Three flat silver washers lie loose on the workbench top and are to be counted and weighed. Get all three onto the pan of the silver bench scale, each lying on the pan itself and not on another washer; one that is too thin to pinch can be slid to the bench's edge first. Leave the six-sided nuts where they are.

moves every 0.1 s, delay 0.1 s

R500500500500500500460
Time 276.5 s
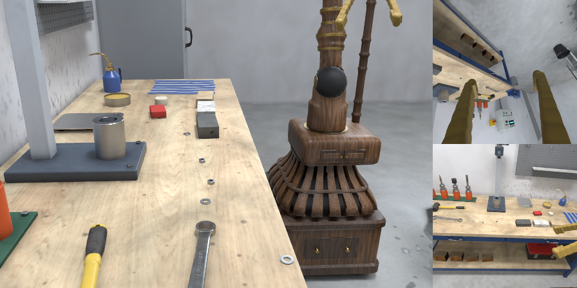C520 R615520567479569431591488460140

R503500494500502498460
R508500485500505496460
R511501475499509494500
R512501468498511491500
R510503465498513489460
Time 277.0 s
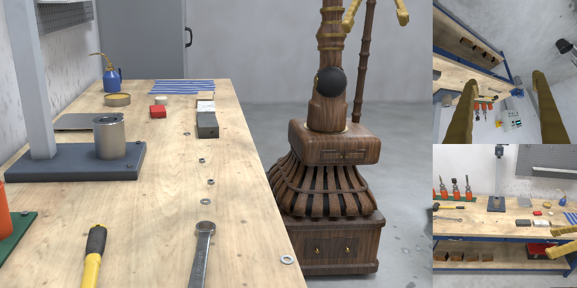C520 R618520559477570433586481452134

R507504464498514489460
R503504464498515489460
R499505466497515489460
R496506467497515489460
R493506469497516489460
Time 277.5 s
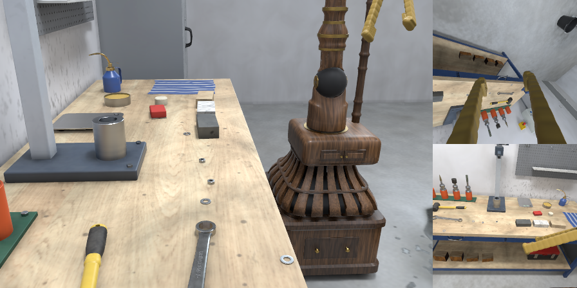C520 R620523540474573437563464432090

R490507470497516489460
R488507471497516490460
R486507472497516490460
R485507473496516490460
R483509474496516490460
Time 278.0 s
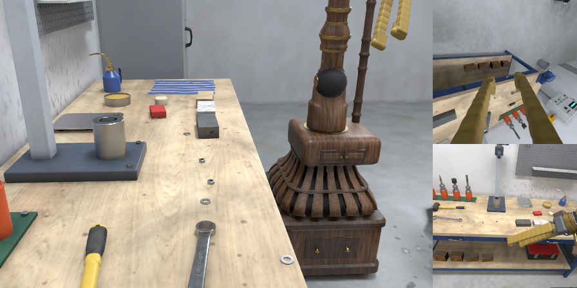C520 R613527524471576442531450419045

R481509475496516491467
R480509476497516491500
R479509476497517491500
R478510476496517491500
R477510477496517491500
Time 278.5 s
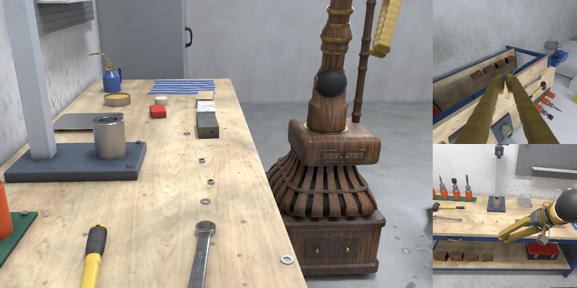C520 R603532511468578447496443418004

R476510478496517491500
R474511479496517492500
R474510479495516492500
R473511479495517492500
R472511480496517492500
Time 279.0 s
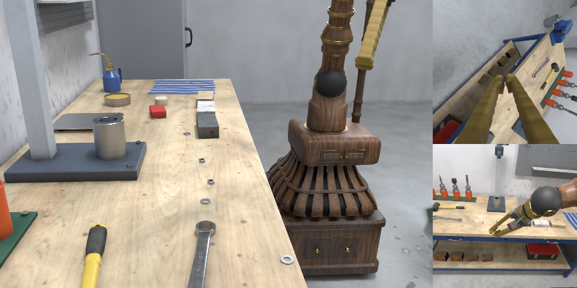C520 R589537499466580451462441429004

R472511480496517492500
R471512480496517492500
R471512481496517493500
R470512481495517493500
R470512481495517493500
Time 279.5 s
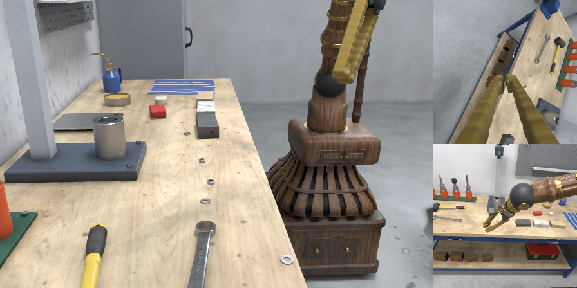C520 R573544489464583457433445450004

R469513482495518493500
R469514482496518493500
R469513482495517494500
R468513483495517494500
R468513483495518494500
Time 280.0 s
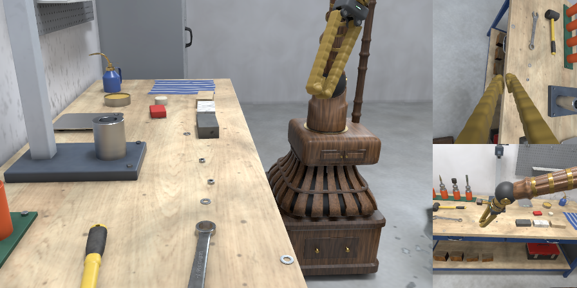C520 R556551479462585463414453480004

R468514483495518494500
R468515483495517494500
R467515484495517494500
R466514484495518494500
R467514484495518495500
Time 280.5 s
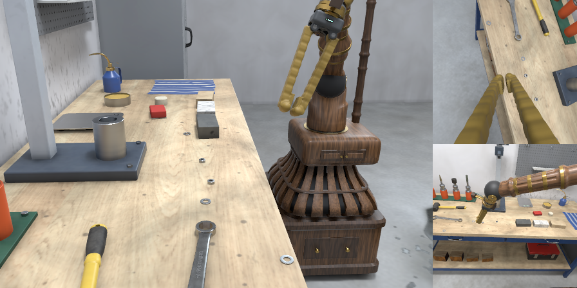C520 R539559470462587468408464513004

R468516484495518495500
R467516484495518495500
R467516485495518495500
R467516485495518495500
R468517485495518496500
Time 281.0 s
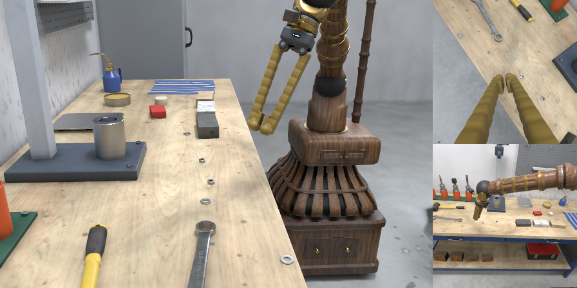C520 R521568462462589474415477546004

R469517485495518496500
R468517485495518496500
R468518485495518496500
R470519486495518496500
R471520486495518496500
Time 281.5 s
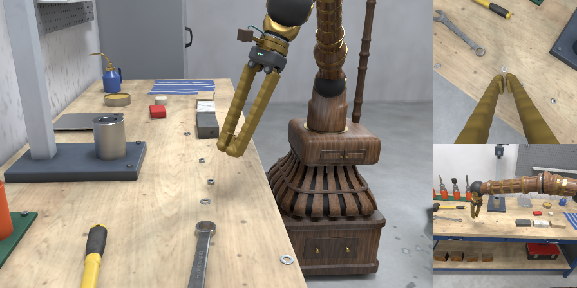C520 R504578454462590480434489574004

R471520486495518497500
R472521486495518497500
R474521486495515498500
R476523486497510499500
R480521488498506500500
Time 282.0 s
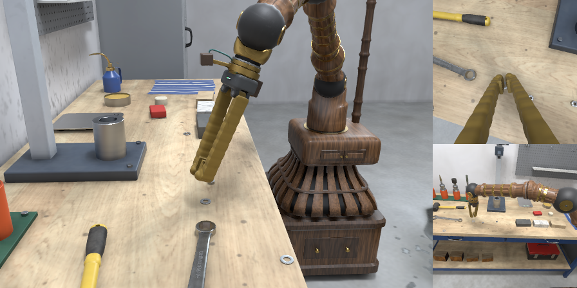C520 R489589447463592485459499591004

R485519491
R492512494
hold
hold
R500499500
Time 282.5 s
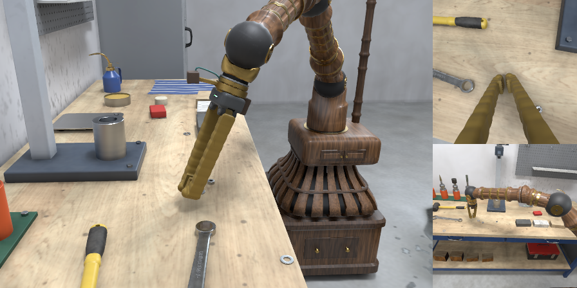C520 R483596443462591485463500593004

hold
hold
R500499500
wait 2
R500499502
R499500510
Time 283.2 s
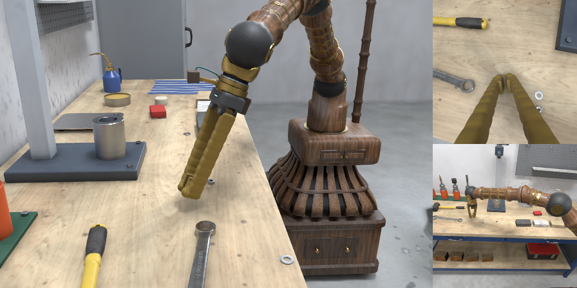C520 R483596443462591485463500593004

R497500521501500500500
R496499531
R496500537502500500500
R495499539
R495501537502500500500
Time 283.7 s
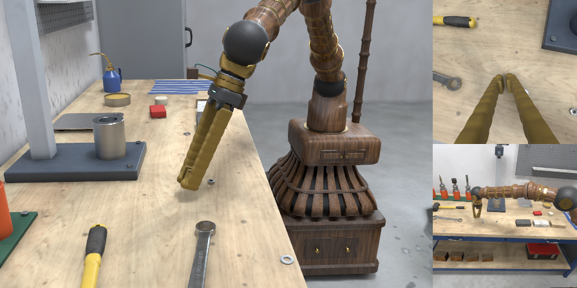C520 R482596455461591486462499593004

R496500530
R498500521
R499500511
R500499504
hold
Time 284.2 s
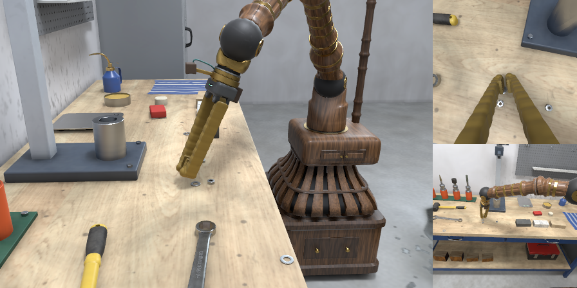C520 R480596469461591487462498593004

hold
hold
R501502500
R502504501
R503504502
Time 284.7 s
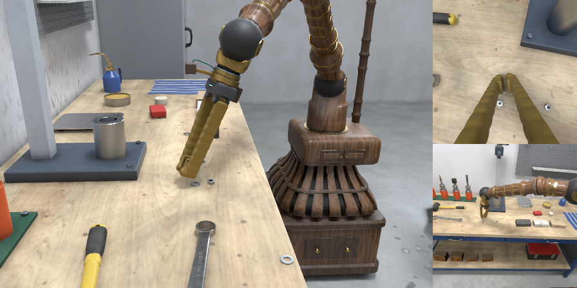C520 R481596469461591487462497593004

R503504502
R503504501
R502505501
R501505501
R501505501
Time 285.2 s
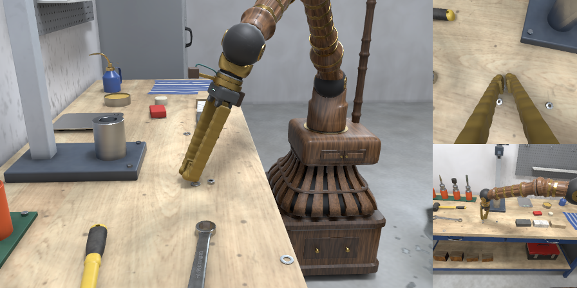C520 R482599470461591487462497593004

R501505500
R500505500
R500505500
R500508500
R500500500
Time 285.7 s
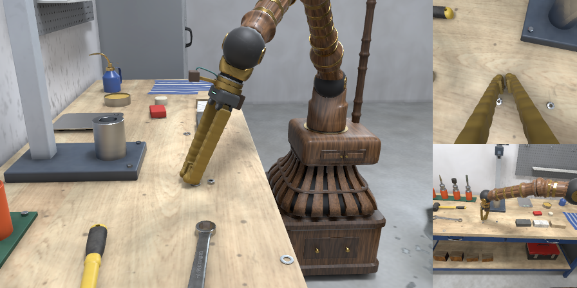C520 R482601470461591487462497593004

hold
hold
hold
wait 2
R500502503
R500503507
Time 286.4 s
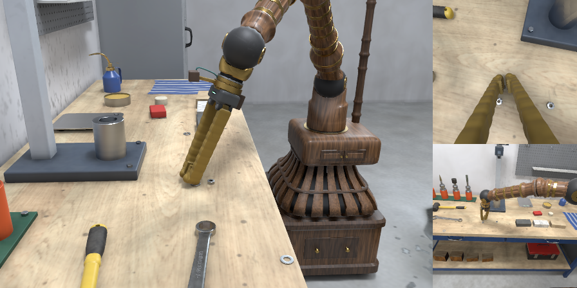C520 R482601470461591487462497593004

R500503512
R501503516
R505504521
R510504523
R515503520502500500500
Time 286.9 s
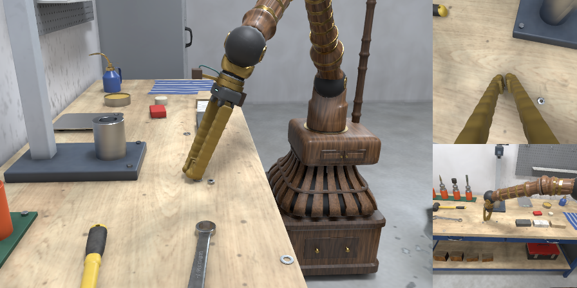C520 R484601478461591486462498593005

R520504516
R523504512
R526504509
R527504506
R527504504
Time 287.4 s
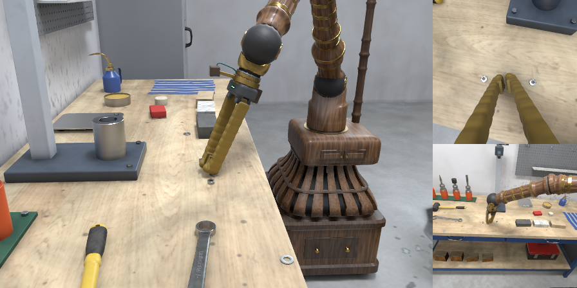C520 R495600484461591487463497593004

R527504503
R528504502
R528504502
R527504502
R527505501
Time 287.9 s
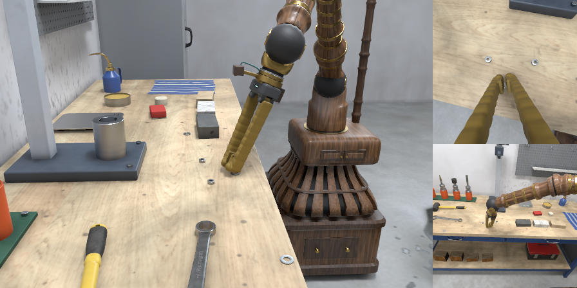C520 R509600485461591487463497593004

R527505501
R525505501
R523505501
R518505501
R513504501
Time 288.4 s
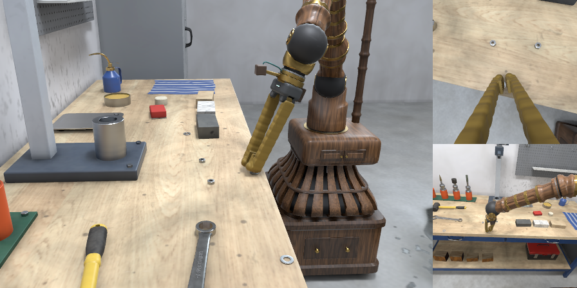C520 R522600486461591487463497593004

R507501500
R503497499500500500500
R499493496499502500500
R497492492498505499500
R496495491498506499500
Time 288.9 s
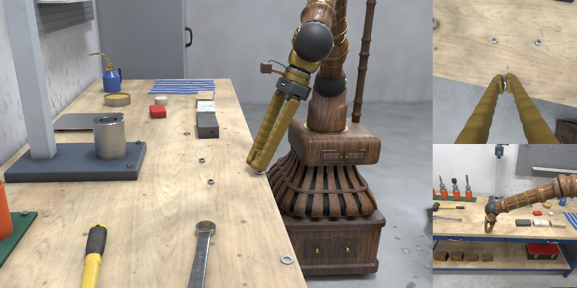C520 R524599485461591487465498594004

R496498493498504499500
R498499495499502500500
hold
hold
R500499501
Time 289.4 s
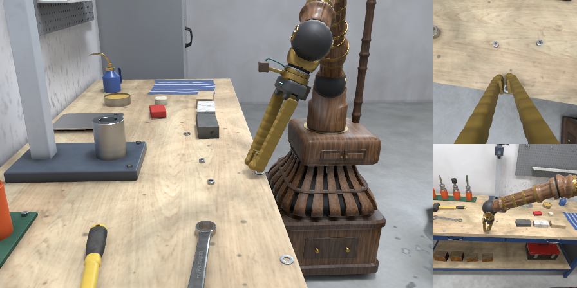C520 R522598482461591488470500595004

hold
hold
R497502499
R494504499
R494505499
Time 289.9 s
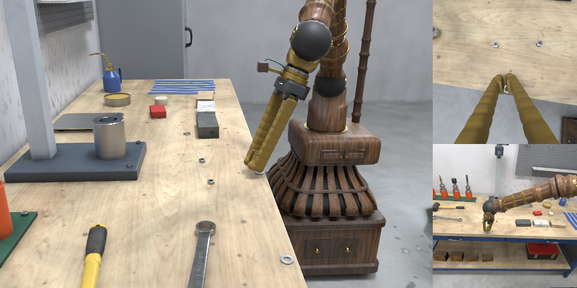C520 R522598482461591488470500595004

R495504499
R496504499
R496504499
R497504500
R499503500
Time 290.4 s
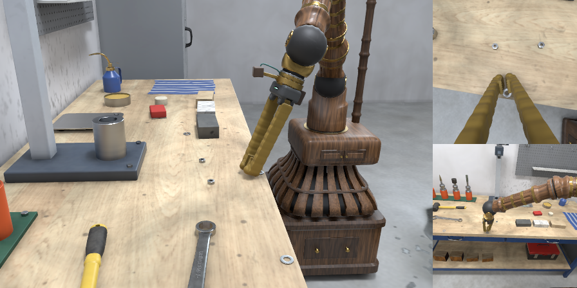C520 R519601481461591488470500595004

R501503501
R503503502500499500500
R506503503500498500500
R508503503
R507503503500499500500
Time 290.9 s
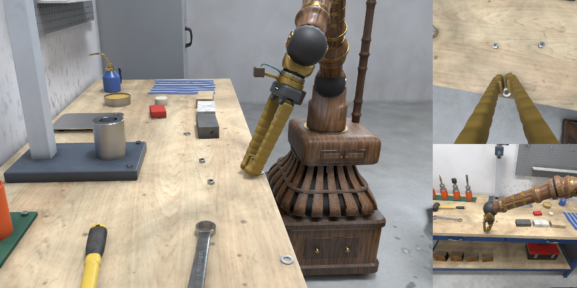C520 R520601482461591487468500595004

R507503503
R503503501500499499500
hold
R501503500
hold
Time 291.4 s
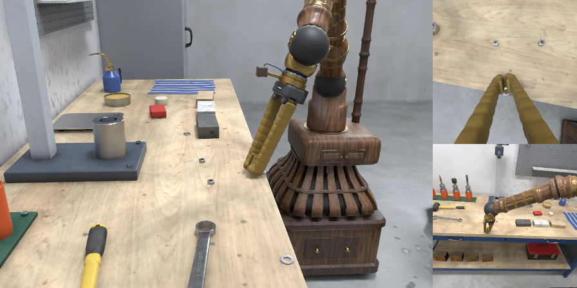C520 R522601482461591486467500594002

R501503500500500500511
R499500500
R499497500502500500500
R502495501508498500500
R507494501514495500500
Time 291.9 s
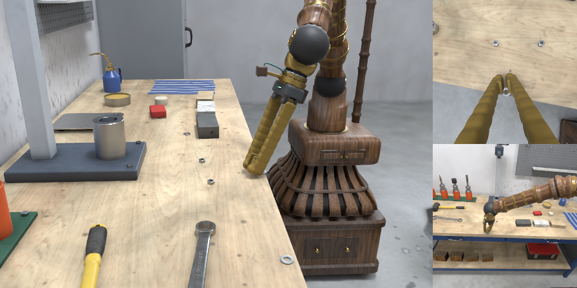C520 R522600482461592488466498594009

R510495501516494500500
R511496502516494500500
R511497502517495500500
R511497501517495500500
R511499501517494500500
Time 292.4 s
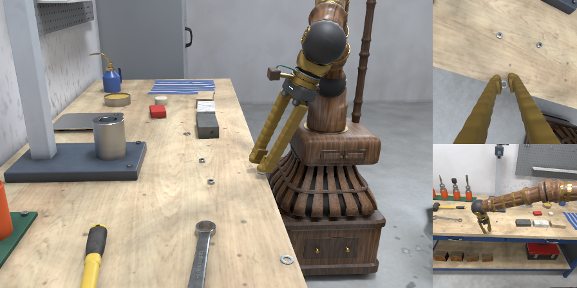C520 R527598483462592511456472585017

R510500502518494500500
R509501502518494500500
R509502501518494500500
R508503501519494501500
R505504502519494501500
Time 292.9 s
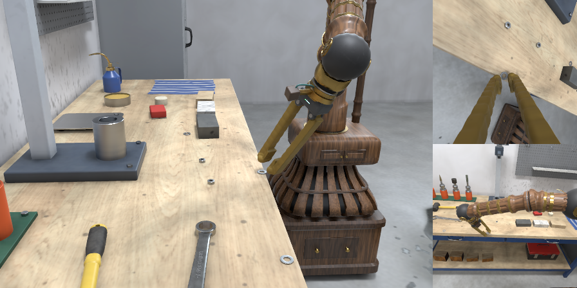C520 R533598484461585535446448567017

R504505503519494500500
R502505503518494500500
R501506502518494501500
R499506502519494501500
R497507503519493501500
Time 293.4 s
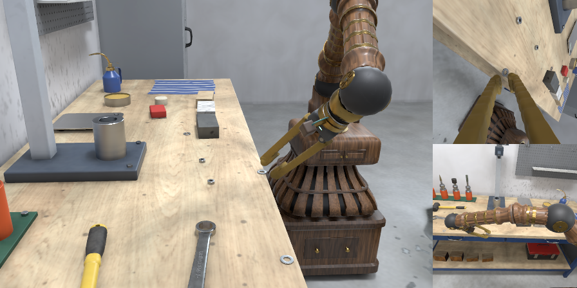C520 R534600485456570555440431540017

R496507503518494501500
R496507501511496501500
R496507500
R497504500
R499505501501500500500
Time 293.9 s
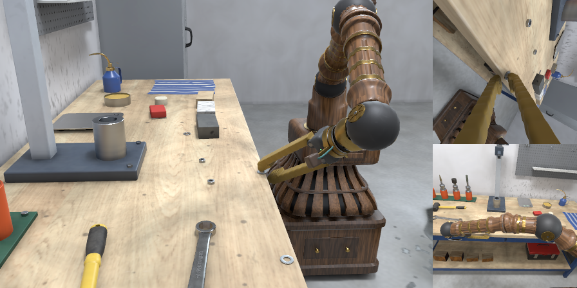C520 R532604486451558565438425521017

R501502501
R503501500
R502501500500500500483
hold
hold
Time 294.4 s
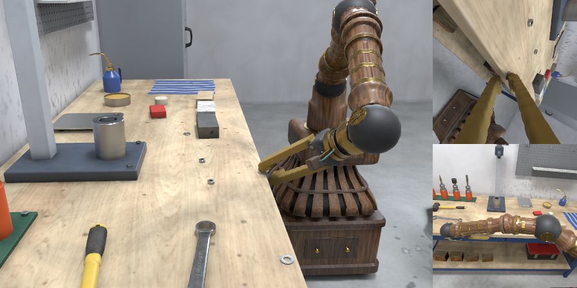C520 R533604486451558565438424520017

hold
hold
hold
hold
hold
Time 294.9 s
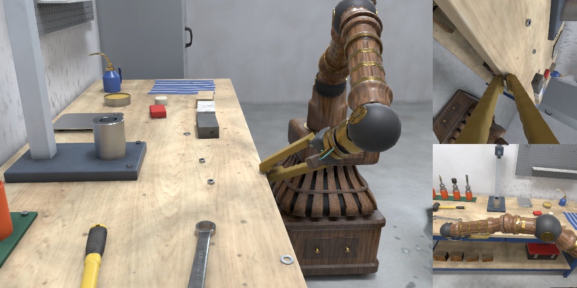C520 R532603486451557565438424520005

hold
hold
hold
hold
R499497502
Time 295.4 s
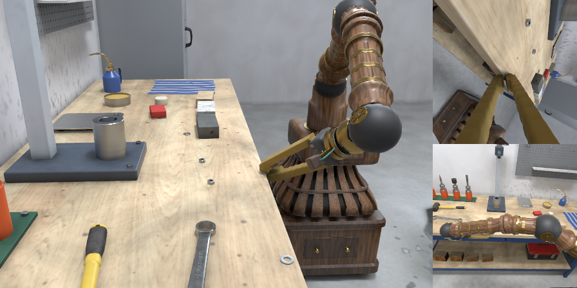C520 R532603486450557566439424520004

R497489504499499498500
R488479508498496497500
R477473513497494497500
R468472519495491496500
R462472522494489495500
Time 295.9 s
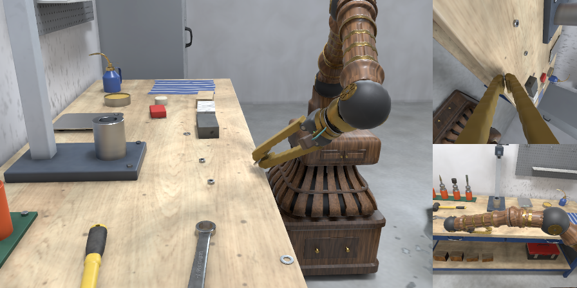C520 R526594490449561561434427518001

R457475525493489494500
R456478526493489494500
R455481527494488495500
R454484527494488495500
R453486527495489495500
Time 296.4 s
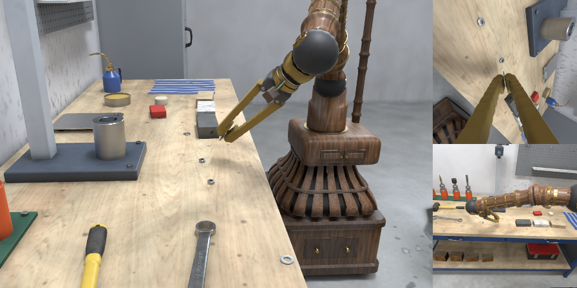C520 R503583504444571542425435510001

R453488527495490495500
R453490528495490495500
R453491528494490496500
R453492528494490496500
R453493528495490496500
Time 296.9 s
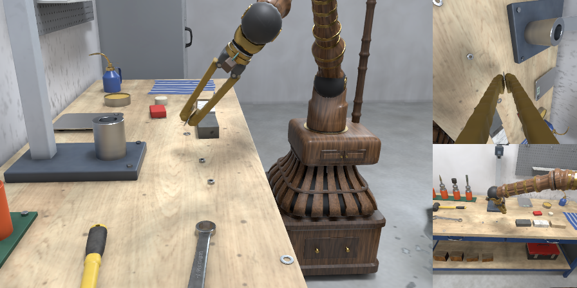C520 R477578519445580525418443501001

R452495529496491496500
R452496529496491496500
R452497528496491497500
R452498528496492497500
R452499529496492497500
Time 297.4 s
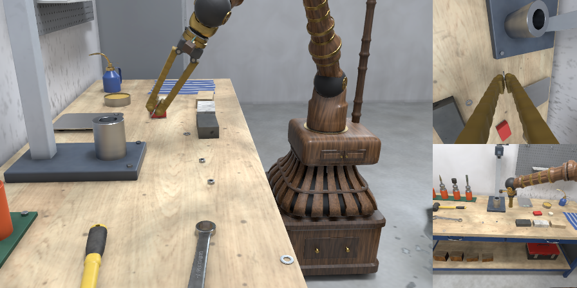C520 R451576535449585510414449491001

R452500529496492497500
R453502528496493497500
R453503528496493498500
R452504529497494498500
R452505529497494498500
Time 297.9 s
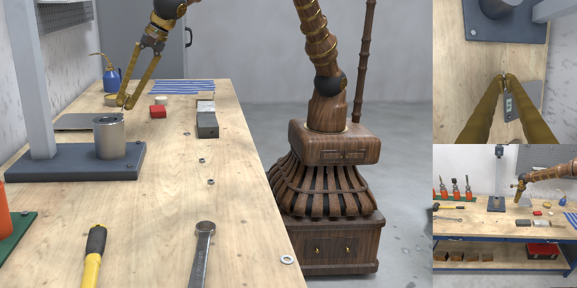C520 R426577551454589497413454483001

R453507529497495498500
R453508528498496499500
R453511528499497500500
R454513528499498500500
R456517527
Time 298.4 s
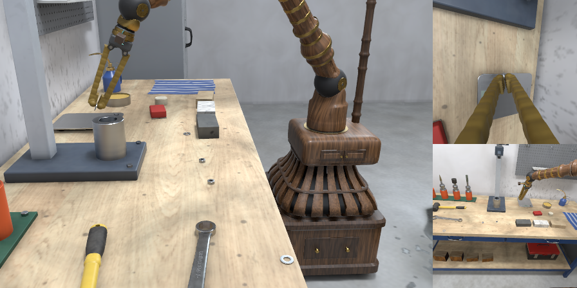C520 R400581566458590490413457478001

R459519525
R467522520
R476521515500500502500
R487518509
R494512504
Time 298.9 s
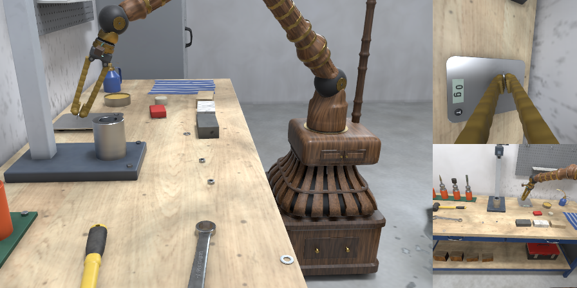C520 R383593577458590489413457477001

R498507501
hold
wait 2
R501500500500500500516
hold
hold
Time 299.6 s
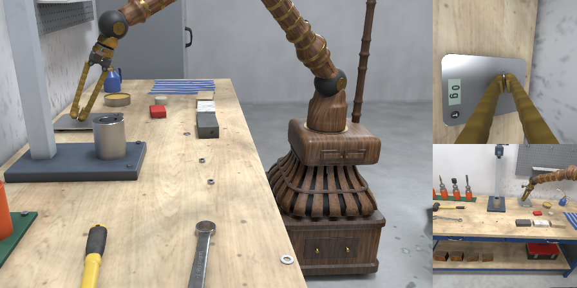C520 R382595578457590489413456477001

hold
hold
hold
hold
hold
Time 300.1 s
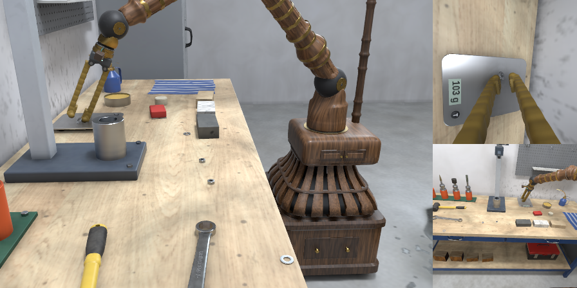C520 R382595578457590489413456477022

hold
R502499501
R506496502
R509489500498503499500
R512480497497507498500
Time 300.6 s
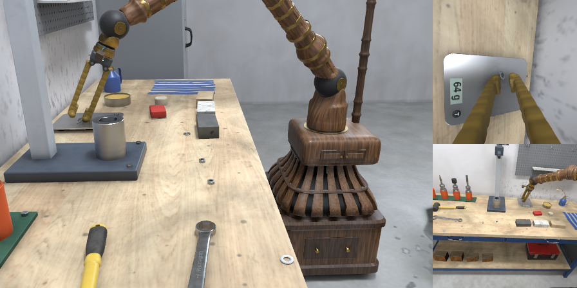C520 R383595578457590489413456477022

R519476495496511497500
R527476493495514497500
R532478492494516497500
R535481491493517496485
R537486491493517496500
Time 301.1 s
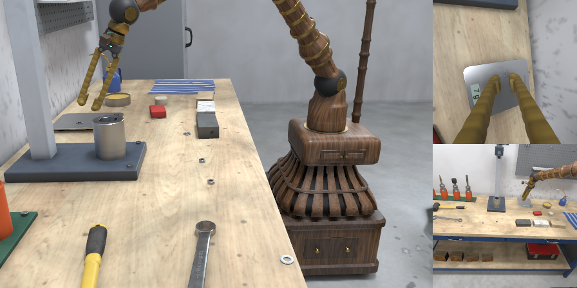C520 R395583575459590490409458500022

R538489490493517496500
R537491491494517495500
R537493490494517495500
R537495491494518496500
R536496491493518496500
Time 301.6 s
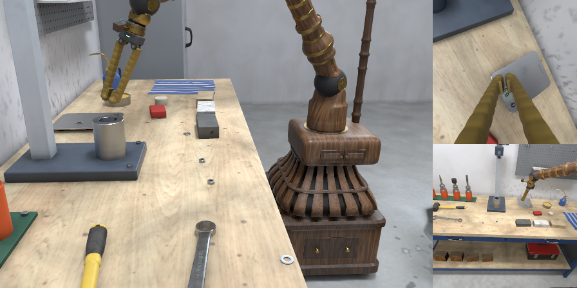C520 R415578570461592491412466534004

R535499491493517495500
R534500492494517495500
R534502491494517496500
R533502492494518496500
R533503492494518496500
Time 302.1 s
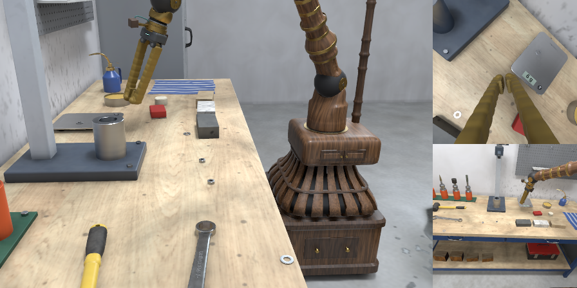C520 R433577565464593492427477565004

R532505492495517496500
R530507492495517496500
R529507492494518496500
R528508493494518496500
R527509493495517497500
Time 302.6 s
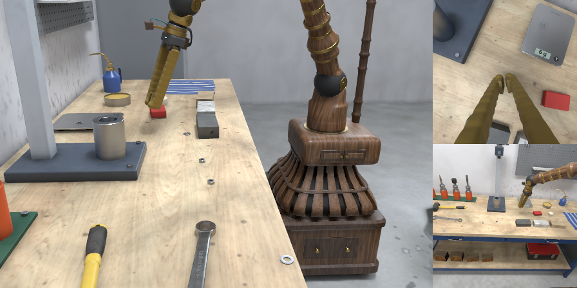C520 R450580560467594494453489587004

R526512494495517497500
R524513494494518497500
R523515494495518496500
R521518495495517496500
R518521496496512498500
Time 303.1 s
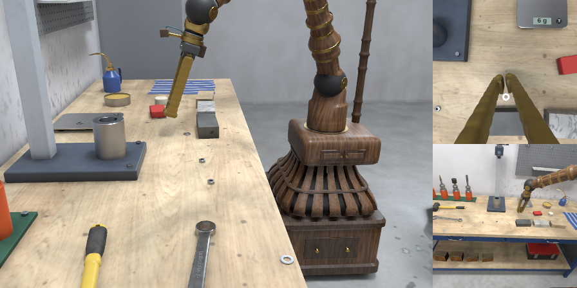C520 R464587557469595495484500599004

R514523497498507499500
R509520498
R504515499
R501507500500500499500
hold
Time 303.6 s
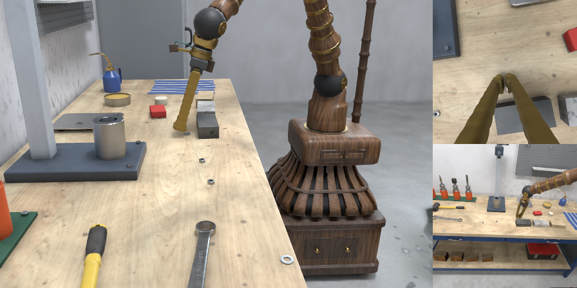C520 R470598555470595496496503600004

hold
R500500500
hold
hold
hold
R500500500
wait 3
R503501500
R506503500
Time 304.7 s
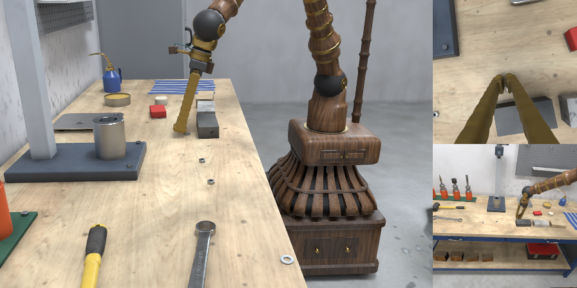C520 R470598555471596496497503600004

R506504500
R504504500
R503503500
R502504501
R502504501
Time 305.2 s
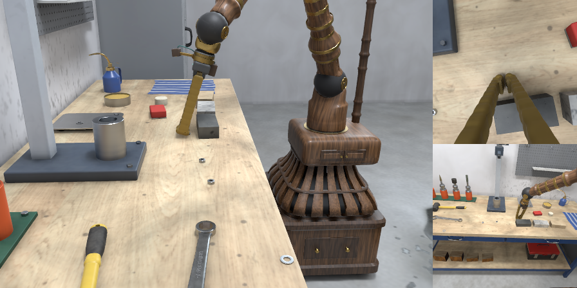C520 R473600555471596496497503600004

R501504500
R500504496
R500504491
R500504485
R500504479
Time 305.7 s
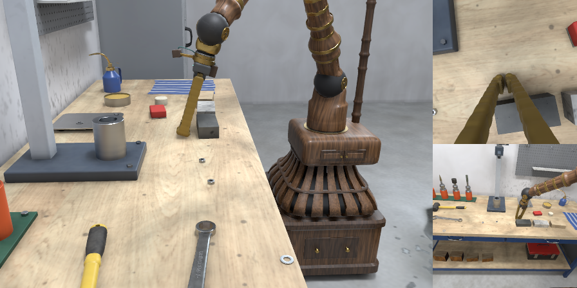C520 R473601553471596496497503600004

R500504474
R502504473
R505504472
R508505472
R514505476499498500500
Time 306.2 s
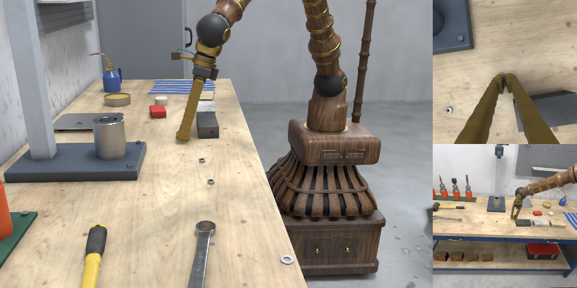C520 R474601541471596497497502600004

R518505479498497501500
R523505484498496501500
R526505487498495501500
R528505492499495502500
R528505495499496503500
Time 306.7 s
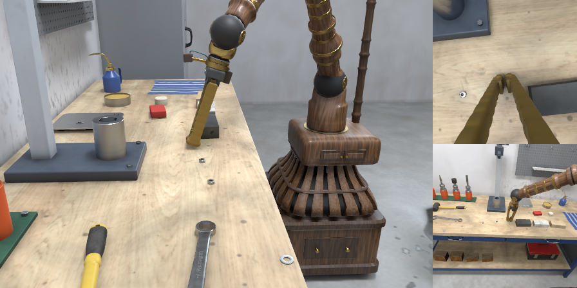C520 R483600531469595494491503600004

R529505497499496503500
R529505498498496503500
R529505499498497503500
R530505500499497502500
R529505501499498502500
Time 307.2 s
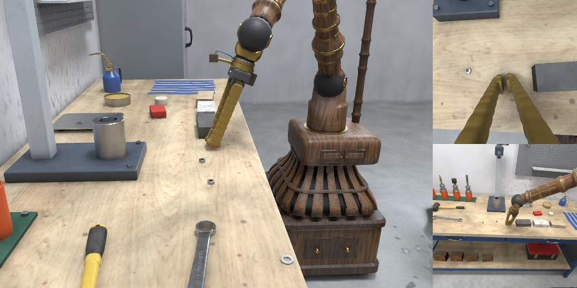C520 R498600529464593491483503599004

R529505501499498501500
R529505501499498501500
R529505502
R528505501
R526505501500500499500
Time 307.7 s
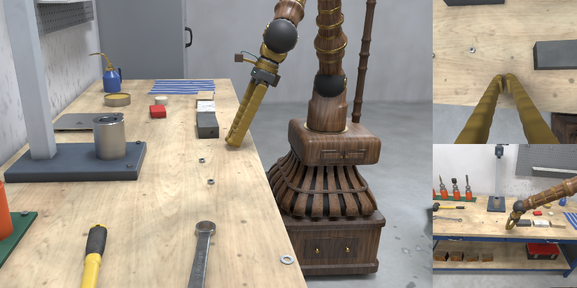C520 R513600529460591488479503598004

R522505501
R519503501
R514503501
R512503501
R509503501
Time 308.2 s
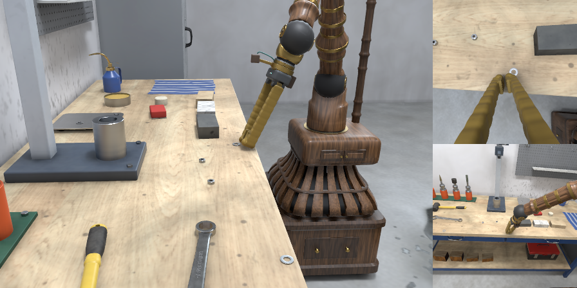C520 R522601529459591488479503598004

R507503501
hold
hold
hold
R496493501500500499500
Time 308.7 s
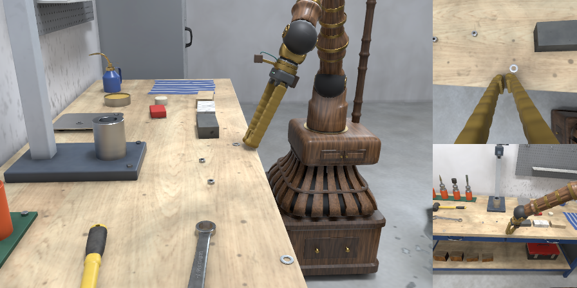C520 R524601529460591488479503598004

R488484502500499499500
R473478503501497500500
R463481505502496500500
R464495505502495500500
R470508503502496501500
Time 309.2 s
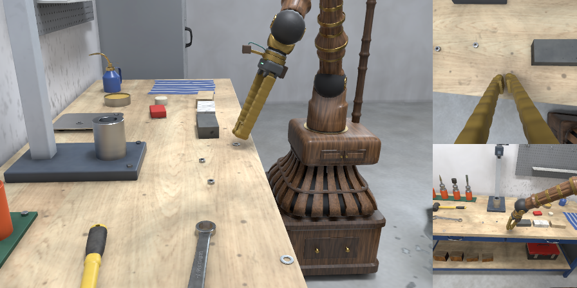C520 R515594530461591488475502597004

R483515502501498501500
R494513501500499501500
R499508501
hold
hold
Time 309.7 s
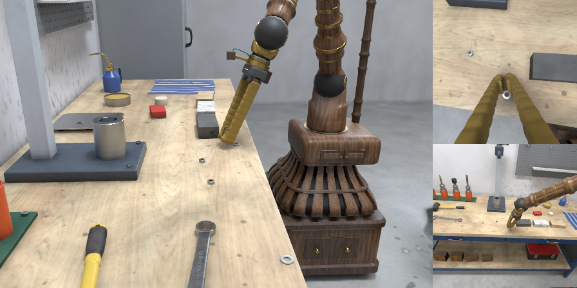C520 R506599532462592488471500596004

hold
R501501500
R502503501
R503504501
R502504500
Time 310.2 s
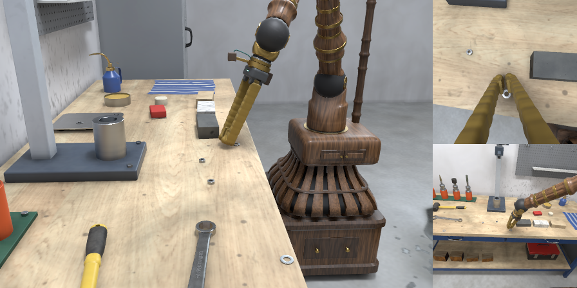C520 R507600532461591488471500596004

R501504500
R501503501
R504503502
R508503503500502500500
R512503505500507500500
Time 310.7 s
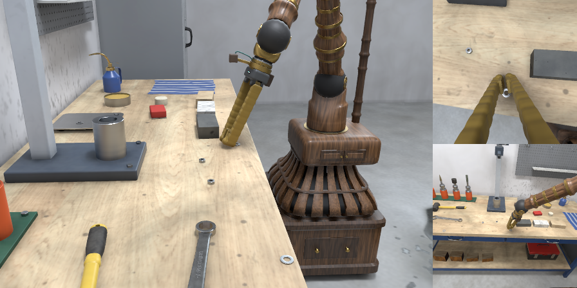C520 R508601532461591488471500596004

R515503506500512499500
R516503506501515499500
R516503505501514499500
R515504503500508499500
R514504502
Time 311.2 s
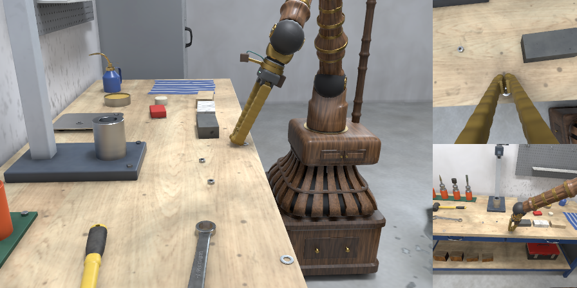C520 R515601534459591496491500600001

R511503501500499499500
R510503500500497499500
R507503501500497500500
R505503501500498500500
hold
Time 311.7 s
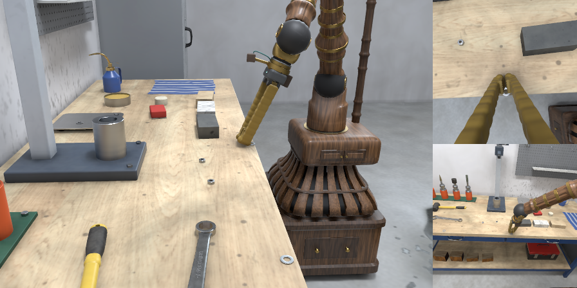C520 R520601535459591495489500599001

R502503500
hold
hold
R500499500500500499510
R500496500502499499500
R503495500507496499500
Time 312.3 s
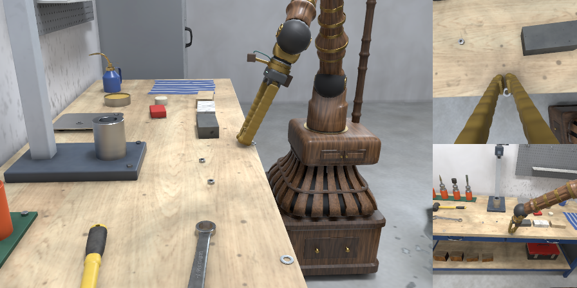C520 R520600535460591495488500599004

R507495501512493499500
R509496501515492498500
R509496501516492498500
R510497501516493498500
R511498501516493499500
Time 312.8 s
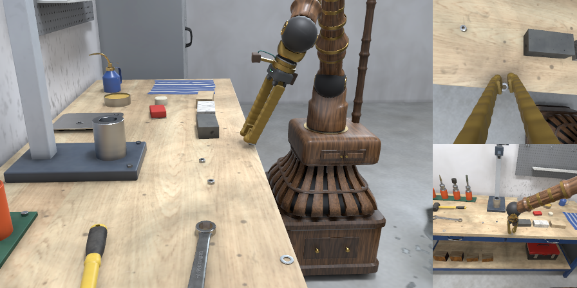C520 R524598535462592511475478594013

R510499501516492499500
R510499501516492498500
R510500500516492498500
R509501501516492498500
R508502501516492498500
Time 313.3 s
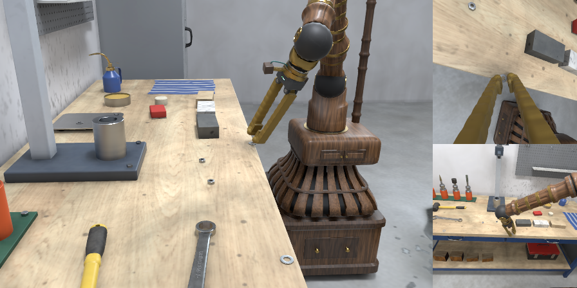C520 R529598535462587532460454579013

R507502501516492498500
R505502502516492499500
R503502502516492499500
R503503501517492499500
R501504501517492499500
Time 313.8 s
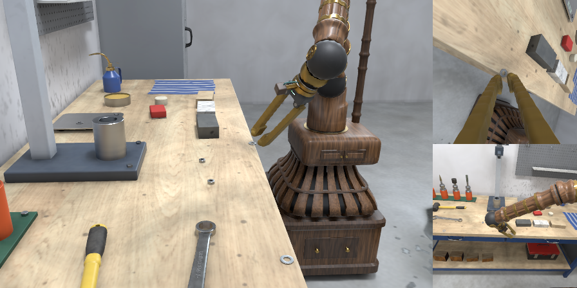C520 R533599536459577549448436556013

R500505502516492498500
R499505503516492498500
R498505502516492499500
R497506502515493499500
R496505501510495500500
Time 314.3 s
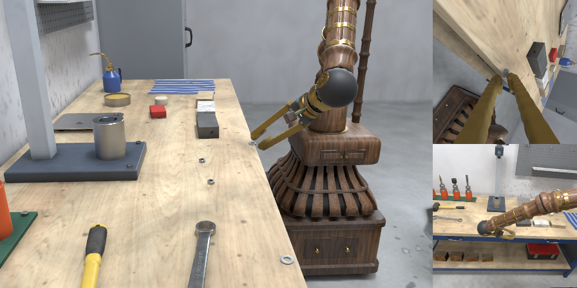C520 R532602537453562563438426527013

R496505501504498500500
R498504500
R499504500
hold
hold
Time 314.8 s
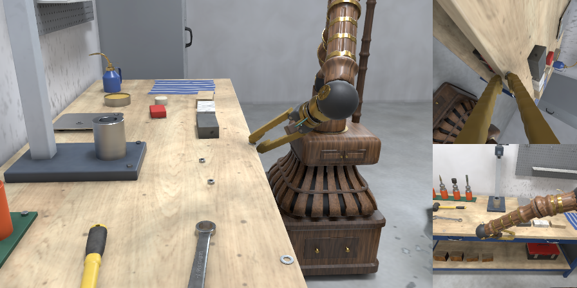C520 R531604537451558565438425520014

R499501500500500500486
hold
R500501501
hold
hold
hold
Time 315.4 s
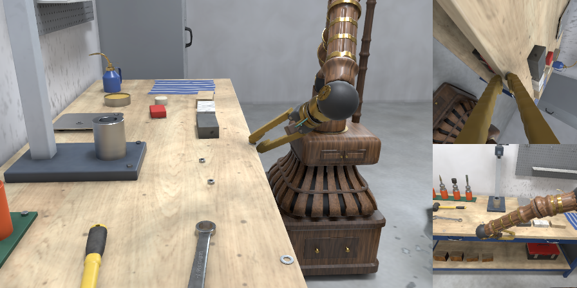C520 R531604537451557565438424520011

hold
hold
hold
hold
hold
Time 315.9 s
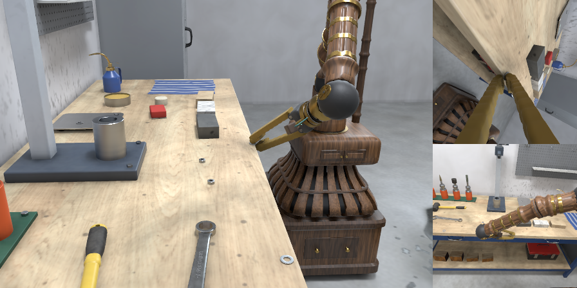C520 R531603537451557566438424520004

hold
R499496500
R496488500499499498500
R487479501497497497500
R475473502496494498500
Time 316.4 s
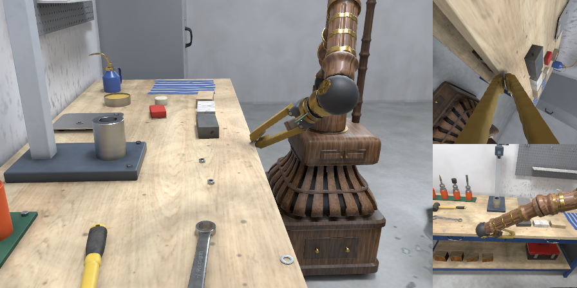C520 R530600537451558564437425519001

R465471504495492496500
R459471506495489495500
R453475508494488495500
R451478510494487495500
R450482511494487495500
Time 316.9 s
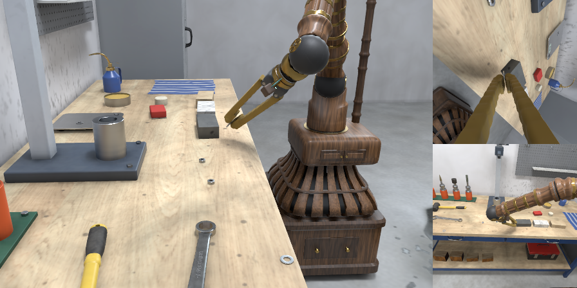C520 R509586541447568550428433515001

R450484512493488496500
R449487513494488496500
R449488513494488496500
R448490514494489496500
R448491514494489496500
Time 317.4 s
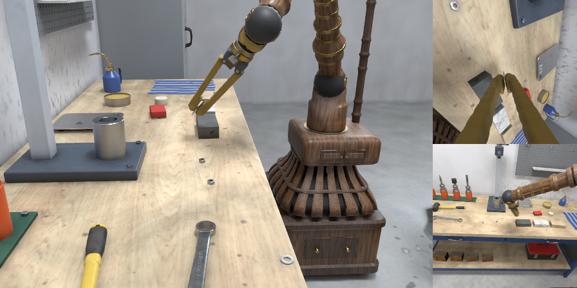C520 R481578548445578531419441505001

R448494515495490496500
R449494516495490496500
R449496516495490497500
R449497517495490497500
R448499517495491497500
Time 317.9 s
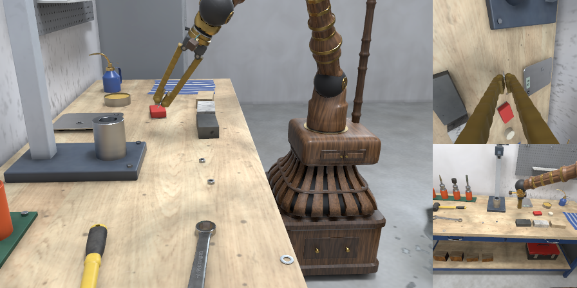C520 R454576556448584514414448495001

R448500517495492497500
R449502518495492497500
R449503519496492497500
R450504519496493498500
R450505519496493498500
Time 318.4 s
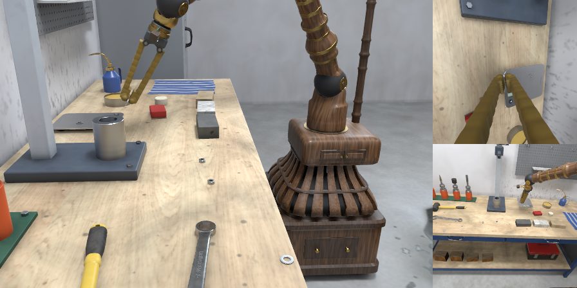C520 R426576566454589499412454486001

R450507521497494498500
R450509521497495499500
R451512521498497500500
R453514522499498500500
R456517522
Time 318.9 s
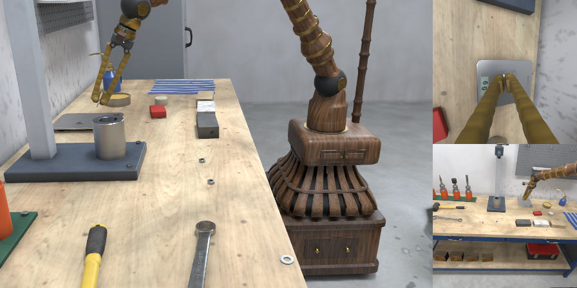C520 R399581578458590491412457480001

R460519521
R469522517
R478522513
R488517507
R495513504500500501500
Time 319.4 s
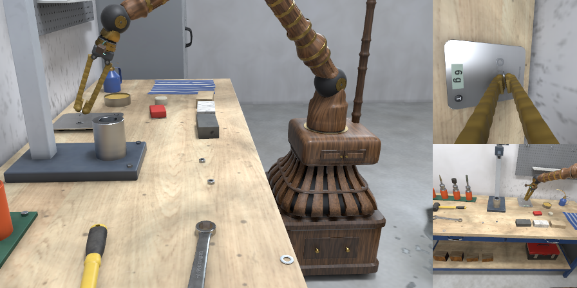C520 R382592587458590490412457480001

hold
R500502500
hold
R500500500
R500499500500500500516
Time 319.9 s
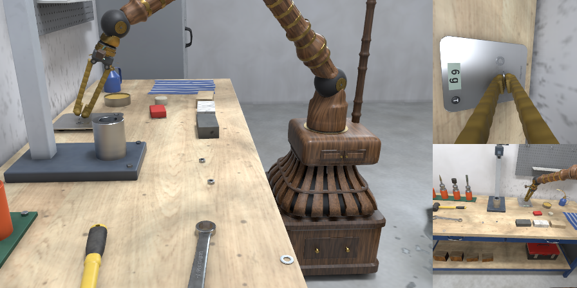C520 R382595588457590490412456480001

hold
hold
hold
hold
hold
hold
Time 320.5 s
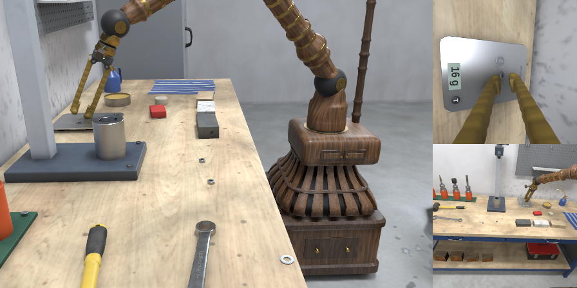C520 R382595588457590490412456480022

hold
R503499501
R507497501
R513491498499501500500
R519487493498502499500
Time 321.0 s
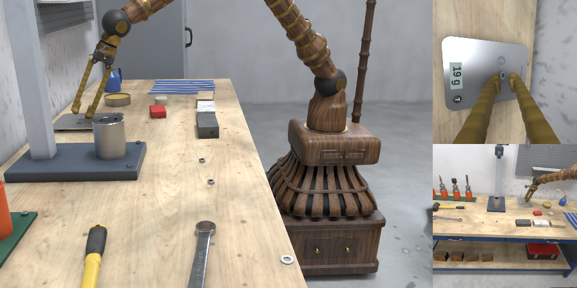C520 R383594588457590490412456480022

R527483485497503498500
R534482477496503498500
R539484470496503498500
R539485466496504498500
R539488463496504497500
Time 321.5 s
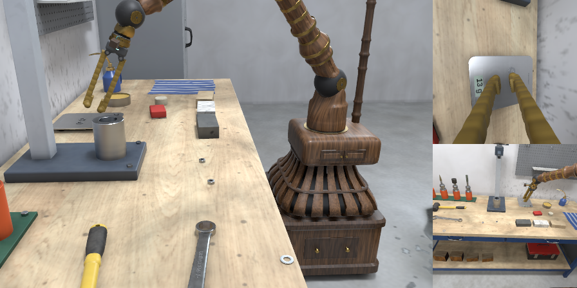C520 R398586578458590487411457487022

R539488461496504497500
R538490461496504498500
R537492460495503498500
R536493459495503497500
R536493458495503497485
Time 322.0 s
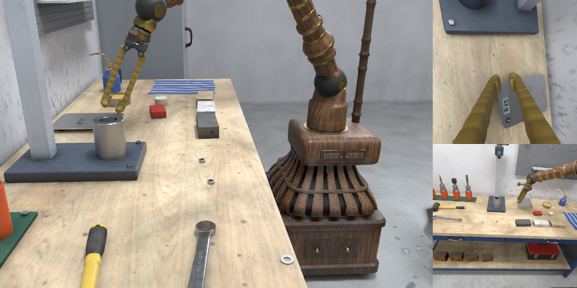C520 R419581557460590484409459497022

R536494457495503498500
R536495457495503498500
R535497457495504497500
R534497457495504497500
R534497457496503498500
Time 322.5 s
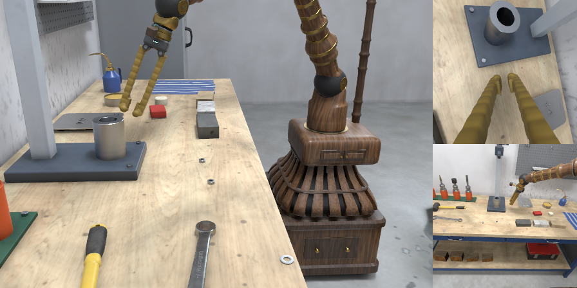C520 R438578534461590479408462507012

R534497456495503498500
R533498456495503498500
R532498456495503498500
R533499455495504498500
R533499455495504498500
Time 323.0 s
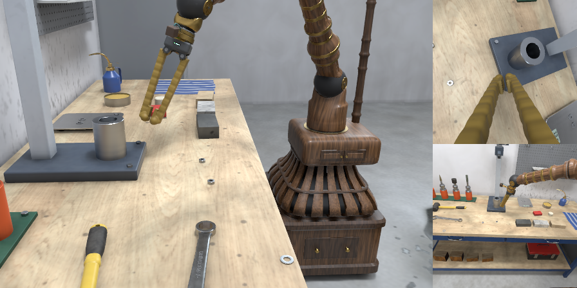C520 R455577510462589476408465516004

R532500455494504497500
R532500455494503497500
R532500454495503498500
R531501454495504498500
R530502454494504498500
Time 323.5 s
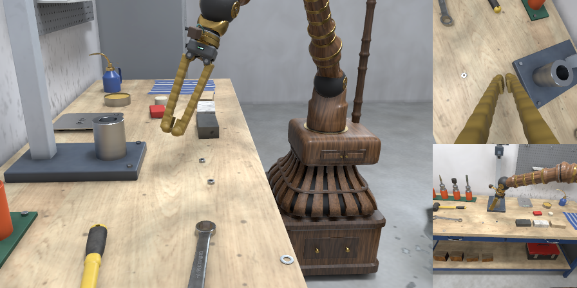C520 R472577485463588471408471526004

R531501454494504498500
R531503454494504498500
R530503453494504498500
R529503453494504498500
R528504453494504498500
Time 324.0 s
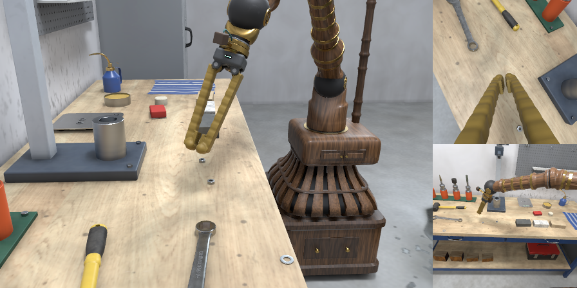C520 R489578459464587466410477537004

R529504453493504498500
R528506453493504498500
R527506452493505498500
R527507452493505498500
R526508452493505498500
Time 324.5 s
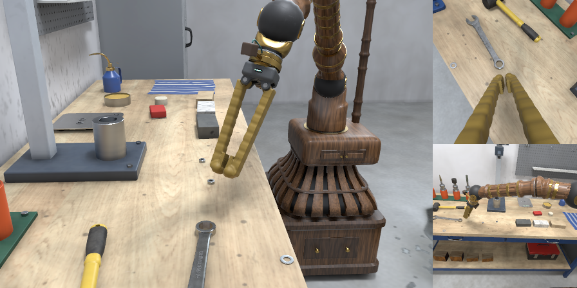C520 R503581434464585461413484547004

R526509452493505498500
R524511452493505498500
R524512451492505498500
R521515452492505497500
R519517454492505498500
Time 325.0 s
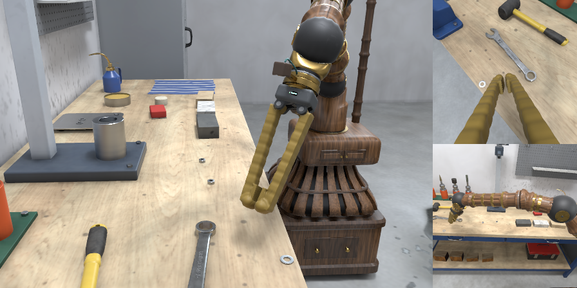C520 R517586407463582456418493557004

R513520461494504499500
R509520470
R505517482
R502513491
R500506497
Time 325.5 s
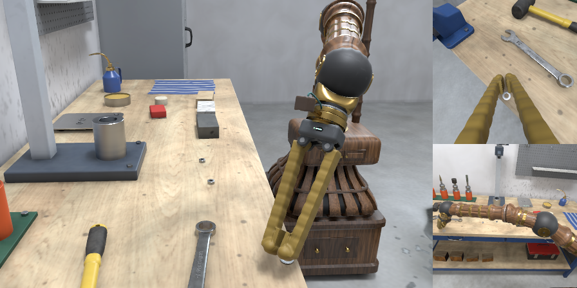C520 R524596389462580453422499562004

hold
hold
hold
R500503502
R500505504
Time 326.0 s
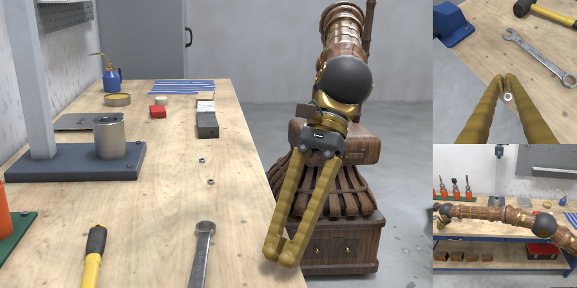C520 R524598388462579452421500562004

R500505504
R500502502
R500503501
R500503501
R502503503
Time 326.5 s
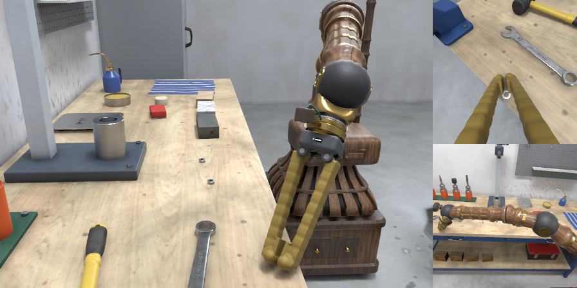C520 R524600389462579452421500562004

R503503505
R505503507
R507503509
R507503508
R505503507
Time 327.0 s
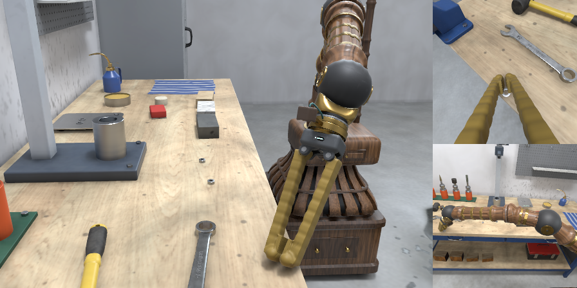C520 R525600392462578451421500562004

R504503505
R503503503
R502503502
hold
hold
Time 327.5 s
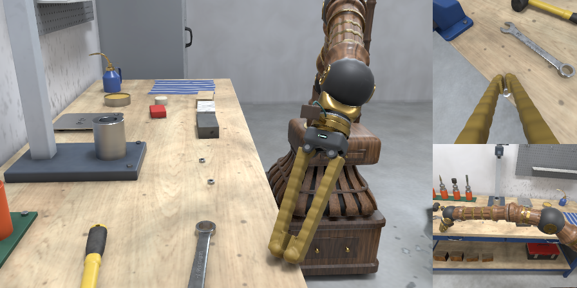C520 R527600394462579452421500562004

R500500500500500500513
R500496500501499500500
R503494500503496504500
R507493500504492509500
R510495501505490511500
R510494501506489511500
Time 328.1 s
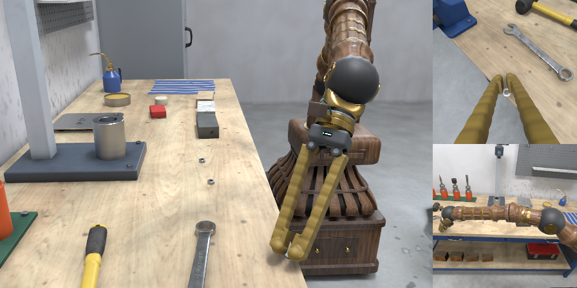C520 R528599394460578452418493557011

R510495501506489512500
R509496501506489512500
R509498502506489512500
R509499502507488512500
R509499502507488513500
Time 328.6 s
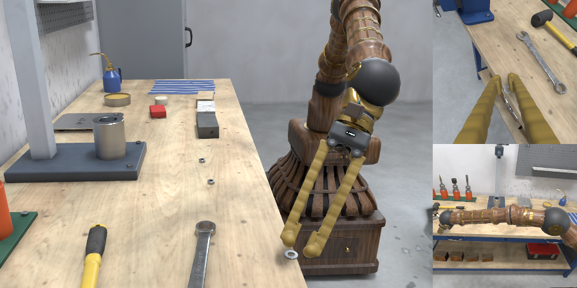C520 R533597395454574451412469536017

R507501502506488513500
R505502502506489512500
R503503502506489512500
R502504502506488513500
R501506503507488513500
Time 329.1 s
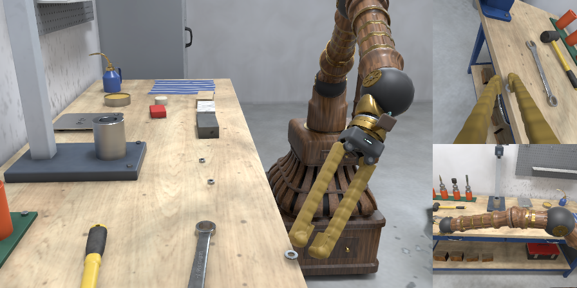C520 R537598395448569449417446512017

R500507503507488512500
R498508502506489512500
R497508502506489512500
R497509502506489511500
R496507501503493507500
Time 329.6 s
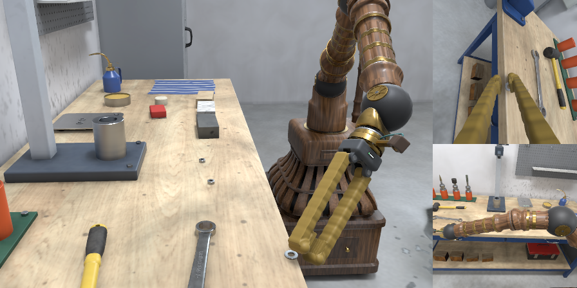C520 R536602397444563445432428487017

R496506501
R498505500
R499504500
R501503500
R502502500
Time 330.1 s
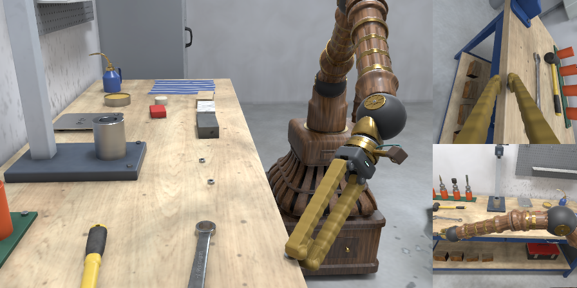C520 R535604397444561443437424481017

hold
hold
R500502500501500500483
hold
hold
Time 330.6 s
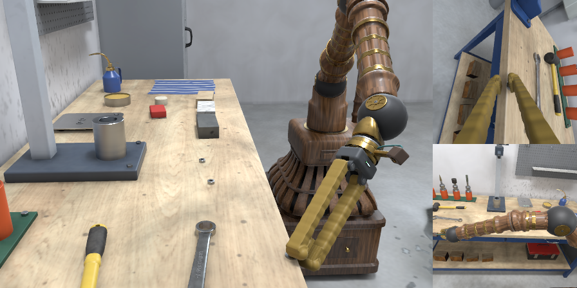C520 R535604397444560444438424481017

hold
hold
hold
hold
hold
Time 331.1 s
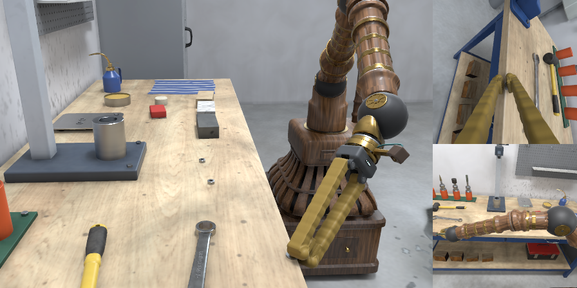C520 R535603397443560444438424481005

hold
hold
hold
hold
R500499503
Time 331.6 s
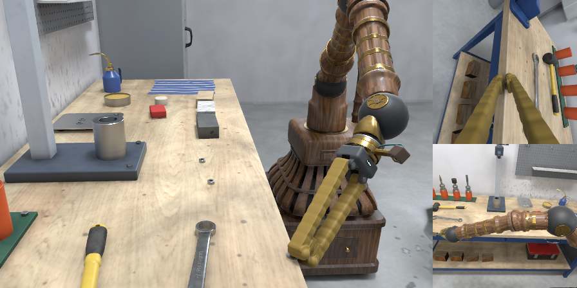C520 R535603397443560444439423481004

R499491507501501498500
R494483515501502497500
R486479524503503497500
R480476533504503497500
R475476539504503496500
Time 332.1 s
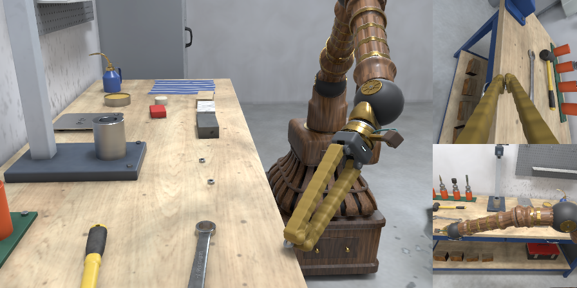C520 R533597403444562445436425481001

R473479542505503496500
R472481543505504497500
R470484544505504497500
R469486544505504496500
R468487544505504496500
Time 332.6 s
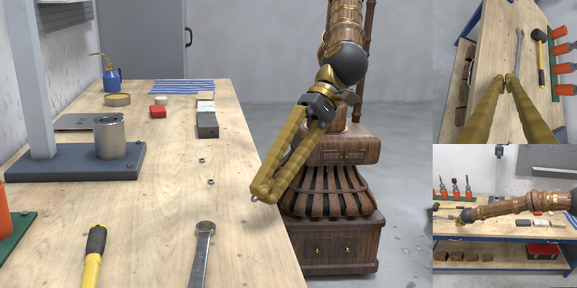C520 R518586425445569453431430480001

R469488544505504497500
R468490544505504497500
R468491544504504497500
R468492544504503497500
R467492544505503498500
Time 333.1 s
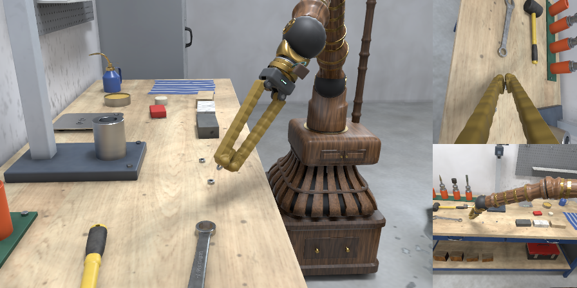C520 R501581449447575461426436479001

R467494543505504498500
R466494543504504498500
R466495544504503498500
R467495544504503497500
R466496543504503497500
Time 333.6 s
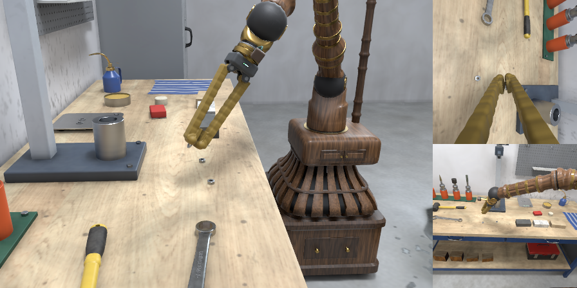C520 R484577473448579468422441479001

R466497543504503498500
R466497543504503498500
R466497543504503498500
R465498543504503498500
R466498542503503498500
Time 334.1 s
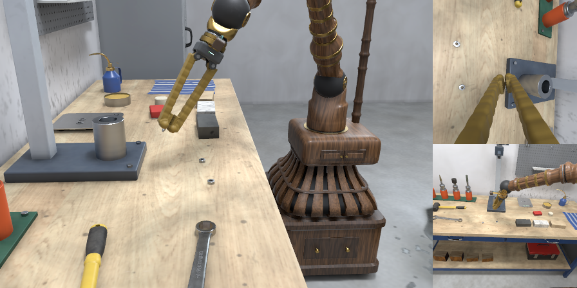C520 R466576497451584475418446480001

R466499542503503498500
R465499543503503499500
R464500543504503499500
R465501542503503498500
R465502542503502498500
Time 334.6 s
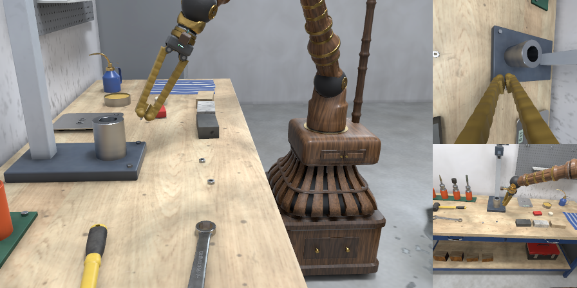C520 R447575520453586482415450481001

R465502542503502499500
R464502542503502499500
R464503541503502499500
R464504541503502499500
R464504541503502499500
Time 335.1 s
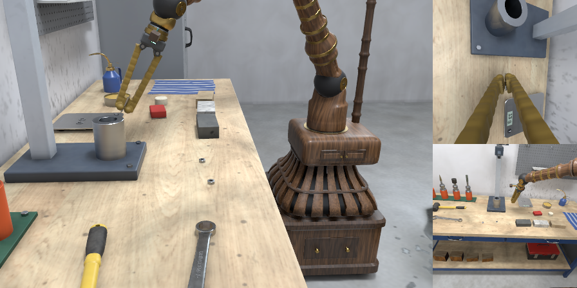C520 R428577543456589487413454482001

R464505541502502500500
R464507541502502500500
R464508540
R464509539501501500500
R463510539501501500500
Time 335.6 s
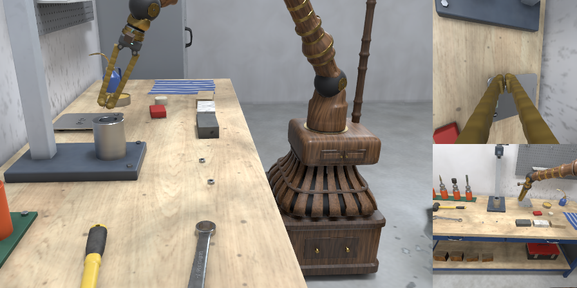C520 R409581565458590491412457483001

R463511539
R465514536
R467517533
R472518527
R479517519
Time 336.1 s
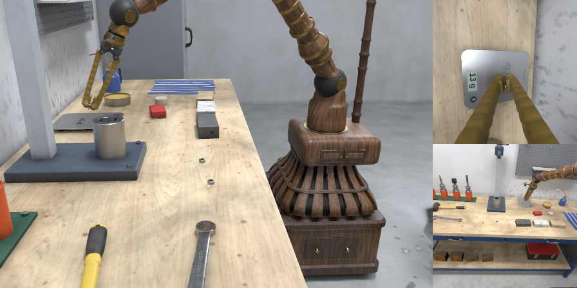C520 R390588585458591491411458483001

R488515511
R494511505
R498506502
hold
hold
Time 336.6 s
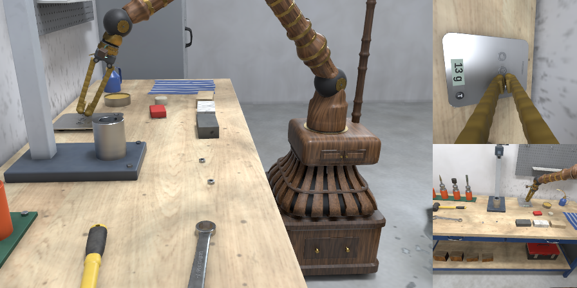C520 R383595591458590492411457483001

R500499500500500500516
hold
hold
hold
R500500500
hold
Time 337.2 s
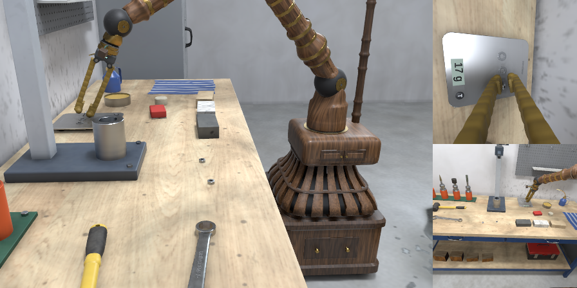C520 R383595591458590492411457483019

hold
hold
R503499501
R506496502500500500511
R510488502
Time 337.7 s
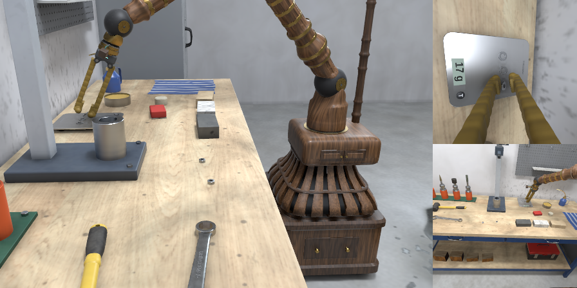C520 R384595591458590492411457483022

R514480503500500500525
R521471504
R527466505500500500533
R532462506
R534464507501500499526
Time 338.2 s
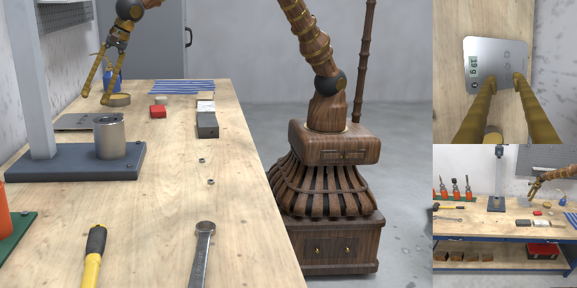C520 R395581593457590491412456483047

R534466507
R531470506500500499511
R524478505
R517484504
R509492502
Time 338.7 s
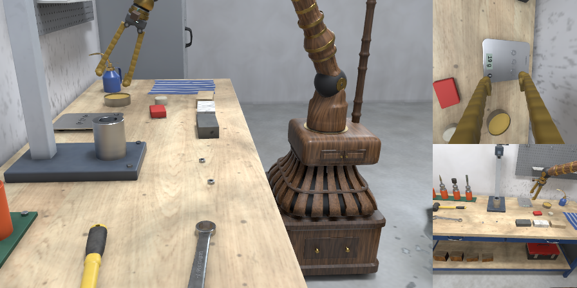C520 R411566596457590491412456483071

hold
R500500500
hold
hold
hold
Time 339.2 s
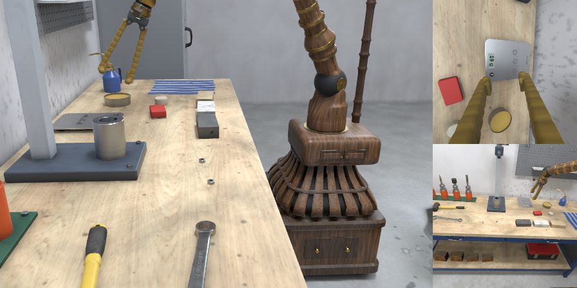C520 R412564596457590492412456483071

hold
hold
hold
hold
hold
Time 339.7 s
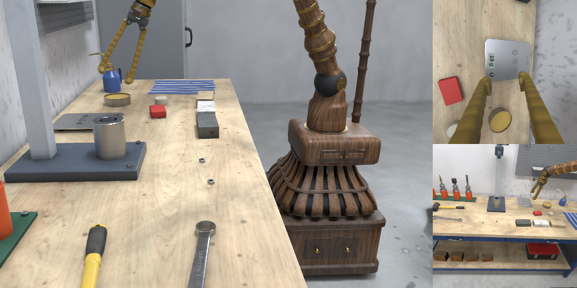C520 R412564596457590492412457483071

hold
hold
hold
hold
hold
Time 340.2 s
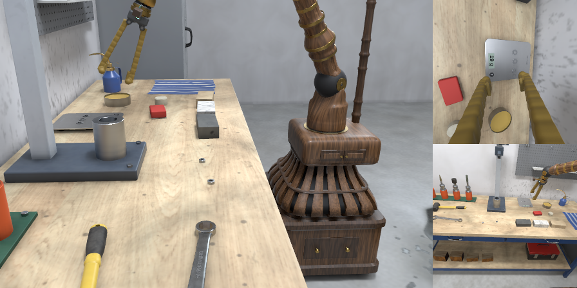C520 R412564596457590492412457483071

done
